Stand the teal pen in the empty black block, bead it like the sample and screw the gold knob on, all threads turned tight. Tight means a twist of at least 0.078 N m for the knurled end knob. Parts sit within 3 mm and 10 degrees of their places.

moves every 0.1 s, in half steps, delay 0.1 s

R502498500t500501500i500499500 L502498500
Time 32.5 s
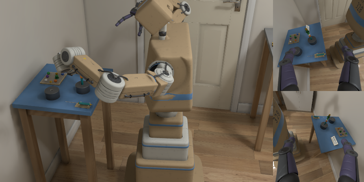C532 R487691716450557435414477546126t500426646i500573647e570686775 L432696605513560579595516473126t500575646i500426647e474668523

Rt500512500i500488500
hold
Rt500511499i500489499
Rt500507499i500490499
Rt500506500i500489500
Rt500505500i500488500
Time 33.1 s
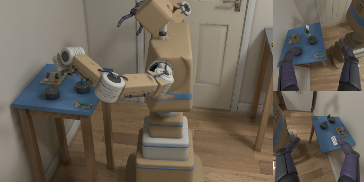C532 R487691716450557435414478546100t500441646i500557646e570686775 L432696605513560579595516473126t500575646i500426647e474668523

Rt500506500i500488500
Rt500507500i500488500
Rt500508500i500488500
Rt500508500i500488500
Rt500508500i500488500
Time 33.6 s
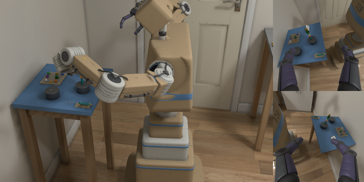C532 R487691716450557435414478546072t500451646i500540647e570686775 L432696605513560579595516473126t500575646i500426647e474668523

Rt500508500i500488500
Rt500508500i500488500
Rt500511500i500489500
Rt500512500i500495500
Rt500512500i500496500
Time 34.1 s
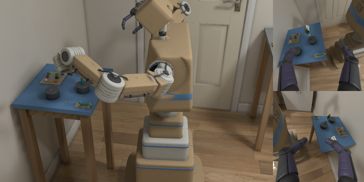C532 R487691716450557435414478546039t500467646i500522647e570686775 L432696605513560579595516473126t500575646i500426647e474668523

Rt500512500
Rt500503499i500492498
Rt500512496i500478492
Rt500505499i500493498
Rt500514496i500486494
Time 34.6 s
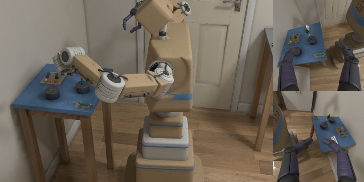C532 R487691716450557435414478546009t500482644i500508642e570686775 L432696605513560579595516473126t500575646i500426647e474668523

Rt500497502i500513504
hold
Rt500493503
hold
hold
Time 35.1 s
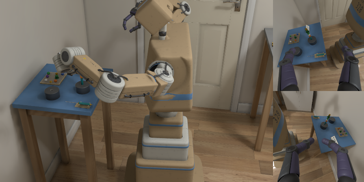C532 R487691716450557435414478546024t500479646i500520646e570686775 L432696605513560579595516473126t500575646i500426647e474668523

R504496499
R505494497
hold
hold
R502498500
B500500502
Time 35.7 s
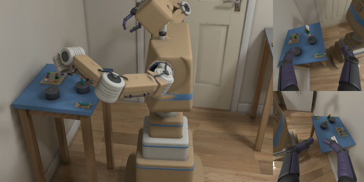C532 R487691715450557435414478546024t500479646i500520646e570686775 L432696605513560579595516473126t500575646i500426647e474668523

B498501508
B497502517
B495503526
B494504534
B492506542
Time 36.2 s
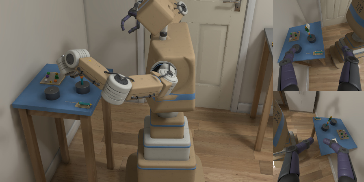C532 R484691710455557431411478540024t500479646i500520646e562686775 L437696596507560580597516480126t500575646i500426647e484668517

B491507550
B489507557
B488507563
B487508568
B487509572
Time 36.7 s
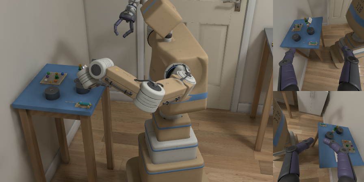C532 R475691693471557423405478520024t500479646i500520646e538686773 L454696571490560579599516501126t500575646i500426647e518668504

B486509577
B485509579
B484509581
B484510584
B484510584
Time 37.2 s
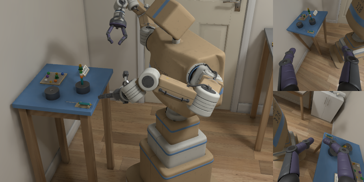C532 R470691664497557418403478488024t500479646i500520646e506686762 L490696542464560572593516533126t500575646i500426647e566668499

B484510584
B485509582
B486509578
B486509576
B486509572
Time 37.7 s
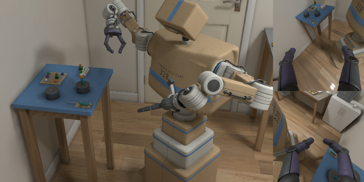C532 R473691640519557420410478462024t500479646i500520646e479686742 L525696528447560560581516557126t500575646i500426647e615668509

B487508568
B489507561
B490506554
B491506548
B493505539
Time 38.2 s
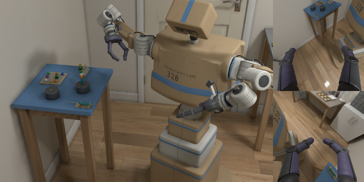C532 R481691621537557427421478442024t500479646i500520646e464686723 L558696524434560545565516574126t500575646i500426647e647668525

B494504532
B495503524
B497502516
hold
hold
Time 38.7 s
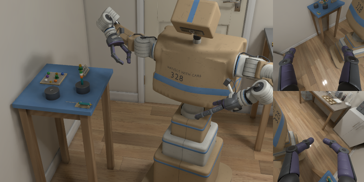C532 R484691616542557429425478438024t500479646i500520646e460686715 L567696524431560541561516578126t500575646i500426647e658668532

hold
hold
hold
hold
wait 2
R500498502502502498500
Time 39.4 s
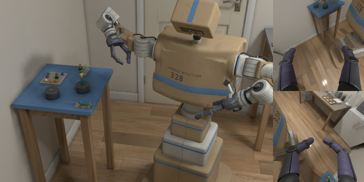C532 R484691616542557429425478438024t500479646i500520646e460686715 L566696524431560541561516578126t500575646i500426647e658668532

R497498503505504495500
R493496504508504490500e500486498
R488496503511506485500e500482500
R484496503514510480500e502480500
R480496502517514476500e502476500
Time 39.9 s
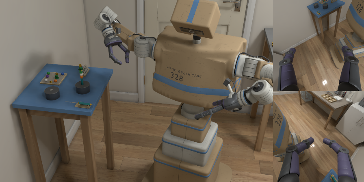C532 R481690617545558432420492441024t500479646i500520646e460683715 L566696524431560541561516578126t500575646i500426647e658668532

R476498503519516473500e503474497
R470500505524518470500e503464495
R464500504528522467500e502460491
R462502502529524465500e502458489
R456504504533528462500e500454484
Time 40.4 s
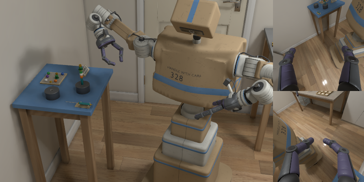C532 R472691617550559437414528458024t500479646i500520646e462674714 L566696524431560541561516578126t500575646i500426647e658668532

R452506505535530464500e500450480
R449510503539532463500e496446472
R446512504541532462500e492446465
R444514504541534462500e491448459
R442518505543536464500e489450451
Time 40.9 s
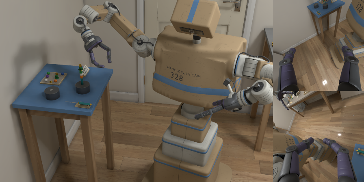C532 R458694618554562444425566500024t500479646i500520646e461660706 L566696524431560541561516578126t500575646i500426647e658668532

R442522505546536465500e486450444
R441526503546536467500e482454436
R443528502547536471500
R443530502549536473500
R448532503548536475500
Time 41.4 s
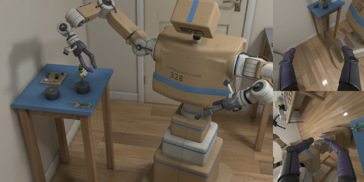C532 R440703619557569455459571557024t500479646i500520646e456649689 L566696524431560541561516578126t500575646i500426647e658668532

R449536503548536477500
R455538500549532479500
R459540499549530481500
R465542498546528484500
R469544499544526486500
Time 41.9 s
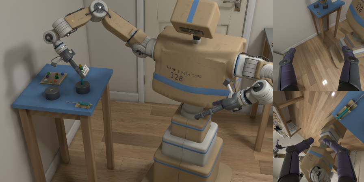C532 R429713619559574469488546588024t500479646i500520646e449648666 L566696524431560541561516578126t500575646i500426647e658668532

R473544498543524489500
R477544497539522491500
R483546498537520492500
R487546499535516492500
R489542498533514493500
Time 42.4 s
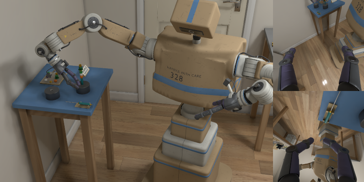C532 R423726618562577486509511599024t500479646i500520646e444657647 L566696524431560541561516578126t500575646i500426647e658668532

R494540499529514494500
R498536500525512494500
R500534502523510495500
R502528502520508498500
R502524502516506498500
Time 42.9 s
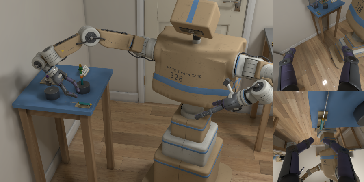C532 R421737618566576498520485597024t500479646i500520646e442668637 L566696524431560541561516578126t500575646i500426647e658668532

R502516502512504499500
R504512501508504498500
R504506501504502499500
hold
hold
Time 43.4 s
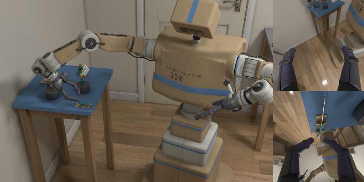C532 R421740618566575501522479595024t500479646i500520646e441671635 L566696524431560541561516578126t500575646i500426647e658668532

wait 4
R504496501
hold
hold
hold
R508510510e498498509
R516524517e497492521
R519536520500500500500e492498526
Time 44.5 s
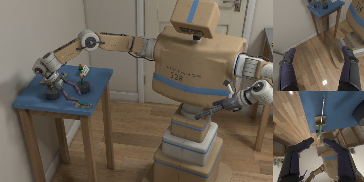C532 R423743620566575501522479595024t500479646i500520646e441670638 L566696524431560541561516578126t500575646i500426647e658668532

R518544518
R515540513
R508530507
R504518501
R504510501
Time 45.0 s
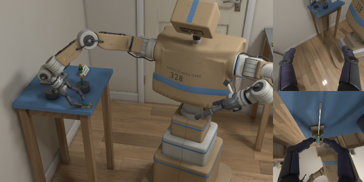C532 R425753622567575502521479595024t500479646i500520646e439672641 L566696524431560541561516578126t500575646i500426647e658668532

R504502501
R502498502
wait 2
Rt500505500i500496500
hold
Rt500505500
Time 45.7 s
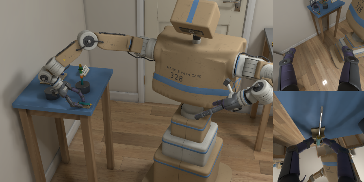C532 R425753622566575501522479595019t500483646i500518646e439673641 L566696524431560541561516578126t500575646i500426647e658668532

Rt500505500i500496500
Rt500505500i500496500
Rt500505500i500496500
Rt500505500i500496500
Rt500503499i500496499
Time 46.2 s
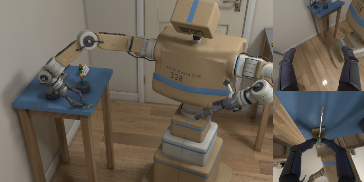C532 R425753622566575501522479595009t500489647i500514647e439673641 L566696524431560541561516578126t500575646i500426647e658668532

Rt500509495i500485493
Rt500515492i500476488
R502496502t500517491i500473486
R502488502t500517491i500473486
R500476502t500518491
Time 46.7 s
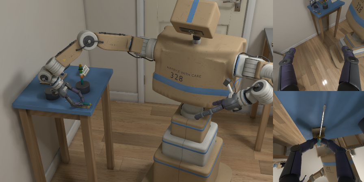C532 R425752622566575501522479595005t500490645i500512646e439672641 L566696524431560541561516578126t500575646i500426647e658668532

R493458506i500473485
R482444512500500502500i500472485
R469444519501498514500t500519490
R464454522502494526500i500471484
R466466522501494534500
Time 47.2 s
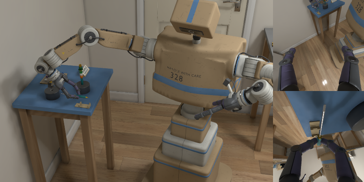C532 R418741626558581503522481596005t500491645i500512646e442664642 L566696524431560541561516578126t500575646i500426647e658668532

R472474521502494536500
R474478520504492538500
R473480518504492538500
R473482518502492538500
R474482520502494538500
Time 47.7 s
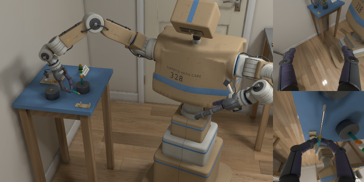C532 R410737631528596507522487597005t500490645i500512646e449650647 L566696524431560541561516578126t500575646i500426647e658668532

R474482520502494538500e521468530
R474482520502494538500e515476538
R474484520502492538500e510482543
R473484518502492536500e506488546
R474486520502494536500e503496549
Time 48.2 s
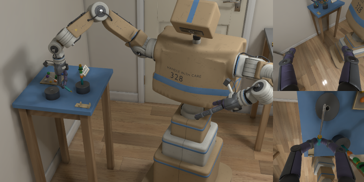C532 R400733636490599509519493598005t500490645i500512646e453643659 L566696524431560541561516578126t500575646i500426647e658668532

R474486520504494538500e501502551
R474486520504494538500e497510550
R472486521502492538500e497514550
R472486521502492538500e501510541
R472486521502494538500
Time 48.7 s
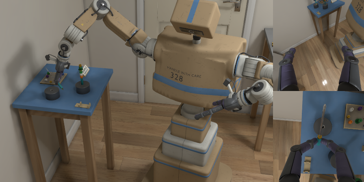C532 R392730641460591509515497599005t500490645i500512646e453645673 L566696524431560541561516578126t500575646i500426647e658668532

R472488521502494538500
R472488521502494538500
R472488521502494538500
R472488521502494536500
R477490517501494531500
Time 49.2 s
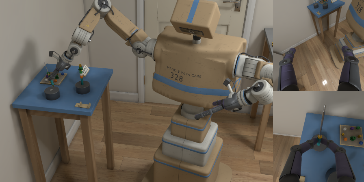C532 R383727646429570507510500600005t500490645i500512646e454646680 L566696524431560541561516578126t500575646i500426647e658668532

R486492511501496522500
R493494508501498512500
R499496504501500504500
hold
hold
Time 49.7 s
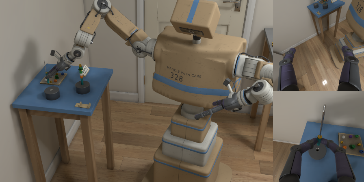C532 R381726647424564506508500600005t500490645i500512646e454647681 L566696524431560541561516578126t500575646i500426647e658668532

hold
R508504500500494500500
R513514501500486500500
R516522500502480500500
R518530500502478498500
R515534501502478498500
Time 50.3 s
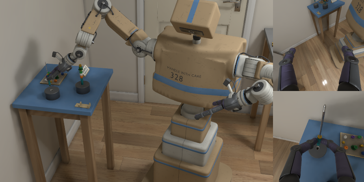C532 R384731647424565497495499600005t500490645i500512646e454650687 L566696524431560541561516578126t500575646i500426647e658668532

R507534503500480500500
R502530502500488500500
R502526502
R502522502
R502518502
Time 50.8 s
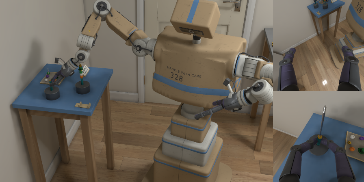C532 R384739647425565491486498599005t500490645i500512646e453655692 L566696524431560541561516578126t500575646i500426647e658668532

R502514502
R502510502
hold
hold
hold
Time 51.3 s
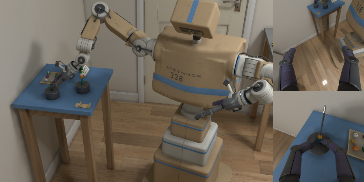C532 R384743647425565491486498599005t500490645i500512646e452657692 L566696524431560541561516578126t500575646i500426647e658668532

R502498502t500514493i500477488
Rt500505498i500492497
Rt500499500i500501500
Rt500497500i500503500
Rt500495500i500505500
Rt500490500i500508500
Ri500506500
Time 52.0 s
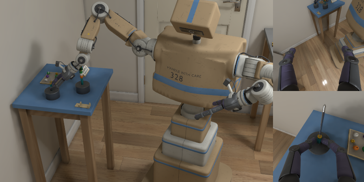C532 R384743647425565491486498599016t500484645i500517646e451657692 L566696524431560541561516578126t500575646i500426647e658668532

hold
R502492502i500501501
R502470502
R502444502t500500501
R502416502
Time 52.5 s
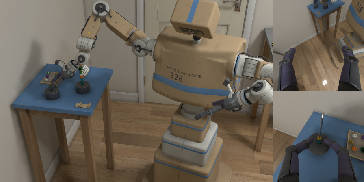C532 R384737647425565491486499599026t500478646i500521647e454653692 L566696524431560541561516578126t500575646i500426647e658668532

R503402503
R502396510e548458514
R499398523500504498500e539484530
R497406544499512494500e527504539
R495422562498520490500e514516534
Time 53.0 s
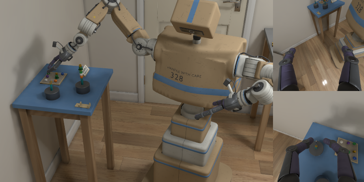C532 R384712651426567493490499599026t500479646i500521647e466646699 L566696524431560541561516578126t500575646i500426647e658668532

R495458579499524488500e504522528
R494500583499526486500
R493542571499526486500
R494572557499526488500
R496590546499526488500
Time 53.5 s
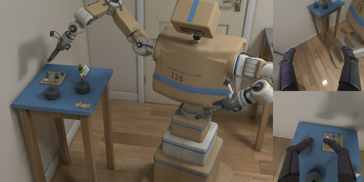C532 R382716670435575507512501599026t500479646i500521647e464652703 L566696524431560541561516578126t500575646i500426647e658668532

R496590540497524488500
R498590539497524488500
R500588537497524488500
R499570531500520492500
R499552525501516494500
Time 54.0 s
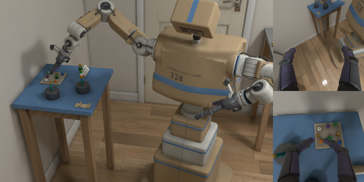C532 R381739680446582519533500594026t500479646i500521647e456660701 L566696524431560541561516578126t500575646i500426647e658668532

R503526514
hold
R502496500500500500500
hold
hold
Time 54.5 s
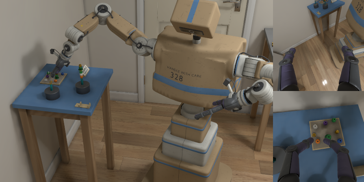C532 R381743682448583521536500593026t500479646i500521647e454662700 L566696524431560541561516578126t500575646i500426647e658668532

R502496502
hold
R502504502
R502518500
R500532500
R500538502
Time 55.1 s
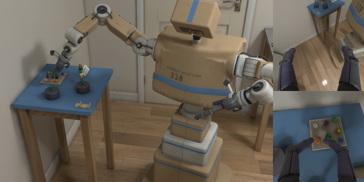C532 R381748682448583521536500593026t500479646i500521647e453664700 L566696524431560541561516578126t500575646i500426647e658668532

R502532502498500500500
R504518501
R504506501
R502500500
hold
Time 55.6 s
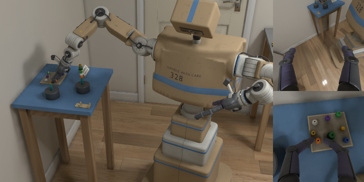C532 R381753682448583520537500593026t500479646i500521647e451666699 L566696524431560541561516578126t500575646i500426647e658668532

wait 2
Rt500506500i500494500
hold
Rt500506500i500494500
Rt500506500i500494500
Rt500506500i500494500
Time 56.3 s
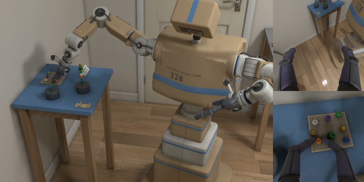C532 R381753682448583520536500593015t500484647i500516647e451666699 L566696524431560541561516578126t500575646i500426647e658668532

Rt500503498i500494497
Rt500506497i500489495
Rt500508496i500485493
R502490502t500509496i500487494
R504480501t500510496i500487495
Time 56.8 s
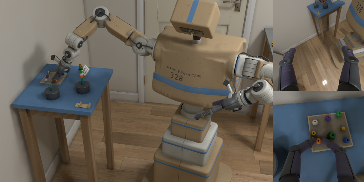C532 R381752682448583520537500593011t500486646i500513646e452666699 L566696524431560541561516578126t500575646i500426647e658668532

R503460497
R502436491e508484500
R502424481500492500500t500504499i500493498e510480500
R501420467500482500500e515474501
R501424459500472500500t500500502i500501503e516474498
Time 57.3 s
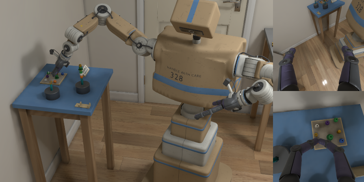C532 R381739679447583518533500595000t500493644i500505644e455660700 L566696524431560541561516578126t500575646i500426647e658668532

R501448469500478500500t500501502i500500503
R501478487500490500500t500502501i500499502
Rt500501500i500499500
Rt500505498i500493497
Rt500503498i500495497
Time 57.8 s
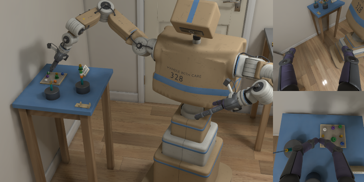C532 R380731673445583512521500598000t500492646i500507647e457658700 L566696524431560541561516578126t500575646i500426647e658668532

Rt500496499i500503499
Rt500488500i500512500
Rt500487501i500515501
Rt500490501i500512501
hold
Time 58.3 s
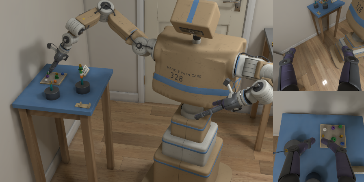C532 R380731673445583512521500598021t500480646i500518647e457658700 L566696524431560541561516578126t500575646i500426647e658668532

hold
hold
R504486501
R504466501
R502446502
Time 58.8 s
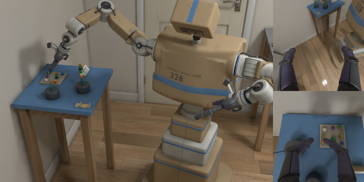C532 R381728673445583511521500598025t500479646i500521647e458657700 L566696524431560541561516578126t500575646i500426647e658668532

R502430502
R502422502
R502420502
R502428502
R502444500
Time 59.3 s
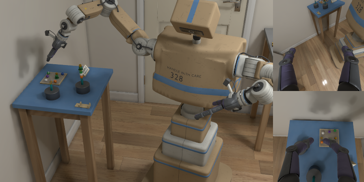C532 R381709673445583511521500598025t500479646i500521647e462648697 L566696524431560541561516578126t500575646i500426647e658668532

R502462502
hold
R502494502
hold
hold
R502502502494508499500
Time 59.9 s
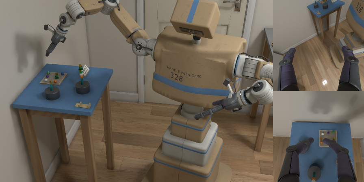C532 R381705673445583512521500598025t500479646i500521647e463646695 L566696524431560541561516578126t500575646i500426647e658668532

R503508503487516497500e498496492
R501512506483522496500e496498493
R502514508480526494500
R501518506476528493500
R503518505476528495500
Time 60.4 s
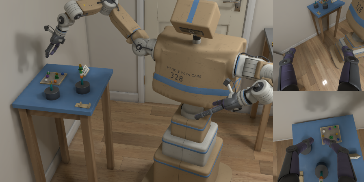C532 R380710674452588507543516589025t500479646i500521647e461648695 L566696524431560541561516578126t500575646i500426647e658668532

R503518505476528495500e492510502
R502516508476530495500e494506499
R504516507476528493500e492510502
R504516507476528493500
R501518506476528495500
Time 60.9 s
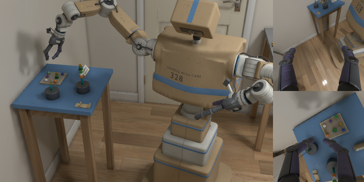C532 R381715675458591500564529571025t500479646i500521647e460651697 L566696524431560541561516578126t500575646i500426647e658668532

R501516506478528495500
R503518505478528495500
R504518507476530495500
R504516507476528493500e498512511
R503516505476528493500e500510508
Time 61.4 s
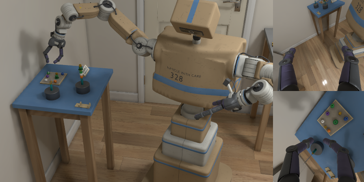C532 R381720676462592491581538544025t500479646i500521647e458657701 L566696524431560541561516578126t500575646i500426647e658668532

R503516505478528495500
R503518505478528495500
R504518507476528495500
R504518507476528493500
R504516507476528493500
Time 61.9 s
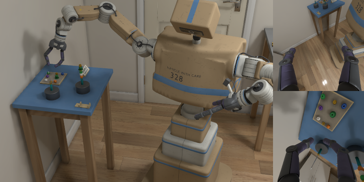C532 R381726678464591480592538510025t500479646i500521647e459663706 L566696524431560541561516578126t500575646i500426647e658668532

R503518505476530493500
R503518505478528495500
R506518507478528495500
R506518507476528495500
R504518507476528495500
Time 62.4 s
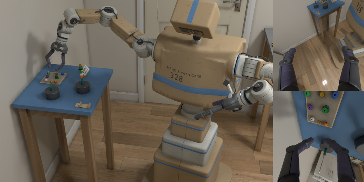C532 R381732679463588471593533481025t500479646i500521647e460671712 L566696524431560541561516578126t500575646i500426647e658668532

R504518507478530493500
R503518505478530493500
R503518505476528495500
R504518507476528495500
R504518507476528495500
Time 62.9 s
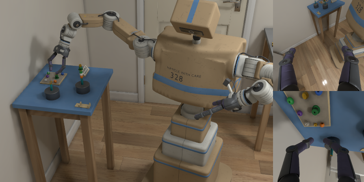C532 R381737680459583463585520451025t500479646i500521647e464679717 L566696524431560541561516578126t500575646i500426647e658668532

R505518505476528493500
R505518505476528493500
R505518505478528495500
R503514505483524496500
R503508503487516497500
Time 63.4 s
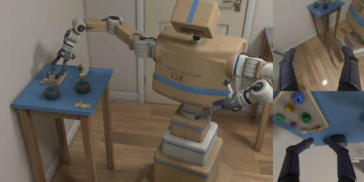C532 R382743681454578458570503429025t500479646i500521647e468687721 L566696524431560541561516578126t500575646i500426647e658668532

R502502502491508498500
hold
hold
R500510500500500502500
R498526498
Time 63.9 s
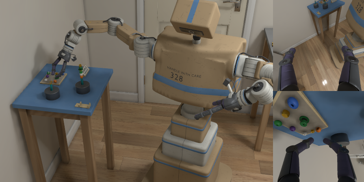C532 R381745681453577456567500426025t500479646i500521647e469689722 L566696524431560541561516578126t500575646i500426647e658668532

R500534498
R500534498
R502524500
R502514502
hold
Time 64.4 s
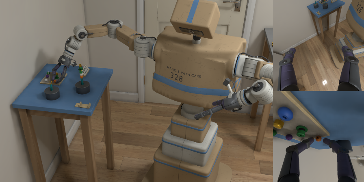C532 R381753681452576456567500426025t500479646i500521647e468693721 L566696524431560541561516578126t500575646i500426647e658668532

hold
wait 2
Rt500506500i500494500
hold
R502498500t500506500
Rt500506500i500494500
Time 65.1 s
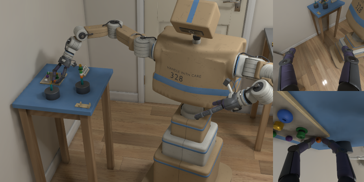C532 R381753681452576456567500426015t500484647i500516647e468693721 L566696524431560541561516578126t500575646i500426647e658668532

Rt500502499i500498499
Rt500504498i500493497
Rt500507496i500488495
Rt500507497i500490496
R502496502t500504498i500495498
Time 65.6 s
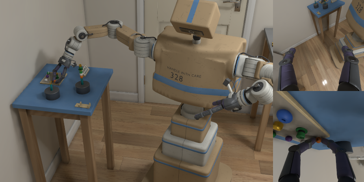C532 R381753681452576457567500426012t500485646i500514646e468693721 L566696524431560541561516578126t500575646i500426647e658668532

Rt500504499
hold
Ri500494498
hold
hold
R502494502
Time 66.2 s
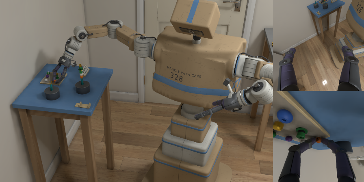C532 R381753681452576456567500426013t500485646i500515646e468693721 L566696524431560541561516578126t500575646i500426647e658668532

R502484502
R504468499e500494500
R504444491502498502500e498486500
R503428485505494505500
R502436483510486510500
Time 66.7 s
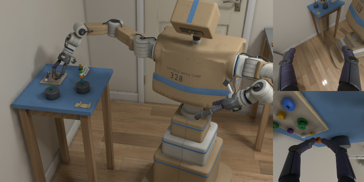C532 R381741679452576457570504428013t500485646i500515646e468689721 L566696524431560541561516578126t500575646i500426647e658668532

R502456483516478517500t500505498i500493498
R503470485517474521500t500504498i500494498
R504476489517474521500
R504478491517476521500
R504476489519474520500t500504499
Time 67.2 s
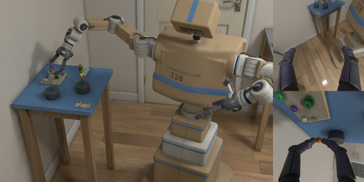C532 R381734675448574458581528448013t500485646i500515646e470685722 L566696524431560541561516578126t500575646i500426647e658668532

R503478487519474520500
R501478487517474521500
R504480489517474521500
R504480489517474521500
R503480487519474520500
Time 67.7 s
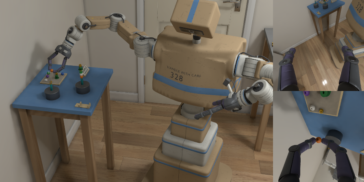C532 R381729672444571457583550475013t500485646i500515646e471682723 L566696524431560541561516578126t500575646i500426647e658668532

R503478487519474520500
R503480487517474521500
R504480489517474521500
R504480489517474521500
R503480487519474522500e502496500
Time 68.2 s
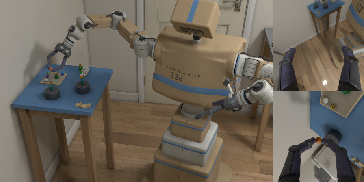C532 R381725668442568455575566502013t500485646i500515646e472680723 L566696524431560541561516578126t500575646i500426647e658668532

R503480487519474522500e500496498
R503478487517474521500e502494500
R503478487517474521500e502492500
R503480487517476521500e500494498
R501480487519474520500e500492498
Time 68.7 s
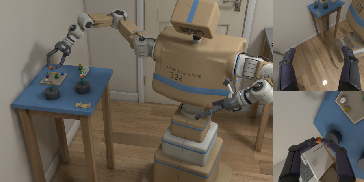C532 R381721664440564452557576530013t500485646i500515646e473678723 L566696524431560541561516578126t500575646i500426647e658668532

R501480487519474520500e500492498
R503482487517474521500
R505482487517474521500
R503482485517474521500
R503482485519474520500
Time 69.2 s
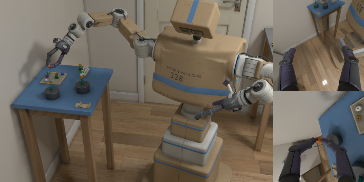C532 R382716660440561448532578554013t500485646i500515646e473676722 L566696524431560541561516578126t500575646i500426647e658668532

R503482485519476520500
R503482485517476521500
R502484483517474521500
R502486483517474521500
R502488481519474520500
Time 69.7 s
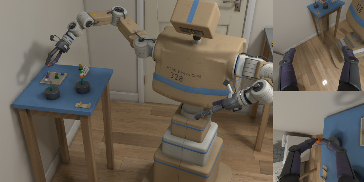C532 R382713655441558444500569572013t500485646i500515646e473673721 L566696524431560541561516578126t500575646i500426647e658668532

R502490481519474520500
R502492479517474521500
R503496479517474521500
R504498481517474521500
R502498481517476521500
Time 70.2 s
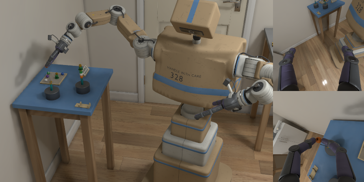C532 R382712650444557440472555579013t500485646i500515646e471671719 L566696524431560541561516578126t500575646i500426647e658668532

R502498489511486512500
hold
hold
hold
R503496497503494505500
R503496493506490509500
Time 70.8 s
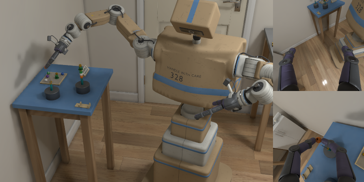C532 R382712648445557439464549579013t500485646i500515646e470670719 L566696524431560541561516578126t500575646i500426647e658668532

R503498493506492507500
hold
R504496499500500500500
hold
R502496502
hold
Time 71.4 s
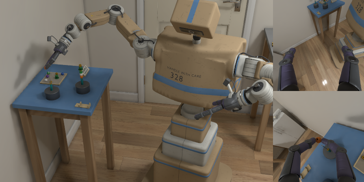C532 R382712647446557439459545579013t500485646i500515646e469670718 L566696524431560541561516578126t500575646i500426647e658668532

R507500503
R509504504
R512508508
R514514507
R511518506e501514506
R505518503
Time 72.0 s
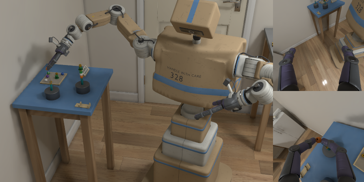C532 R384716648445557439459545579013t500485646i500515646e471672720 L566696524431560541561516578126t500575646i500426647e658668532

R502526502
R502534502
R502540502
R504546501
R502550502
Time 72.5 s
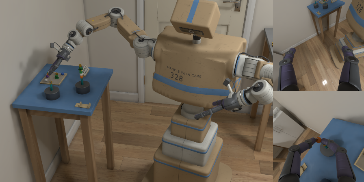C532 R384727648446557439458545579013t500485646i500515646e470676720 L566696524431560541561516578126t500575646i500426647e658668532

R502546502
R502534502
R502518502
hold
hold
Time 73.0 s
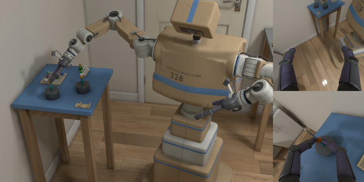C532 R384735648446557439459545579013t500485646i500515646e469679720 L566696524431560541561516578126t500575646i500426647e658668532

hold
Rt500502499i500497499
Rt500501500i500499500
Rt500498500i500502500
Rt500496500i500504500
Rt500493500i500506500
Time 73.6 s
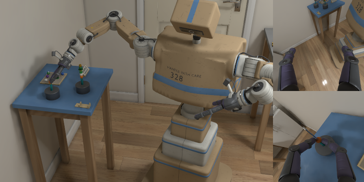C532 R384735648446557439459545579016t500484646i500516647e469679720 L566696524431560541561516578126t500575646i500426647e658668532

Rt500495500
Ri500503500
hold
R512492510
R528484525e530494516
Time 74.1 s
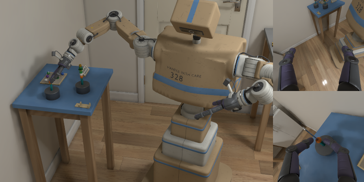C532 R384734649446557439459545579026t500478646i500521647e469679721 L566696524431560541561516578126t500575646i500426647e658668532

R526484543504506501500e537492518
R503496561513514503500
R482510565519522504500
R470516558521528503500
R468516550523530503500
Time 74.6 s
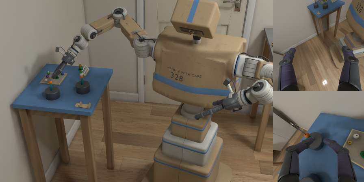C532 R382736665435563458473532591026t500478646i500521647e475675723 L566696524431560541561516578126t500575646i500426647e658668532

R470514548524530505500
R469514546524530505500
R468516548524530505500
R467518546526530505500
R467518546526532505500e454504469
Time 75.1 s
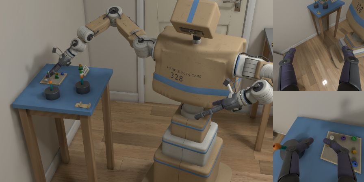C532 R373741678425566491498510599026t500478646i500521647e467672717 L566696524431560541561516578126t500575646i500426647e658668532

R472514541522528505500e459514474
R478510531517520504500e466512477
R488504521511514502500
R498500509504506501500
hold
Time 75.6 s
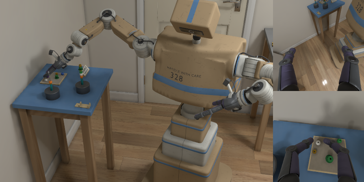C532 R368744684424564508511500599026t500478646i500521647e460674713 L566696524431560541561516578126t500575646i500426647e658668532

hold
R502496500
hold
hold
R500496500
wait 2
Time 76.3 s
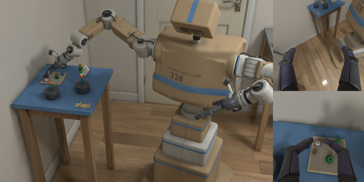C532 R368744684424564508511500599026t500478646i500521647e460674712 L566696524431560541561516578126t500575646i500426647e658668532

hold
R500510500
R496526501
R494534501
R497534503
R502524502
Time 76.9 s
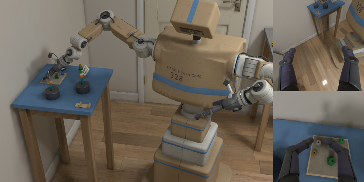C532 R367750684424564508511500599026t500478646i500521647e457676711 L566696524431560541561516578126t500575646i500426647e658668532

R502512502
hold
hold
hold
Rt500506500i500495500
hold
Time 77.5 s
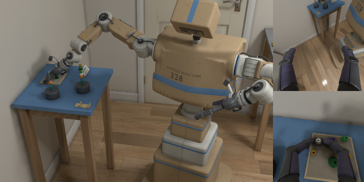C532 R367753684424564508511500599025t500479646i500521647e456677710 L566696524431560541561516578126t500575646i500426647e658668532

Rt500506500i500495500
Rt500506500i500495500
Rt500506500i500495500
Rt500503500i500498500
Rt500503498i500494497
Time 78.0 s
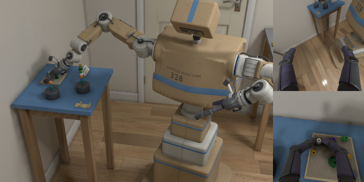C532 R367753684424564508511500599013t500487647i500516647e457677710 L566696524431560541561516578126t500575646i500426647e658668532

Rt500506496i500489495
Rt500509496i500486494
hold
R504490501
R504480501t500507497i500490496
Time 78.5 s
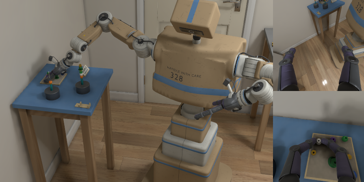C532 R367753684424564508511500599011t500487646i500514646e457677710 L566696524431560541561516578126t500575646i500426647e658668532

R503460497t500504498i500493498
R506438490t500503499i500495499
R511422477500494500500e514486509
R517420466500484500500i500494498e521486514
R521424454500474500500t500505498i500492497
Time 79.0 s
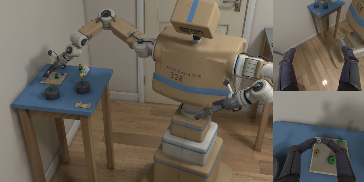C532 R368739681424564506507500600012t500487646i500515647e461673713 L566696524431560541561516578126t500575646i500426647e658668532

R524430450500466500500t500506497i500491496
R523434448500464500500t500507497i500490496
R523436448500464500500t500508497i500489496
R525440445500464500500i500488496
R525442445498464500500t500508497i500488495
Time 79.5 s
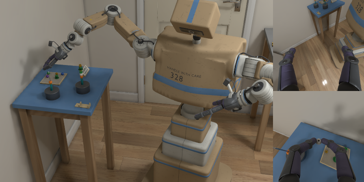C532 R375720665426564481474499597010t500487646i500514646e467668715 L566696524431560541561516578126t500575646i500426647e658668532

R525448439498464500500t500507497i500489496
R527458437500466500500t500508497i500488496e493500495
R525472437500468500500t500504499i500494498
R520488451498476500500t500500502i500502503
R513498468498484500500t500500502i500501503
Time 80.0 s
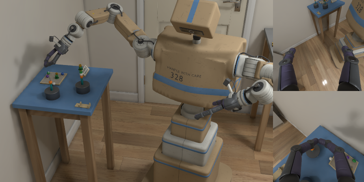C532 R381712648435564460448499585000t500493644i500507644e466667715 L566696524431560541561516578126t500575646i500426647e658668532

R507498486t500501502
Rt500503501i500497501
Rt500501499i500498499
Rt500505498i500492497
Rt500507497i500490496
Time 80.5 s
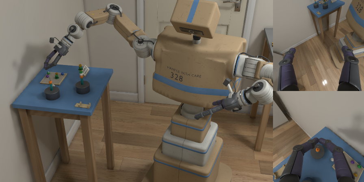C532 R382712646436564458445500583000t500493646i500507647e466668715 L566696524431560541561516578126t500575646i500426647e658668532

Rt500505499i500494498
R503494503502498500500t500503499i500495499
R500490516507494494500t500497499i500501499
R497488531514490489500t500489500i500510500
R495488544521486483500t500485500i500514500
R494494546524484480500t500488500
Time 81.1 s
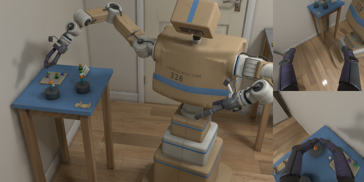C532 R381711651442571459440497580006t500488646i500510646e465663712 L566696524431560541561516578126t500575646i500426647e658668532

R493510543524482480500
R494526538524482480500e477452444
R495536532526482478500e476444428
R496540528526482480500e471448416
R497544523526482480500e466464411
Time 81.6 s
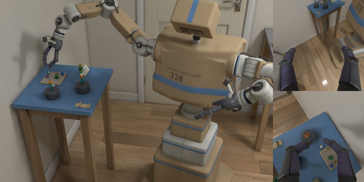C532 R379719662466590472425493566025t500478646i500521647e459650696 L566696524431560541561516578126t500575646i500426647e658668532

R498548519526482480500e460482411
R498548517526480480500e454500414
R498548517526482480500e453516418
R498550517526482480500e454530422
R498550517526482480500e455542426
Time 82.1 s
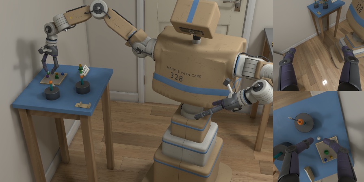C532 R378733667488599491414494550025t500478646i500521647e448651673 L566696524431560541561516578126t500575646i500426647e658668532

R497548515524482480500e459550433
R499546515522484481500e462556441
R501536512519486485500
R500524510512490491500
R501510506507496494500
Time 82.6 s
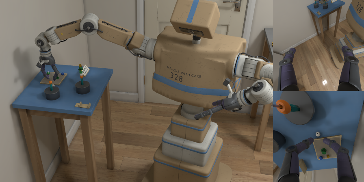C532 R377744671503599510407500537026t500478646i500521647e440663661 L566696524431560541561516578126t500575646i500426647e658668532

hold
hold
R506510499498500502500
R506526499
R506536499
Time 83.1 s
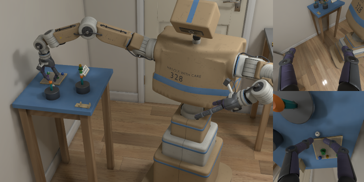C532 R378747671504599510407500537026t500478646i500521647e439665660 L566696524431560541561516578126t500575646i500426647e658668532

R504538499
R504528501
R504514501
hold
hold
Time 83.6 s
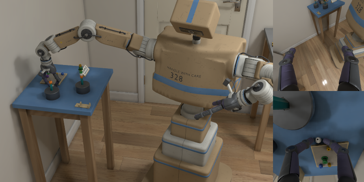C532 R378755670504599510407500537026t500478646i500521647e438668660 L566696524431560541561516578126t500575646i500426647e658668532

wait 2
Rt500505500i500494500
hold
Ri500494500
Rt500505500i500494499
Ri500494499
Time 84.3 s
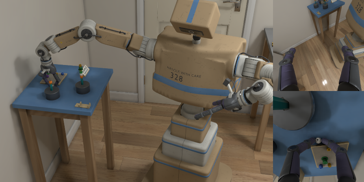C532 R378755670504599510407500537015t500483646i500515647e438668660 L566696524431560541561516578126t500575646i500426647e658668532

Rt500501500i500497499
Rt500503498i500493497
Rt500507497i500488495
Rt500509496i500487495
R502484502
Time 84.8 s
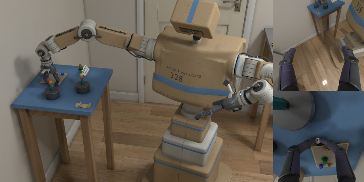C532 R378755670504599510407500537012t500484646i500513646e438668660 L566696524431560541561516578126t500575646i500426647e658668532

R504470501
R505446497498500500500t500509497
R505428493497500503500
R507428492488502509500
R509442494476506513500e532444534
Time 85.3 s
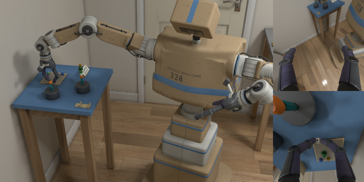C532 R378743669502600508407499537011t500485646i500513646e442659662 L566696524431560541561516578126t500575646i500426647e658668532

R509456496471506517500e532450544
R509462494469506519500e533456548
R509466494469506519500e534466552
R509466494469506519500
R509468494469506517500
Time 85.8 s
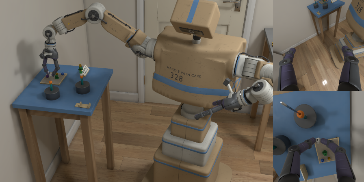C532 R380732666484596479410494544011t500485646i500513646e451648676 L566696524431560541561516578126t500575646i500426647e658668532

R507468492469506517500
R507470492469508517500
R508470492471506519500
R508468492471506519500
R508468492469506519500
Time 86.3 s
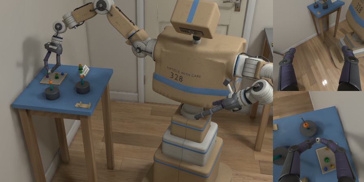C532 R380725664468585457414493550011t500485646i500513646e461645691 L566696524431560541561516578126t500575646i500426647e658668532

R508470492469506519500
R508472490469506519500
R508472488469506519500
R509472486471506517500
R511474483469506519500
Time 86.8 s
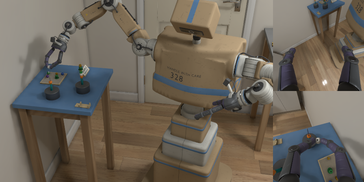C532 R382716660451561437419494558011t500485646i500513646e469648704 L566696524431560541561516578126t500575646i500426647e658668532

R510478481469506519500
R509482477469506519500
R508488474469506519500
R510496471469506519500
R512502471471506519500
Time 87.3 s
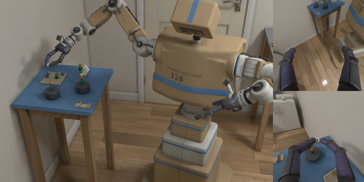C532 R383712654440535428423497563011t500485646i500513646e472658714 L566696524431560541561516578126t500575646i500426647e658668532

R509502475476506513500
R506500482484504510500
R504498491491502506500
hold
R504496501
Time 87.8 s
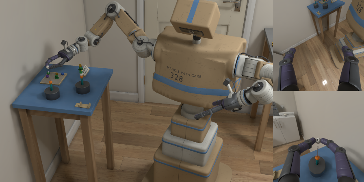C532 R384713649435517426425500566011t500485646i500513646e470665717 L566696524431560541561516578126t500575646i500426647e658668532

hold
hold
R502496500503502493500
R500496500505504485500
R500494498507506476500
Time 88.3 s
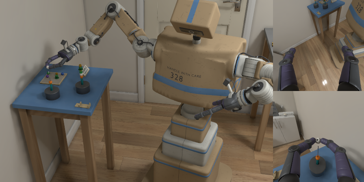C532 R384713649435522428426503568011t500485646i500513646e471662716 L566696524431560541561516578126t500575646i500426647e658668532

R499492496508508470500
R499492496509510467500
R499492496509510467500
R498492498507510468500
R496492499507510468500
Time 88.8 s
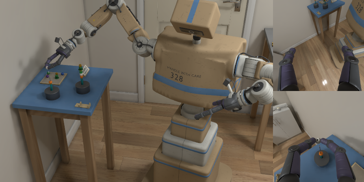C532 R383712648440548436437520575011t500485646i500513646e472650708 L566696524431560541561516578126t500575646i500426647e658668532

R497492497509508467500
R497492497507508468500
R498494498507508474500
R500494498504506483500
R502494500502502491500
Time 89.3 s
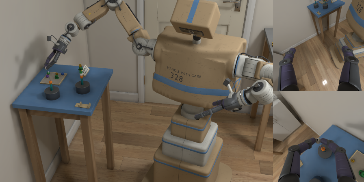C532 R382712647448564443447528580011t500485646i500513646e470644700 L566696524431560541561516578126t500575646i500426647e658668532

R502496502t500509496i500489496
R502496502500500500500
hold
R502498502
R503500503
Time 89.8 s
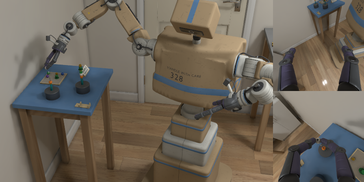C532 R382712647449565443447529580011t500485645i500513647e470644700 L566696524431560541561516578126t500575646i500426647e658668532

R505504505
R508510507
R510514508
R509514504
R505516503
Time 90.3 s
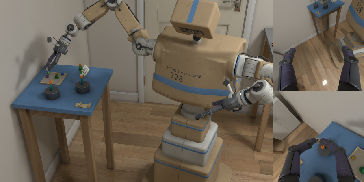C532 R383716648449565443447529580011t500485645i500513647e470645701 L566696524431560541561516578126t500575646i500426647e658668532

R502520502
R502524502
R502532502
R502538502
R502542502
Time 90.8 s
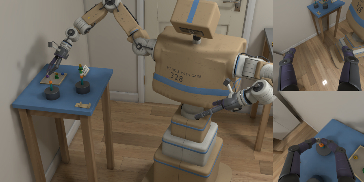C532 R383724648449565443447529580011t500485645i500513647e466649702 L566696524431560541561516578126t500575646i500426647e658668532

R502538502
R502528500
R502514502
hold
R502498502
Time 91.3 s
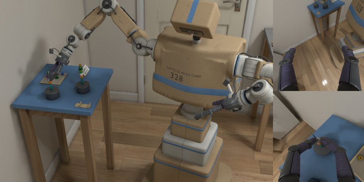C532 R383731648449565443447529580011t500485645i500513647e464652702 L566696524431560541561516578126t500575646i500426647e658668532

hold
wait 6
Rt500504498i500494498
Rt500501500i500499500
Rt500498500i500502500
Rt500496500i500504500
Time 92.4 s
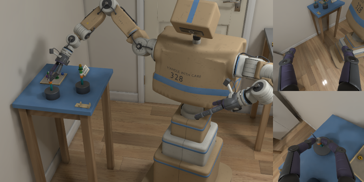C532 R383731648449565443447529580014t500484646i500514647e463652702 L566696524431560541561516578126t500575646i500426647e658668532

Rt500494500i500507500
Rt500494500i500507500
R504496501t500498500i500504500
hold
R512492510
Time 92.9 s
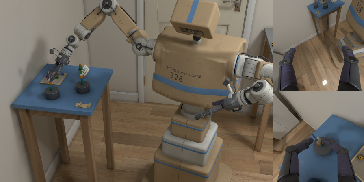C532 R384731649449565443447529580026t500478646i500521647e464652702 L566696524431560541561516578126t500575646i500426647e658668532

R526482525
R527484549502500502500
R511496575503500503500
R489512590506502507500
R473522592508504510500
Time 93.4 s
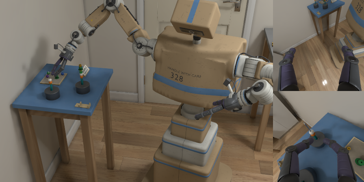C532 R386730664447564445447525581026t500479646i500521647e469651707 L566696524431560541561516578126t500575646i500426647e658668532

R467526589511506512500
R465526592511506512500
R467526591511506512500
R465526592511506514500
R465526590511506514500
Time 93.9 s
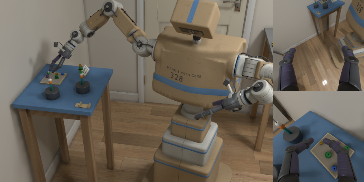C532 R376738688438563454449512585025t500479646i500521647e466661712 L566696524431560541561516578126t500575646i500426647e658668532

R467526589511506514500
R470522578511506512500
R477516561508506508500
R486510538505504505500
R498502517503502503500
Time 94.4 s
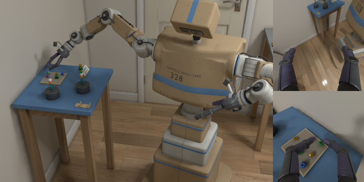C532 R368744706431560461451501587025t500479646i500521647e463673715 L566696524431560541561516578126t500575646i500426647e658668532

hold
R502494502
hold
R500504498
R495518497
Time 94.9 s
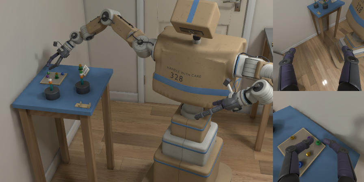C532 R367745706430560461452500588025t500479646i500521647e463673715 L566696524431560541561516578126t500575646i500426647e658668532

R493528497
R493534497
R498530498
R502518500
R504506501
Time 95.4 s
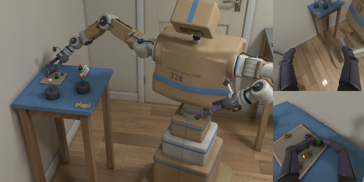C532 R366753706430560461452500588025t500479646i500521647e460680714 L566696524431560541561516578126t500575646i500426647e658668532

R502500502
hold
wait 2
Rt500504501i500495500
hold
Rt500505500i500495500
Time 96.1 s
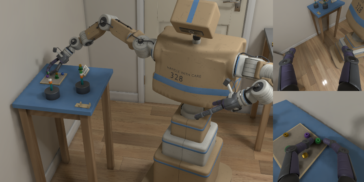C532 R366753706430560461452500588020t500481646i500518647e460680714 L566696524431560541561516578126t500575646i500426647e658668532

Rt500506500i500494500
Rt500506500i500494500
Rt500501499i500498499
Rt500504498i500493497
Rt500507496i500488494
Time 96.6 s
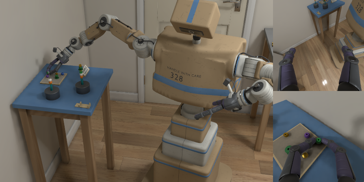C532 R366753706430560461452500588014t500484647i500516647e460680714 L566696524431560541561516578126t500575646i500426647e658668532

Rt500509496i500486494
hold
R502490500e505496503
R502480500e507490505
R505462497
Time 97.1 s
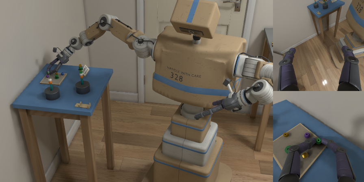C532 R366752706430560461452500588012t500486645i500514646e461679715 L566696524431560541561516578126t500575646i500426647e658668532

R508442490
R510428471
R515428449500494500500
R520434434500490500500
R522438425500486500500
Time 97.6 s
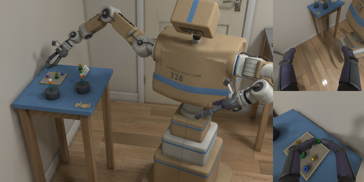C532 R368737698431560460450500587012t500486645i500514646e465663712 L566696524431560541561516578126t500575646i500426647e658668532

R522444423500484500500
R522446421498482500500
R523448419498484500500
R523448419498484500500
R523448421500484500500
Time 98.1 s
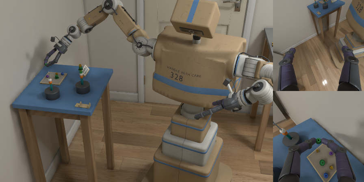C532 R374722674437560450438500578012t500486645i500514646e468651706 L566696524431560541561516578126t500575646i500426647e658668532

R523450421500484500500
R525456419498484500500
R526464414498482500500
R524474423500484500500
R519488438500488500500
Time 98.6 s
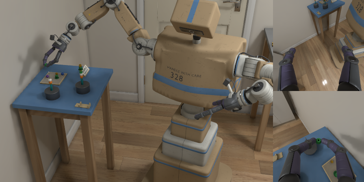C532 R381713652445561442427499568012t500486645i500514646e470643699 L566696524431560541561516578126t500575646i500426647e658668532

R512496462
R507498484
R502496500498498500500
R502496502
hold
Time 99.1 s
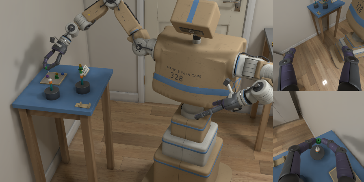C532 R382712647447560440425500566012t500486645i500514646e469643698 L566696524431560541561516578126t500575646i500426647e658668532

R502500502
R505502505
R508506507
R510512506
R507516505
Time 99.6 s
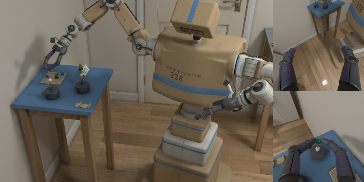C532 R383714648447560440425500566012t500486645i500514646e469643699 L566696524431560541561516578126t500575646i500426647e658668532

R505516503
R504520501
R502526502
R502532502
R500538502
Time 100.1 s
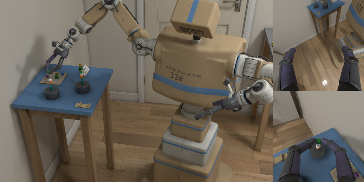C532 R383721648447560440425500566012t500486645i500514646e466646700 L566696524431560541561516578126t500575646i500426647e658668532

R500534502
R502520502
R502508502
hold
hold
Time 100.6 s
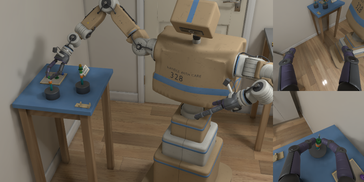C532 R383728648447560440425500566012t500486645i500514646e463649700 L566696524431560541561516578126t500575646i500426647e658668532

hold
Rt500504499i500489496
Rt500490504i500506503
Rt500466507i500532506
Rt500447502i500551503
Ri500546500
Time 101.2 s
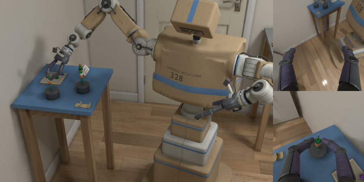C532 R383727648447560440425500566047t500465652i500529652e463649700 L566696524431560541561516578126t500575646i500426647e658668532

Rt500473495i500535494
Rt500487496
Rt500492497
Rt500495498
hold
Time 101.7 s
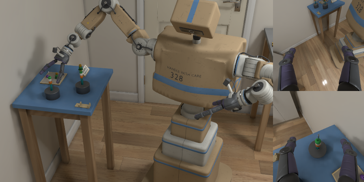C532 R383728648447560440425500566126t500426647i500573647e463649700 L566696524431560541561516578126t500575646i500426647e658668532

R507494505t500511500i500490500
R516488515t500513500i500488500
R521486528t500512500
R517494541502502498500t500508499i500490499e520496516
R510502545505504495500t500507500i500490500
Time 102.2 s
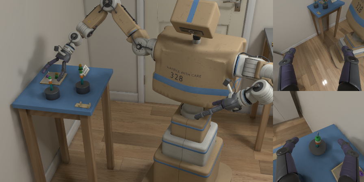C532 R386726652447560440425500566107t500438646i500562647e467648702 L566696524431560541561516578126t500575646i500426647e658668532

R502508538508506490500t500506500i500489500
R496510528509508486500t500506500i500489500
R492510520509510484500t500506500i500489498
R494510518511510485500t500507500i500489494
R494508518511510485500t500508500i500488488
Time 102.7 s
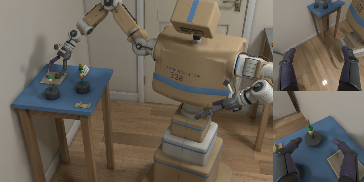C532 R385730661451571450431503572078t500449646i500543645e466646699 L566696524431560541561516578126t500575646i500426647e658668532

R496508517509510486500t500508498i500488486
R494508518509510486500t500508495i500489489
R493508516511510483500t500508492i500490494
R491510516511510483500t500509489i500490498
R491510516511510485500t500511489i500495500
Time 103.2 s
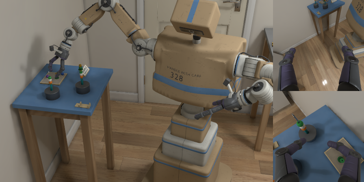C532 R382733665459582461438506578047t500462638i500526631e462645694 L566696524431560541561516578126t500575646i500426647e658668532

R493510516511510485500t500509492i500495500
R493508516509510486500t500507496i500496500
R493510516509510486500t500505499
R491510516511510485500t500505499
R491510516511510485500t500506500
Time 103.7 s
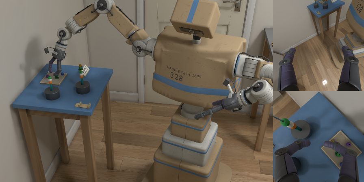C532 R380737669466590471445506583030t500473631i500520631e456647687 L566696524431560541561516578126t500575646i500426647e658668532

R491510516511508485500t500504499i500498499
R491510516511510485500t500504499i500495498
R493510516509510486500t500499500i500499500
R493510516509510486500t500501499i500497499
R491510516511510485500t500502500i500502501
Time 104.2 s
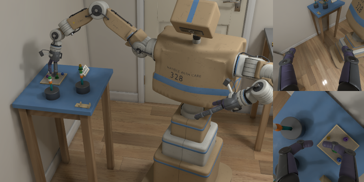C532 R378741674477596482454505588023t500478630i500517630e450652681 L566696524431560541561516578126t500575646i500426647e658668532

R491510516511508485500t500502500i500502501
R493510516509508486500
R491510516509510486500
R491512516511510485500
R491512514511510485500
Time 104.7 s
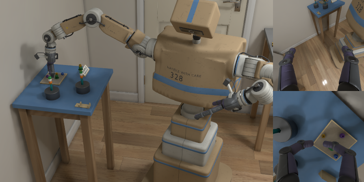C532 R375745678490599493462503593023t500480630i500519631e442661674 L566696524431560541561516578126t500575646i500426647e658668532

R493508514510508488500
R495506513506506490500
R498504509503504493500
hold
hold
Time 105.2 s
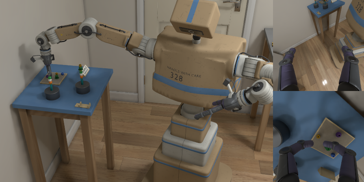C532 R373748681500600500468500595023t500480630i500519631e438671671 L566696524431560541561516578126t500575646i500426647e658668532

hold
hold
R502510500
R502526500
R502538500
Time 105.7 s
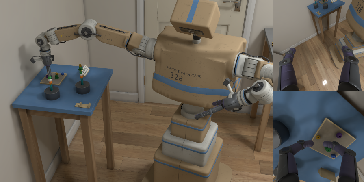C532 R373751681500600500468500595023t500480630i500519631e437673671 L566696524431560541561516578126t500575646i500426647e658668532

R504538499
R502526502
R504512501
hold
hold
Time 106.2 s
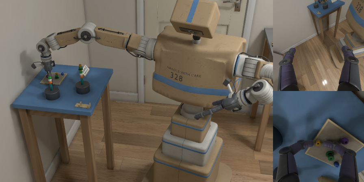C532 R373757681500600500468500595023t500480630i500519630e437676671 L566696524431560541561516578126t500575646i500426647e658668532

R502496502
hold
hold
Rt500505500i500495500
hold
Ri500495500
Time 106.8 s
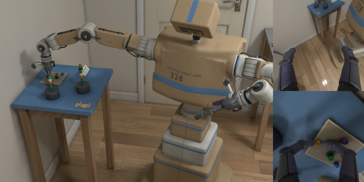C532 R373757681500600500468500595016t500483630i500516631e437676671 L566696524431560541561516578126t500575646i500426647e658668532

Rt500503500i500495500
Ri500495500
Rt500503500i500495500
Rt500499500i500499499
Rt500501498i500496497
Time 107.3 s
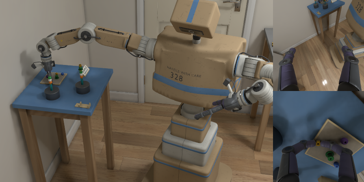C532 R373757681500600500468500595010t500485630i500512631e437676671 L566696524431560541561516578126t500575646i500426647e658668532

hold
R504486501t500504498i500495498
R504470499
R505448495i500496499
R508430488502498500500t500503499
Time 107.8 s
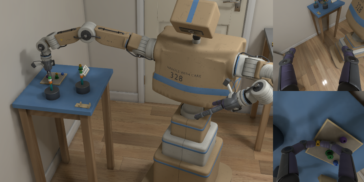C532 R373754681500600500468500595009t500486629i500511630e437673671 L566696524431560541561516578126t500575646i500426647e658668532

R512418473502490500500
R518412459500480500500
R522414450500472500500
R523416446500468500500
R522420442500468498500
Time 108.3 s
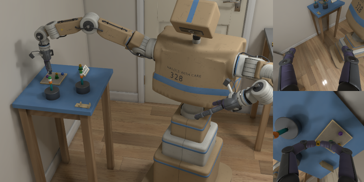C532 R376732671499600500453499588009t500486629i500511630e443656665 L566696524431560541561516578126t500575646i500426647e658668532

R522426440500468498500
R524436431500468500500
R527450426500468500500
R525472437500474498500
R520490451500482498500
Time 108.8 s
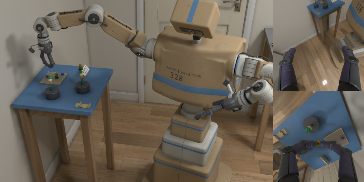C532 R382716651500600501428499569009t500486629i500511630e450647656 L566696524431560541561516578126t500575646i500426647e658668532

R511498475498490500500
R505498493498496500500
hold
hold
R500502498
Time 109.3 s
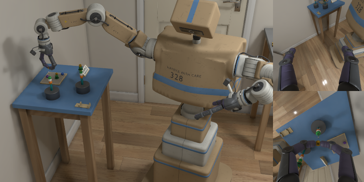C532 R383716648500600500425500566009t500486629i500511630e450646655 L566696524431560541561516578126t500575646i500426647e658668532

R499506496
R497512497
R500516498
R500518500
R502518500
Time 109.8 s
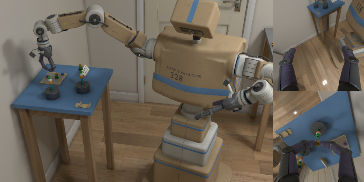C532 R382720647500600500425500566009t500486629i500511630e449648654 L566696524431560541561516578126t500575646i500426647e658668532

R502526502
R502532502
R502526502
R504516501
hold
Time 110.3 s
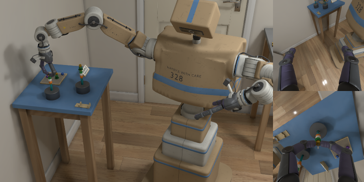C532 R382728647500600500425500566009t500486629i500511630e448650654 L566696524431560541561516578126t500575646i500426647e658668532

R502498502
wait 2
Rt500502499i500496498
Rt500501500i500499500
Rt500499500i500501500
Rt500497500i500503500
Rt500494500i500505500
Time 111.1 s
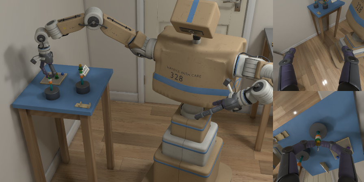C532 R382728647500600500425500566011t500485629i500512631e447650654 L566696524431560541561516578126t500575646i500426647e658668532

Rt500491501i500510500
Rt500495500i500508500
Rt500498500i500505500
hold
hold
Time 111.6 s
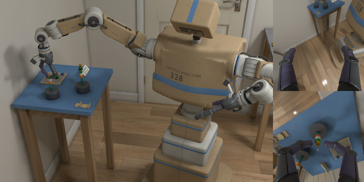C532 R382728647500600500425500566027t500478630i500521631e447650654 L566696524431560541561516578126t500575646i500426647e658668532

R505494505
R517488521
R528484543498500502500
R524494564492498508500
R513510577483498514500e521480575
R502522573474498520500e518492592
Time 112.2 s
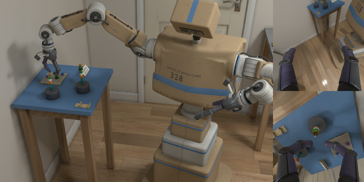C532 R386727657496600496424500566027t500478630i500521631e452644664 L566696524431560541561516578126t500575646i500426647e658668532

R498526564472496523500e518502592
R494526557473496524500
R494526555471498525500
R494526557471498525500
R494528557471496525500
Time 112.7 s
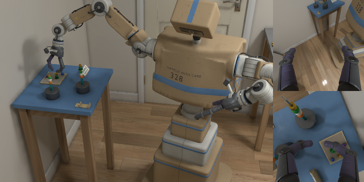C532 R383735674474590467423501563027t500478630i500521631e457648690 L566696524431560541561516578126t500575646i500426647e658668532

R494528557470496523500
R492530557471496525500
R492530555471498525500e509578568
R493528553472498523500e505586558
R497522544478498519500e501580543
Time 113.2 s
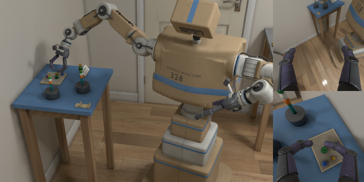C532 R380743687459573445420501561027t500478630i500521631e460667710 L566696524431560541561516578126t500575646i500426647e658668532

R499516531485498514500e503566530
R500508516492500508500
hold
hold
hold
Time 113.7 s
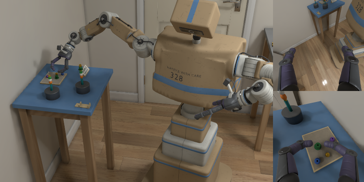C532 R379746692454563438420500560027t500478630i500521631e461676714 L566696524431560541561516578126t500575646i500426647e658668532

R502510498
R499526494
R499534494
R500534498500498500500
R502524500
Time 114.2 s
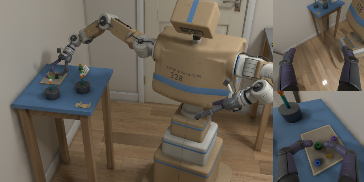C532 R379753691454563437419500559027t500478630i500521631e459681714 L566696524431560541561516578126t500575646i500426647e658668532

R502512500
hold
hold
hold
Rt500505500i500495500
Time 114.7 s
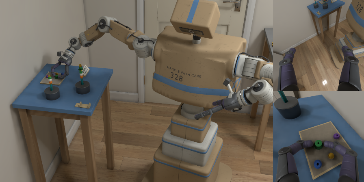C532 R379755691454563437419500559027t500478630i500521631e459683714 L566696524431560541561516578126t500575646i500426647e658668532

hold
Ri500495500
Rt500503500i500495500
Ri500495500
Rt500502500i500495500
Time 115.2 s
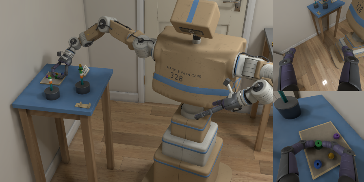C532 R379755691454563437419500559014t500484630i500515631e459683714 L566696524431560541561516578126t500575646i500426647e658668532

Rt500499500i500499499
Rt500501499i500497498
Rt500503498i500494496
Rt500504497i500493496
R502492502t500504498
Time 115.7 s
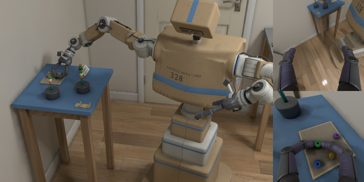C532 R379755691454563437419500559012t500484629i500513630e459683714 L566696524431560541561516578126t500575646i500426647e658668532

R502480502t500505498i500493497
R503460497
R504440489
R503426475500502500500
R502422454
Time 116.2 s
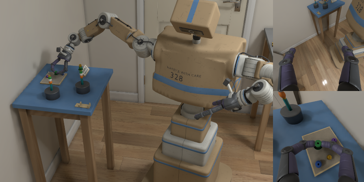C532 R379744689454563438420500560011t500485629i500513630e460673712 L566696524431560541561516578126t500575646i500426647e658668532

R503426438500502500500
R502428428500504500500
R502432424498504500500
R501436422498504500500
R502440424498504500500e515448468
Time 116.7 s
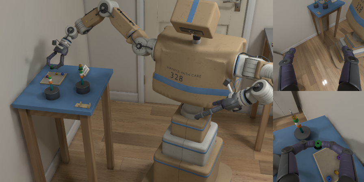C532 R379726670452564440422500563011t500485629i500513630e462653702 L566696524431560541561516578126t500575646i500426647e658668532

R503438421498504500500
R503442420500504502500
R504452415500504502500
R503470421
R502486436498502500500
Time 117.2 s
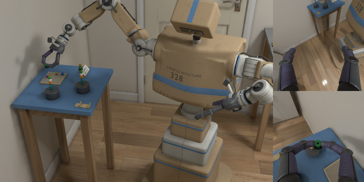C532 R379714648449563442424499565011t500485629i500513630e465642692 L566696524431560541561516578126t500575646i500426647e658668532

R502496461
R502498483
hold
hold
hold
R505498505
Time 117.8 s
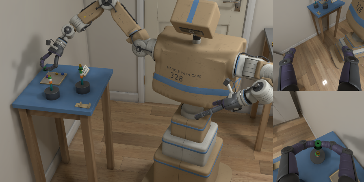C532 R379714642449563442425500566011t500485629i500513630e464641690 L566696524431560541561516578126t500575646i500426647e658668532

R508500508
R511502512
R513504513
R513508513
R510510510
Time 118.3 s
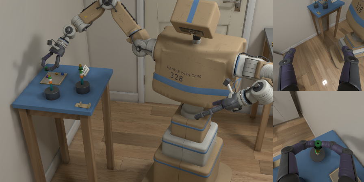C532 R381716645449563442425500566011t500485629i500513630e465641692 L566696524431560541561516578126t500575646i500426647e658668532

R506514507
R503516503
R502520502
R502524502
R502520500
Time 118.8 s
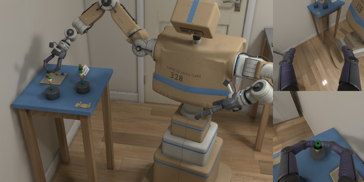C532 R381721646449563441425500566011t500485629i500513630e463644693 L566696524431560541561516578126t500575646i500426647e658668532

R500510500
hold
R502498502
hold
hold
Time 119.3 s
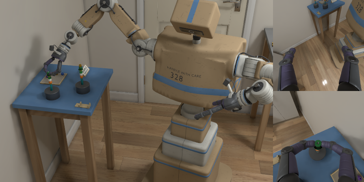C532 R381724646449563441425500566011t500485629i500513630e462645693 L566696524431560541561516578126t500575646i500426647e658668532

hold
Rt500502499i500497499
Rt500499500i500500501
Rt500497500i500502500
Rt500496500i500504499
Rt500496500i500504499
Rt500498500i500504500
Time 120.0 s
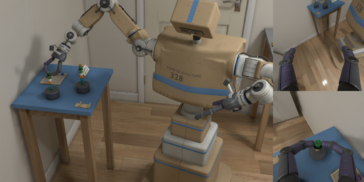C532 R381724646449563442425500566019t500481629i500516630e462645693 L566696524431560541561516578126t500575646i500426647e658668532

hold
Rt500500501i500502501
R511492514
R525484531
R529488555503502495500
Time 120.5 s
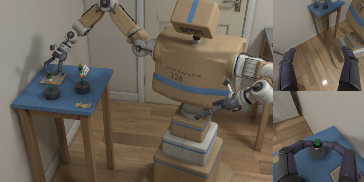C532 R384722650449563442425500566022t500480630i500519631e465644694 L566696524431560541561516578126t500575646i500426647e658668532

R516504574510506488500
R503518577515508482500
R497524570518510478500
R493526563521512475500
R491526559523514472500
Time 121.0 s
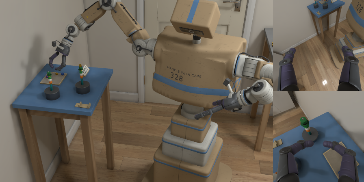C532 R384728668457578455430503572022t500480630i500519631e464643693 L566696524431560541561516578126t500575646i500426647e658668532

R491526559523514472500
R491526561521514473500
R489526560521512475500
R489528560521512475500
R491528559521512475500
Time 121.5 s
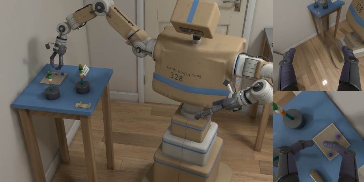C532 R381737686476594477441504581022t500480630i500519631e455649687 L566696524431560541561516578126t500575646i500426647e658668532

R491528559523512474500
R489528560523512474500
R488528558521514475500
R491526551520512477500
R493520541515508482500
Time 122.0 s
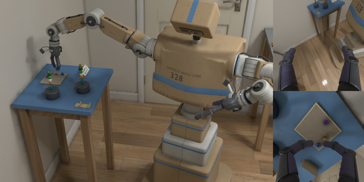C532 R378745700496600496450502587022t500480630i500519631e443666683 L566696524431560541561516578126t500575646i500426647e658668532

R497508525508504490500
R501500512
hold
hold
R502500500
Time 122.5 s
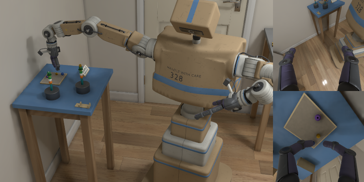C532 R378747703501600500452501588023t500480630i500519631e441673683 L566696524431560541561516578126t500575646i500426647e658668532

R502512500500500502500
R500526500
R500536500
R502538500
R502526500
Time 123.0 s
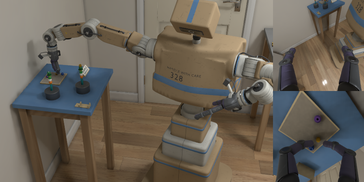C532 R377754703500600500452500588022t500480630i500519631e439677683 L566696524431560541561516578126t500575646i500426647e658668532

R504514499
R502502502
hold
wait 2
Rt500506500i500495500
hold
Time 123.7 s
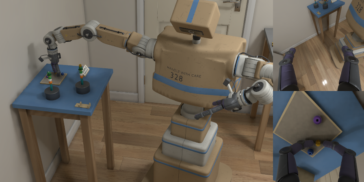C532 R377757703500600500452500588021t500481630i500518631e439678683 L566696524431560541561516578126t500575646i500426647e658668532

Ri500495500
Rt500503500i500495500
Rt500503500i500495500
Rt500498499i500499499
Rt500501498i500495497
Rt500504496i500491494
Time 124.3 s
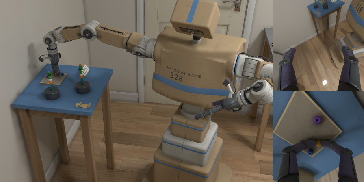C532 R377757703500600500452500588011t500485630i500513631e439678683 L566696524431560541561516578126t500575646i500426647e658668532

Rt500507496i500489494
Ri500491495
R504490501t500507497i500489495
R504478501
R505458495t500507497
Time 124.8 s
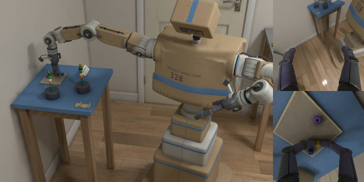C532 R377755703500600500452500588008t500486629i500511630e439677683 L566696524431560541561516578126t500575646i500426647e658668532

R504434483i500489494
R507422466502498500500
R510422444502492500500
R513428428500486500500
R512434417498484500500
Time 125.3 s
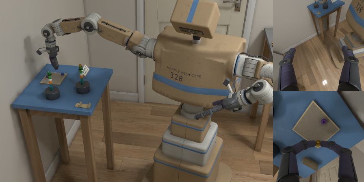C532 R378737691499600501447499585008t500486629i500511630e443661676 L566696524431560541561516578126t500575646i500426647e658668532

R512438415498482498500
R512440417500482498500
R512438413500482500500
R513440411500482500500
R514448413498484498500
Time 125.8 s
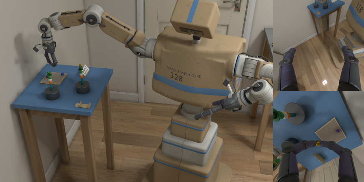C532 R381723670499600501435499576008t500486629i500511630e448649663 L566696524431560541561516578126t500575646i500426647e658668532

R513456409498484498500
R512468415500484500500
R510486434500488500500
R508496455498492500500
hold
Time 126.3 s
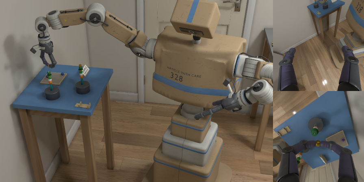C532 R383716649500600501426499567008t500486629i500511630e450646654 L566696524431560541561516578126t500575646i500426647e658668532

hold
hold
hold
R500502498
R497506497
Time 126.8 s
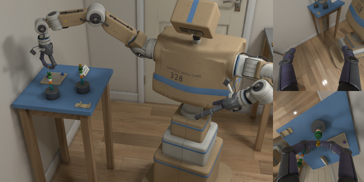C532 R383716648500600500425499566008t500486629i500511630e450646654 L566696524431560541561516578126t500575646i500426647e658668532

R498510498
R498510498
R500510498
R502508500
R502504502
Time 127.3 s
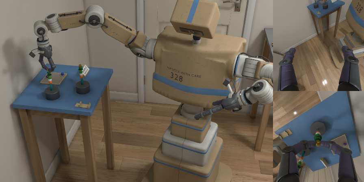C532 R382719647500600500425500567008t500486629i500511630e449648654 L566696524431560541561516578126t500575646i500426647e658668532

R502502500
hold
hold
hold
R503500503500512498500
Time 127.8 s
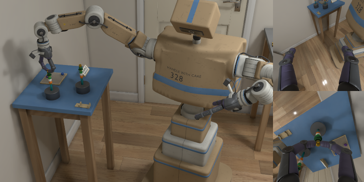C532 R382720647500600500425499567008t500486629i500511630e449648654 L566696524431560541561516578126t500575646i500426647e658668532

R503500503500528498500
R502500502500558500500
R504500501500588500500
R504500501500606500500
R504500501500608500500
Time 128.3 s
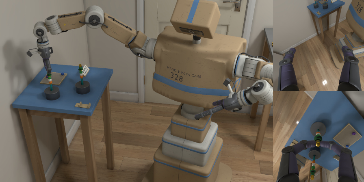C532 R382720647500600500486500599008t500486629i500511630e449648654 L566696524431560541561516578126t500575646i500426647e658668532

R504500501500608500500
R504500501500608500500
R504500501500606500500
R504500501500610500500e488518490
R502500502500610500500
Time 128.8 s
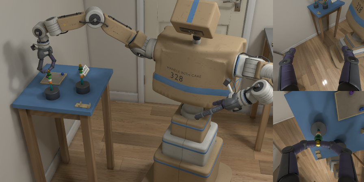C532 R382720647500600499575501566008t500486629i500511630e448650654 L566696524431560541561516578126t500575646i500426647e658668532

R502500502502608500500
R504500501502608500500
R504500499500608500500
R502500502500606500500
R502500502500610500500i500488493
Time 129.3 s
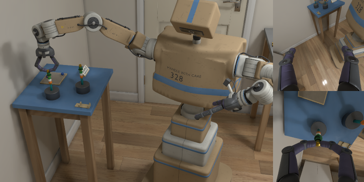C532 R382720647500600500597500475008t500486629i500511630e445655651 L566696524431560541561516578126t500575646i500426647e658668532

R502500500500608500500
R502500502500610500500
R502500502500610500500e483544471
R502500502500610498500
R502500502500608500500e493524485
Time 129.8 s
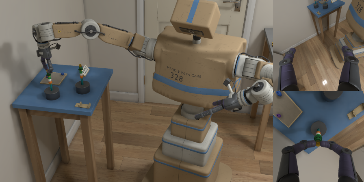C532 R382720647500600500541500409008t500486629i500511630e441663646 L566696524431560541561516578126t500575646i500426647e658668532

R502498502500608500500e499508494
R504498501500610500500e499504496
R502498502500608500500e499504496
R502498502500608500500e500502498
R503498503500610500500e498506498
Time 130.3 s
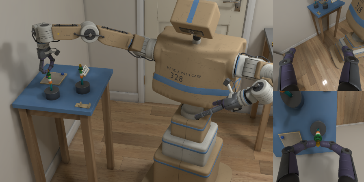C532 R382720647500600500446500416008t500486629i500511630e441664645 L566696524431560541561516578126t500575646i500426647e658668532

R503498503500606500500e498504498
R503498503500606500500e497508497
R504498501498608500500e499506496
R504498501500606502500e499504496
R504498501500606500500e499504496
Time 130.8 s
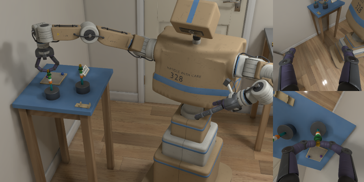C532 R382720647500600500400500499008t500486629i500511630e441665645 L566696524431560541561516578126t500575646i500426647e658668532

R502498502500606500500
R503498503500606500500
R504498501500598502500
R504498501500564500500
R504498501500524500500
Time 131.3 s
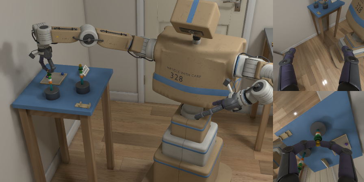C532 R382720647500600500434500575008t500486629i500511630e440669644 L566696524431560541561516578126t500575646i500426647e658668532

hold
hold
Rt500505498i500491495
R502496502500496500500t500502499i500497498
R502496502500490500500t500499500i500501500
R504496501500476500500t500497500i500503500
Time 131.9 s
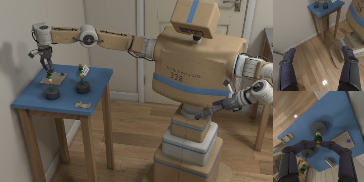C532 R382720647500600500434500575009t500486629i500511630e440668644 L566696524431560541561516578126t500575646i500426647e658668532

R504496501498442500500t500495500i500505500
R502496502498410500500t500491501i500510500
R502496502500394500500t500495500i500508500
R504496499500392500500t500498500i500505500
R504496499500392500500i500501500
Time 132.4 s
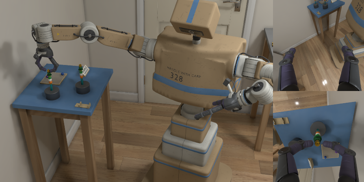C532 R382720647501600500401501515026t500478630i500521630e442662647 L566696524431560541561516578126t500575646i500426647e658668532

R504496499500392502500
R504496499498390502500
R504496501498392500500
R504496501500392500500
R504496501500390500500
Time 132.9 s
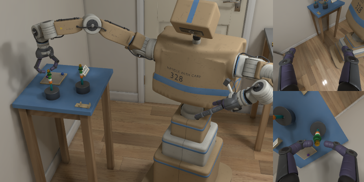C532 R382720647500600500435500424026t500478630i500521630e445654652 L566696524431560541561516578126t500575646i500426647e658668532

R504496501500392500500
R504496501500392500500
R504496501498390500500
R504496501498390500500
R502496502500392502500
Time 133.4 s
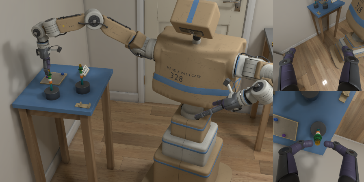C532 R382720647501600500530500405026t500478630i500521630e448650654 L566696524431560541561516578126t500575646i500426647e658668532

R502496502500390502500
R504496501500390500500
R504496501500390500500
R502496502498392500500
R502496502498390500500
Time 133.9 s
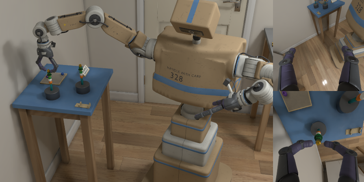C532 R382720647500600500599500485026t500478630i500521630e449648654 L566696524431560541561516578126t500575646i500426647e658668532

R503496503500392500500
R502496502500394500500
R502498502500392500500
R502498502498390500500
R502496502498390500500
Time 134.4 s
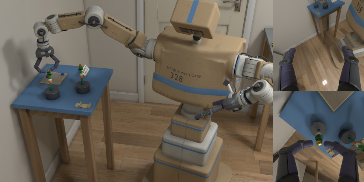C532 R382720647500600501572500569026t500478630i500521630e448649654 L566696524431560541561516578126t500575646i500426647e658668532

R502496502500392500500
R502496502500390500500
R502496502498392498500
R502498502500390498500
R502498502500392500500
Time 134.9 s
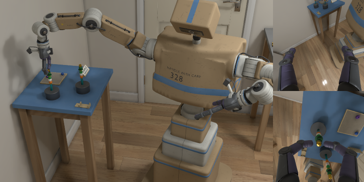C532 R382720647500600500480500598026t500478630i500521630e444655656 L566696524431560541561516578126t500575646i500426647e658668532

R504496501498390500500
R504496501498392500500
R504498501500392500500
R504498501500398498500
R504498501500436498500
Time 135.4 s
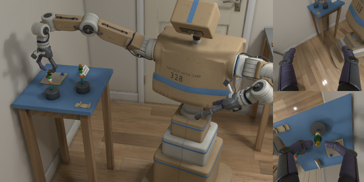C532 R382720647500600500404500527026t500478630i500521630e440663660 L566696524431560541561516578126t500575646i500426647e658668532

hold
R504496501500496500500
hold
hold
hold
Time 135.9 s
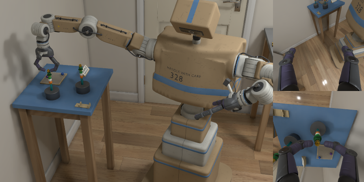C532 R382720647500600500401500516026t500478630i500521630e440664661 L566696524431560541561516578126t500575646i500426647e658668532

hold
hold
R506496499
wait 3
Rt500505500i500495500
R505498503
Ri500495500
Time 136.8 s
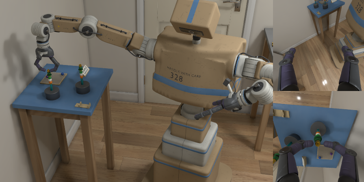C532 R382720647500600500401500516019t500482630i500518631e440664661 L566696524431560541561516578126t500575646i500426647e658668532

Rt500503500i500495500
R504496501i500495500
Rt500502500i500495500
Rt500503500i500495500
Rt500502499i500495498
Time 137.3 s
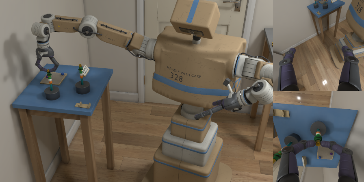C532 R382720647500600500401500516011t500485630i500512631e440664661 L566696524431560541561516578126t500575646i500426647e658668532

Rt500509494i500485490
Rt500515489i500477482
Rt500516488i500475480
Rt500518488i500474480
Rt500517489
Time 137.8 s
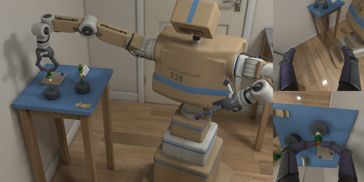C532 R382720647500600500401500516008t500487629i500511630e440664661 L566696524431560541561516578126t500575646i500426647e658668532

Ri500473480
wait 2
R504498501500512500500
R504500499500530500500
R504500499500562500500
R504500501500592500500
R505500503500606500500
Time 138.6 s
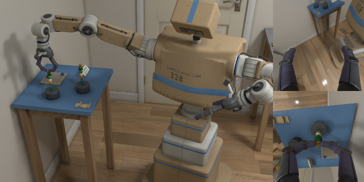C532 R382720647500600500412500547008t500487629i500511630e441661659 L566696524431560541561516578126t500575646i500426647e658668532

R503500503500610502500
R502500502500612502500
R504500501500614500500
R504500501500612500500
R504500501500610502500
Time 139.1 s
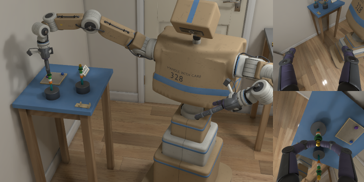C532 R383720647501600500492500600008t500487629i500511630e445653655 L566696524431560541561516578126t500575646i500426647e658668532

R502500502500612502500
R502500502500610500500
R504500499500612500500
R504500499500610500500
R502500500500612500500
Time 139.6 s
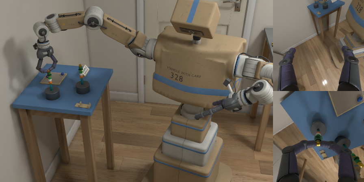C532 R383720647500600500581500559008t500487629i500511630e448649654 L566696524431560541561516578126t500575646i500426647e658668532

R502500500500612500500
R502500500502612500500
R502500502502610500500
R502500502500610500500
R502500500500612502500
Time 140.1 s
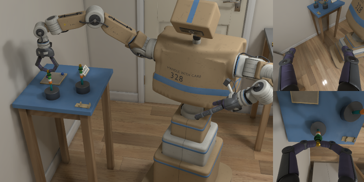C532 R383720647500600500593500463008t500487629i500511630e449648654 L566696524431560541561516578126t500575646i500426647e658668532

R502500500500612500500
R502500502500610500500
R502500502500612500500
R502500502502610500500
R502500502500612500500
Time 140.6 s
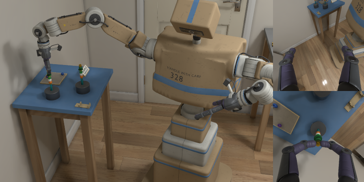C532 R383720647500600500517500401008t500487629i500511630e447650653 L566696524431560541561516578126t500575646i500426647e658668532

R500500502500610500500
R500500502500612500500
R502500502500612500500
R503498503500612500500
R503498503500610498500
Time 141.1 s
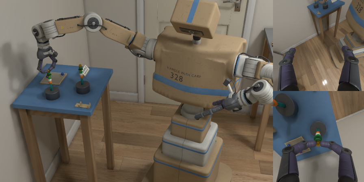C532 R382720647500600500419500442008t500487629i500511630e444656651 L566696524431560541561516578126t500575646i500426647e658668532

R502500502500610498500
R504500501500610500500
R505498503500610500500
R504498501500612500500
R504500501500608500500
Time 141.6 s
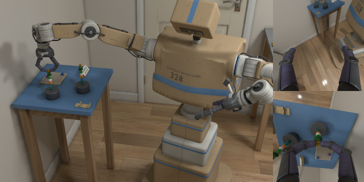C532 R382720647500600500404500528008t500487629i500511630e441664645 L566696524431560541561516578126t500575646i500426647e658668532

R504498501500602500500
R504498501500564500500
hold
hold
hold
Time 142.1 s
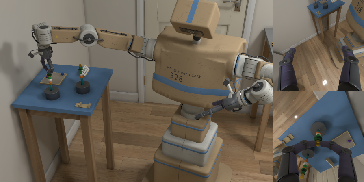C532 R382721647500600500437500577008t500487629i500511630e440668644 L566696524431560541561516578126t500575646i500426647e658668532

Rt500509495i500485491
R504496501500496500500t500501500i500499500
R504496501500490500500t500498500i500502500
R502494502500476500500t500496500i500504500
R502494502500442500500t500491501i500509499
R504496501498410500500t500491500i500510500
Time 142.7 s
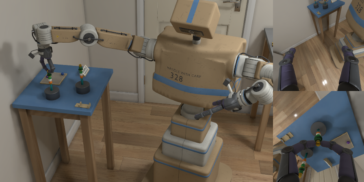C532 R382720647500600500426500568014t500483630i500514631e440666644 L566696524431560541561516578126t500575646i500426647e658668532

R504496501498394500500t500496500i500506500
R504496501500390502500
R504496501500390502500t500502500
R504496499500390500500
R504496499500390500500
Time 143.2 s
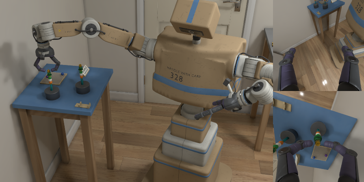C532 R382720647500600500403500476026t500478630i500521631e444657649 L566696524431560541561516578126t500575646i500426647e658668532

R504496501500392500500
R504496501500392500500
R502496502498390500500
R504496501498392500500
R504496501500392502500
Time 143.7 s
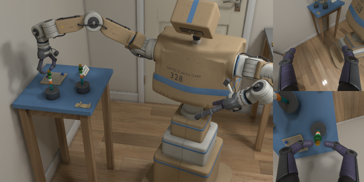C532 R382720647501600500479500402026t500479630i500521631e447651653 L566696524431560541561516578126t500575646i500426647e658668532

R504496501500392502500
R504496501500390500500
R502496502500394500500
R502496502498394500500
R503496503498392500500
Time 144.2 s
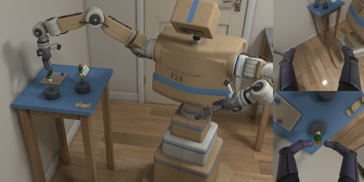C532 R383720647500600500564500423026t500479630i500521631e449648654 L566696524431560541561516578126t500575646i500426647e658668532

R505496503500390500500
R504496501500390502500
R502496502500390502500
R502496502498392500500
R502498502500392500500
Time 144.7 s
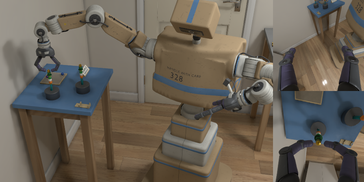C532 R383720647500600500599500514026t500479630i500521631e449648654 L566696524431560541561516578126t500575646i500426647e658668532

R502498502500392500500
R502496502500392500500
R502496502498390500500
R502496502498390500500
R502496502500392500500
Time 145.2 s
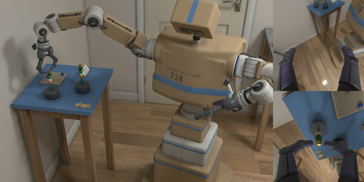C532 R383720647500600500541500591026t500479630i500521631e447650654 L566696524431560541561516578126t500575646i500426647e658668532

R502498502500390500500
R502498502500390500500
R502498502500390500500
R502496502500390498500
R504496501500392498500
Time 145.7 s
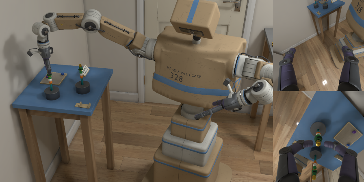C532 R382720647500600501436499577026t500479630i500521631e443657657 L566696524431560541561516578126t500575646i500426647e658668532

R504498501498390500500
R504498501498398500500
R504496501500438500500
hold
R504496499500498500500
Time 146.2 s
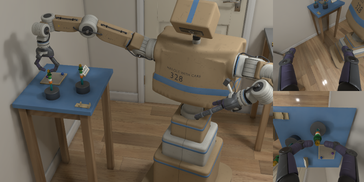C532 R382720647499600500402499518026t500479630i500521631e440663661 L566696524431560541561516578126t500575646i500426647e658668532

R504498499
Rt500504500i500495500
hold
R506496499t500504500i500495500
Rt500503500i500495500
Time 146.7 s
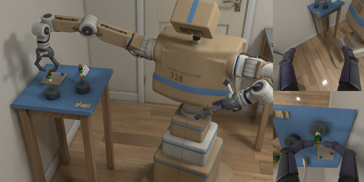C532 R382720647500600500402500518018t500482630i500517631e440663660 L566696524431560541561516578126t500575646i500426647e658668532

Rt500503500i500495500
Rt500503500i500495500
Rt500503500i500495500
Rt500499500i500499500
Rt500504497i500491495
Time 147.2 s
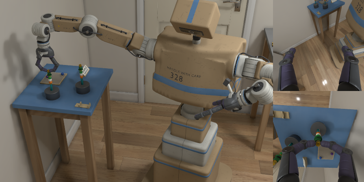C532 R382720647500600500402500518010t500485630i500512631e440663660 L566696524431560541561516578126t500575646i500426647e658668532

R504498501500502500500t500511493i500482488
R502500502500512500500t500516489i500476482
R502500502500528500500
R502500502500560500500t500518489i500475481
R502500502500590500500i500474481
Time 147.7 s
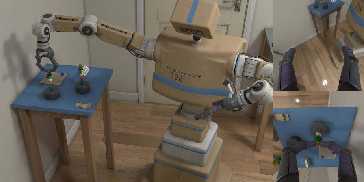C532 R382720647500600500406500533008t500486629i500510630e441662659 L566696524431560541561516578126t500575646i500426647e658668532

R502500502500608500500
R503500503498612500500t500517488i500474480
R503500503500610500500
R503500503500612500500
R502500502500614500500
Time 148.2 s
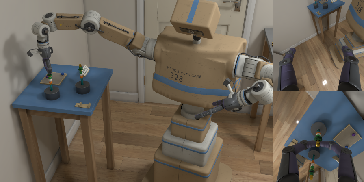C532 R382720647501600500484500599007t500487629i500511630e445654656 L566696524431560541561516578126t500575646i500426647e658668532

R504500501500610502500
R504500501500608502500
R504500501500610500500
R502500502500612500500
R504500501500610500500
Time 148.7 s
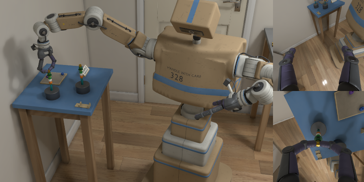C532 R383720647500600499569500572007t500487629i500511630e448649654 L566696524431560541561516578126t500575646i500426647e658668532

R504500501500610500500
R504500501500612500500
R502500500502612500500
R502500500502610500500
R502500500500610500500
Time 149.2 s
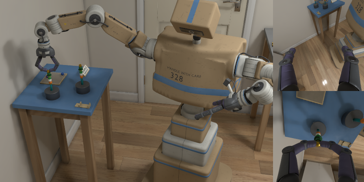C532 R383720647500600500595500470007t500487629i500511630e449648654 L566696524431560541561516578126t500575646i500426647e658668532

R504500499500610500500
R502500500500612500500
R502500500500612500500
R502500502500612500500
R502500502500612500500
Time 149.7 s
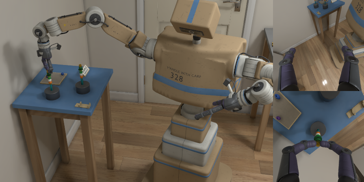C532 R383720646500600500535500406007t500487629i500511630e448649654 L566696524431560541561516578126t500575646i500426647e658668532

R502500502500612500500
R502500502500612500500
R502500502500612500500
R502500502500610498500
R500500502500612498500e486526483
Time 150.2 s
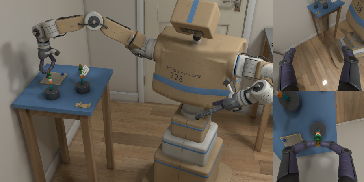C532 R383720646500600500440500420007t500487629i500511630e445654651 L566696524431560541561516578126t500575646i500426647e658668532

R500500502500612500500
R502500502500610500500
R502500502500610500500
R502500502500610500500
R503500503500612500500
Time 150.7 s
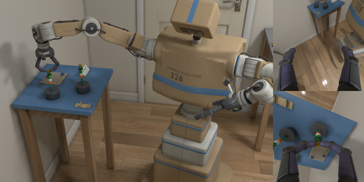C532 R382720646500600500402500520007t500487629i500511630e442661647 L566696524431560541561516578126t500575646i500426647e658668532

R503500503500612500500
R502500502500602500500
R504500501500564500500
R504500501498524500500
hold
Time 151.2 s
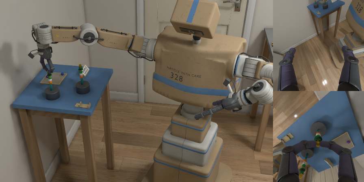C532 R382720647500600500437500578007t500487629i500511630e440667644 L566696524431560541561516578126t500575646i500426647e658668532

hold
R502498502t500513492i500479486
R502496502500498500500t500505497i500492496
R504496501500490500500t500499500i500501500
R504496501500476500500t500497500i500503500e501500496
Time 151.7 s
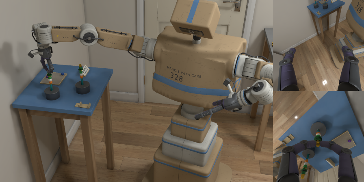C532 R382720647500600500435500576008t500486629i500511630e440667644 L566696524431560541561516578126t500575646i500426647e658668532

R504496501500442500500t500494500i500505500
R504496501500408500500t500490501i500510500
R504496499500390500500t500494500
R504496499500388500500i500506500
R504496501498388500500t500501500i500502500
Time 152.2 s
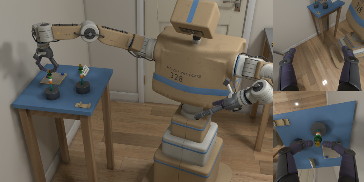C532 R382720647501600500402501518026t500477630i500520631e442661647 L566696524431560541561516578126t500575646i500426647e658668532

R504496501498388500500
R504496501500390502500
R506496501500390502500
R506496501498390500500
R504496501498390500500
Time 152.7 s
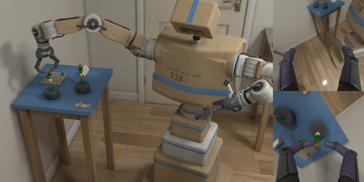C532 R383720646500600500435500424026t500479630i500521631e446653652 L566696524431560541561516578126t500575646i500426647e658668532

R503496503500390500500
R505496503500390502500
R504496501500390502500
R502494502498388500500
R503496503500388500500
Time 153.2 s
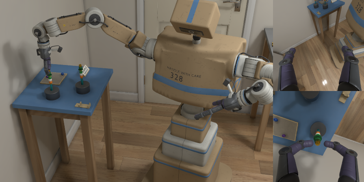C532 R383720647500600500541500409026t500479630i500521631e448649654 L566696524431560541561516578126t500575646i500426647e658668532

R503498503500390500500
R502496502498388500500
R502496502498396500500
R502496502498434500500
R502496502500476502500
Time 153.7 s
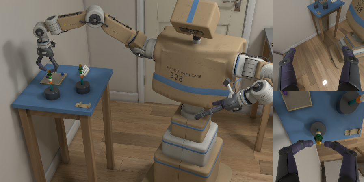C532 R383720647501600500596499472026t500479630i500521631e449648654 L566696524431560541561516578126t500575646i500426647e658668532

hold
R504496501
hold
hold
R505496503t500505500i500495500
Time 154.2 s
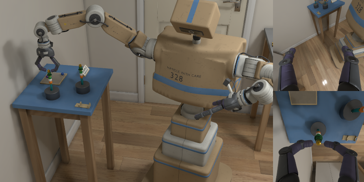C532 R383720647500600500597500477026t500479630i500521631e449647654 L566696524431560541561516578126t500575646i500426647e658668532

R505496505
Ri500495500
Rt500503500i500495500
Ri500495500
Rt500503500i500495500
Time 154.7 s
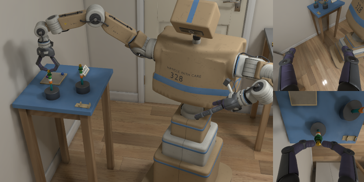C532 R383720648500600500597500477013t500484630i500514631e450647654 L566696524431560541561516578126t500575646i500426647e658668532

Rt500503500i500495500
Rt500499500i500499500
Rt500504497i500491495
Rt500511492i500483488
R502498502500502500500t500516489i500476482
R502500498500512500500
R499500496500528500500t500516490i500477484
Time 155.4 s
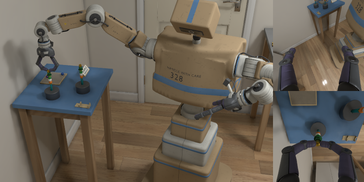C532 R383720647500600500596500473008t500486629i500511630e450647654 L566696524431560541561516578126t500575646i500426647e658668532

R500500498500562500500t500513493i500481488
R500502500500594500500t500514492i500479486
R502502500500610500500t500516490i500476483
R502502502500616500500t500517489i500474481
R500502502500616500500t500518488i500474480
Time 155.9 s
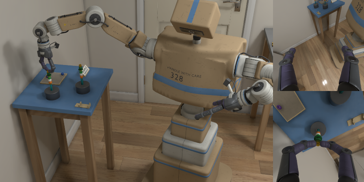C532 R383720647500600500557500418008t500487629i500511630e448649654 L566696524431560541561516578126t500575646i500426647e658668532

R500502502500616500500
R502502502500616500500
R502502502500616498500
R501502504500614498500
R501502504500616500500
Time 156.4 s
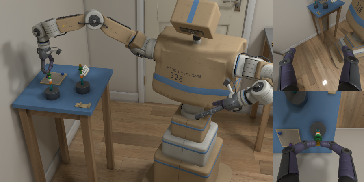C532 R383720646500600499457500410008t500487629i500511630e446653652 L566696524431560541561516578126t500575646i500426647e658668532

R503502503502614500500
R503502503500612498500
R503502503500614498500
R503502503500614500500
R502502502500616500500
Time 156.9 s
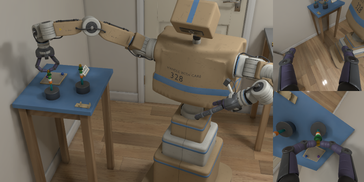C532 R382720647500600500400500502008t500487629i500511630e442661647 L566696524431560541561516578126t500575646i500426647e658668532

R503500503500614498500
R503500503500610498500
R503502503502602500500e488542482
R504500501500572500500e488544484
R504500501500532500500
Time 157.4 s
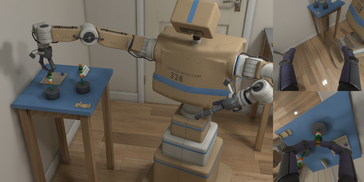C532 R382720647500600500439500580008t500487629i500511630e439670643 L566696524431560541561516578126t500575646i500426647e658668532

hold
hold
Rt500516489i500475482
R502498502500498500500t500507496i500487493
R502498502500490500500t500499500i500500501
R504498501500476500500t500497500i500502500e504484501
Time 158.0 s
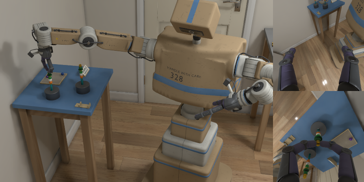C532 R382720647500600500440500580008t500486630i500511630e439671643 L566696524431560541561516578126t500575646i500426647e658668532

R504496501500442500500t500495500i500505500
R502496500498408500500t500491500i500510500
R502496500498390500500t500493500i500509500
R504496501500388502500t500497500i500506500
R504496501500390502500
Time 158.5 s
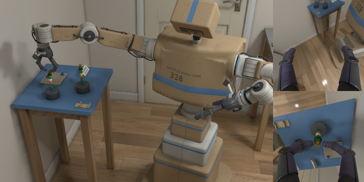C532 R382720647501600499403501522025t500478630i500520630e441662646 L566696524431560541561516578126t500575646i500426647e658668532

R504496499500390502500
R504496499500388500500
R504496501500390500500e508482510
R504496501498390500500
R504496501498388500500
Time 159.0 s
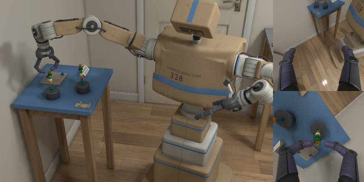C532 R382720647501600500439500421026t500478630i500521630e444655651 L566696524431560541561516578126t500575646i500426647e658668532

R504496501500392502500
R504496501500392502500
R504496501500390500500
R504496501500388500500
R504496501498390500500
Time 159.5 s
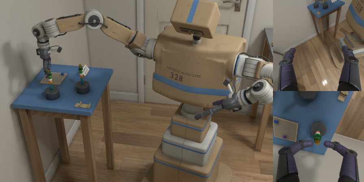C532 R383720647501600500526500403026t500478630i500521630e448650653 L566696524431560541561516578126t500575646i500426647e658668532

R502496502498388500500
R503496503498388502500
R503496503500390502500
R502496502500390500500
R504498501500390500500
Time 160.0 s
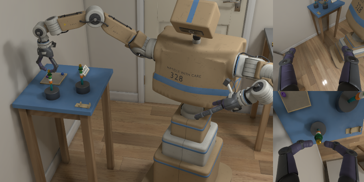C532 R383720647500600500596500472026t500478630i500521630e449648654 L566696524431560541561516578126t500575646i500426647e658668532

R502498502498388500500
R502496502498390500500
R502496502498390500500
R502496502498390500500
R502496502498390500500
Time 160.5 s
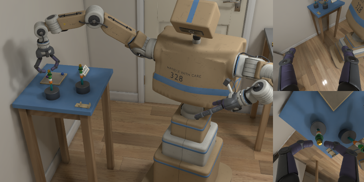C532 R383720647501600500566500575026t500478630i500521630e448649654 L566696524431560541561516578126t500575646i500426647e658668532

R502496502500396502500
R502496502500434502500
R504496501498476500500
hold
hold
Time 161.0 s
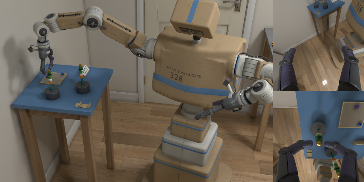C532 R383720647500600499521501598026t500478630i500521630e447650655 L566696524431560541561516578126t500575646i500426647e658668532

R503498503500502500500t500506500i500495500
R503498505
hold
Rt500503500i500495500
R504496501i500495500
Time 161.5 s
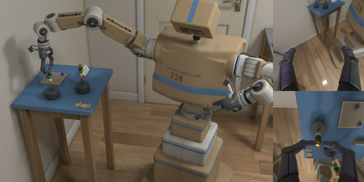C532 R383720648500600499522500598015t500484630i500516630e447650655 L566696524431560541561516578126t500575646i500426647e658668532

Rt500502500i500495500
Rt500503500i500495500
Rt500499500i500499500
R502496502500502500500t500504497i500492495
R502500498500512500500t500509494i500485490
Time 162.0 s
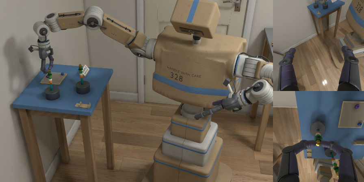C532 R383720648500600500522500598009t500485630i500512630e447650655 L566696524431560541561516578126t500575646i500426647e658668532

R501502496500528500500t500513492i500481487
R502502498500558500500
R502502500500586500500t500514492i500479487
R502502502500598500500i500479486
R502502502500604500500t500515491i500478486
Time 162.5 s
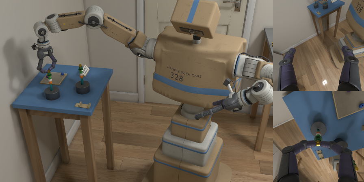C532 R383720647500600499572500569008t500486629i500511630e448649654 L566696524431560541561516578126t500575646i500426647e658668532

R502502502500602500500i500477485
R502502502502604500500t500515490i500477484
R502502502502604500500
R502502502500604500500t500516489i500475482
R502502502500604500500
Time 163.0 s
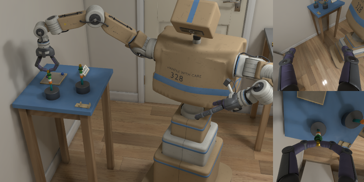C532 R383720647500600500599500483008t500487629i500511630e449648655 L566696524431560541561516578126t500575646i500426647e658668532

R502502502500604498500
R502502502500602498500t500517488i500474481
R500502502502602500500
R500502502502604500500
R502502502500604500500
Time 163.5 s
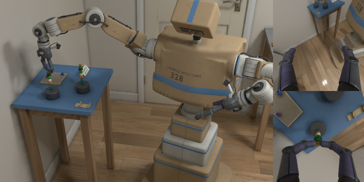C532 R383720647500600500545500410008t500487629i500511630e448650654 L566696524431560541561516578126t500575646i500426647e658668532

R502502502500604500500
R502502502500604498500e490518490
R500502502500604498500
R501502504500606500500
R501502504500604500500
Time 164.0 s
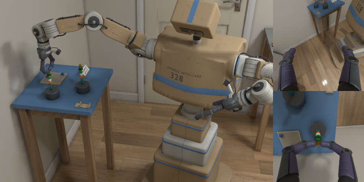C532 R383720647499600500445499416008t500487629i500512630e445653652 L566696524431560541561516578126t500575646i500426647e658668532

R503502503500596498500
R503502503500562498500
hold
R503502503500506500500
hold
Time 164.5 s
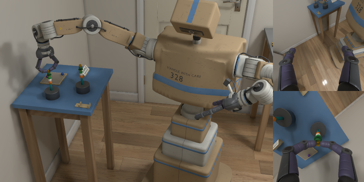C532 R382720647500600499419500441008t500487629i500512630e444657650 L566696524431560541561516578126t500575646i500426647e658668532

hold
R503502503502536500500
R503502503502568500500
R503502503500554500500
hold
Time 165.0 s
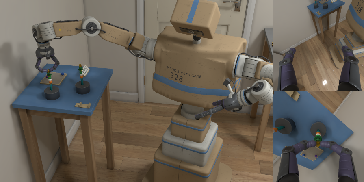C532 R382720647500600500405500469008t500487629i500512630e443659648 L566696524431560541561516578126t500575646i500426647e658668532

hold
R503502503500502498500
Rt500512492i500480488
R504502501t500504498i500493497
Rt500499500i500501500
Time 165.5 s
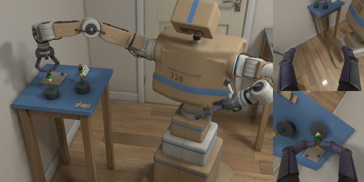C532 R382720647500600500404500471008t500487629i500511630e443659648 L566696524431560541561516578126t500575646i500426647e658668532

Rt500496500i500503500
Rt500494500i500506500
Rt500490501i500511501
Rt500494501i500510501
Ri500506501
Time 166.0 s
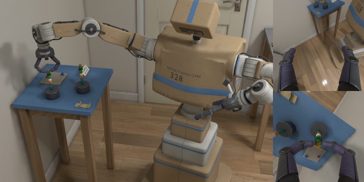C532 R382721647501600500404500471028t500477630i500522631e443660648 L566696524431560541561516578126t500575646i500426647e658668532

Ri500501500
hold
R502494502
R502486502
R504476501
R509464502500500502500
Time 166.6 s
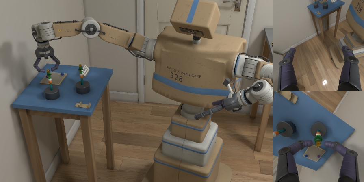C532 R382719647501600500404501471028t500477630i500522631e443659648 L566696524431560541561516578126t500575646i500426647e658668532

R517454502499500504500
R536448504497502513500e534436535
R559452507498502519500e551414593
R575454508501500522500e561424636
R575458508501498524500e561452636
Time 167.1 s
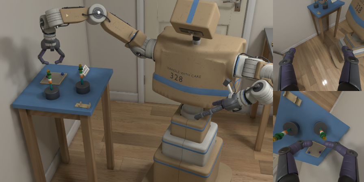C532 R392707648488599498405488472028t500477630i500522631e453643667 L566696524431560541561516578126t500575646i500426647e658668532

R562466505499498523500e555472602
R550476503498500517500e547482565
R533486503498500511500e530488534
hold
hold
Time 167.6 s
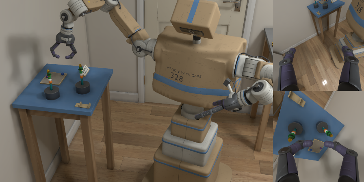C532 R403702649474596497408474471028t500477630i500522631e464639684 L566696524431560541561516578126t500575646i500426647e658668532

hold
hold
R504496501500500500500
hold
hold
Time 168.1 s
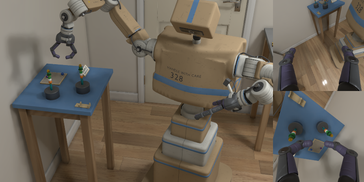C532 R403702649474597497408474471028t500477630i500522631e464639684 L566696524431560541561516578126t500575646i500426647e658668532

hold
hold
hold
hold
hold
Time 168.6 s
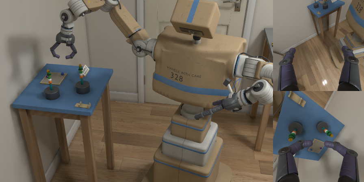C532 R403702649474597497408474471028t500477630i500522631e464639684 L566696524431560541561516578126t500575646i500426647e658668532

hold
hold
hold
hold
hold
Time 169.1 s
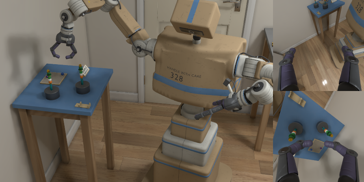C532 R403702649474597497408474471028t500477630i500522631e464639684 L566696524431560541561516578126t500575646i500426647e658668532

done
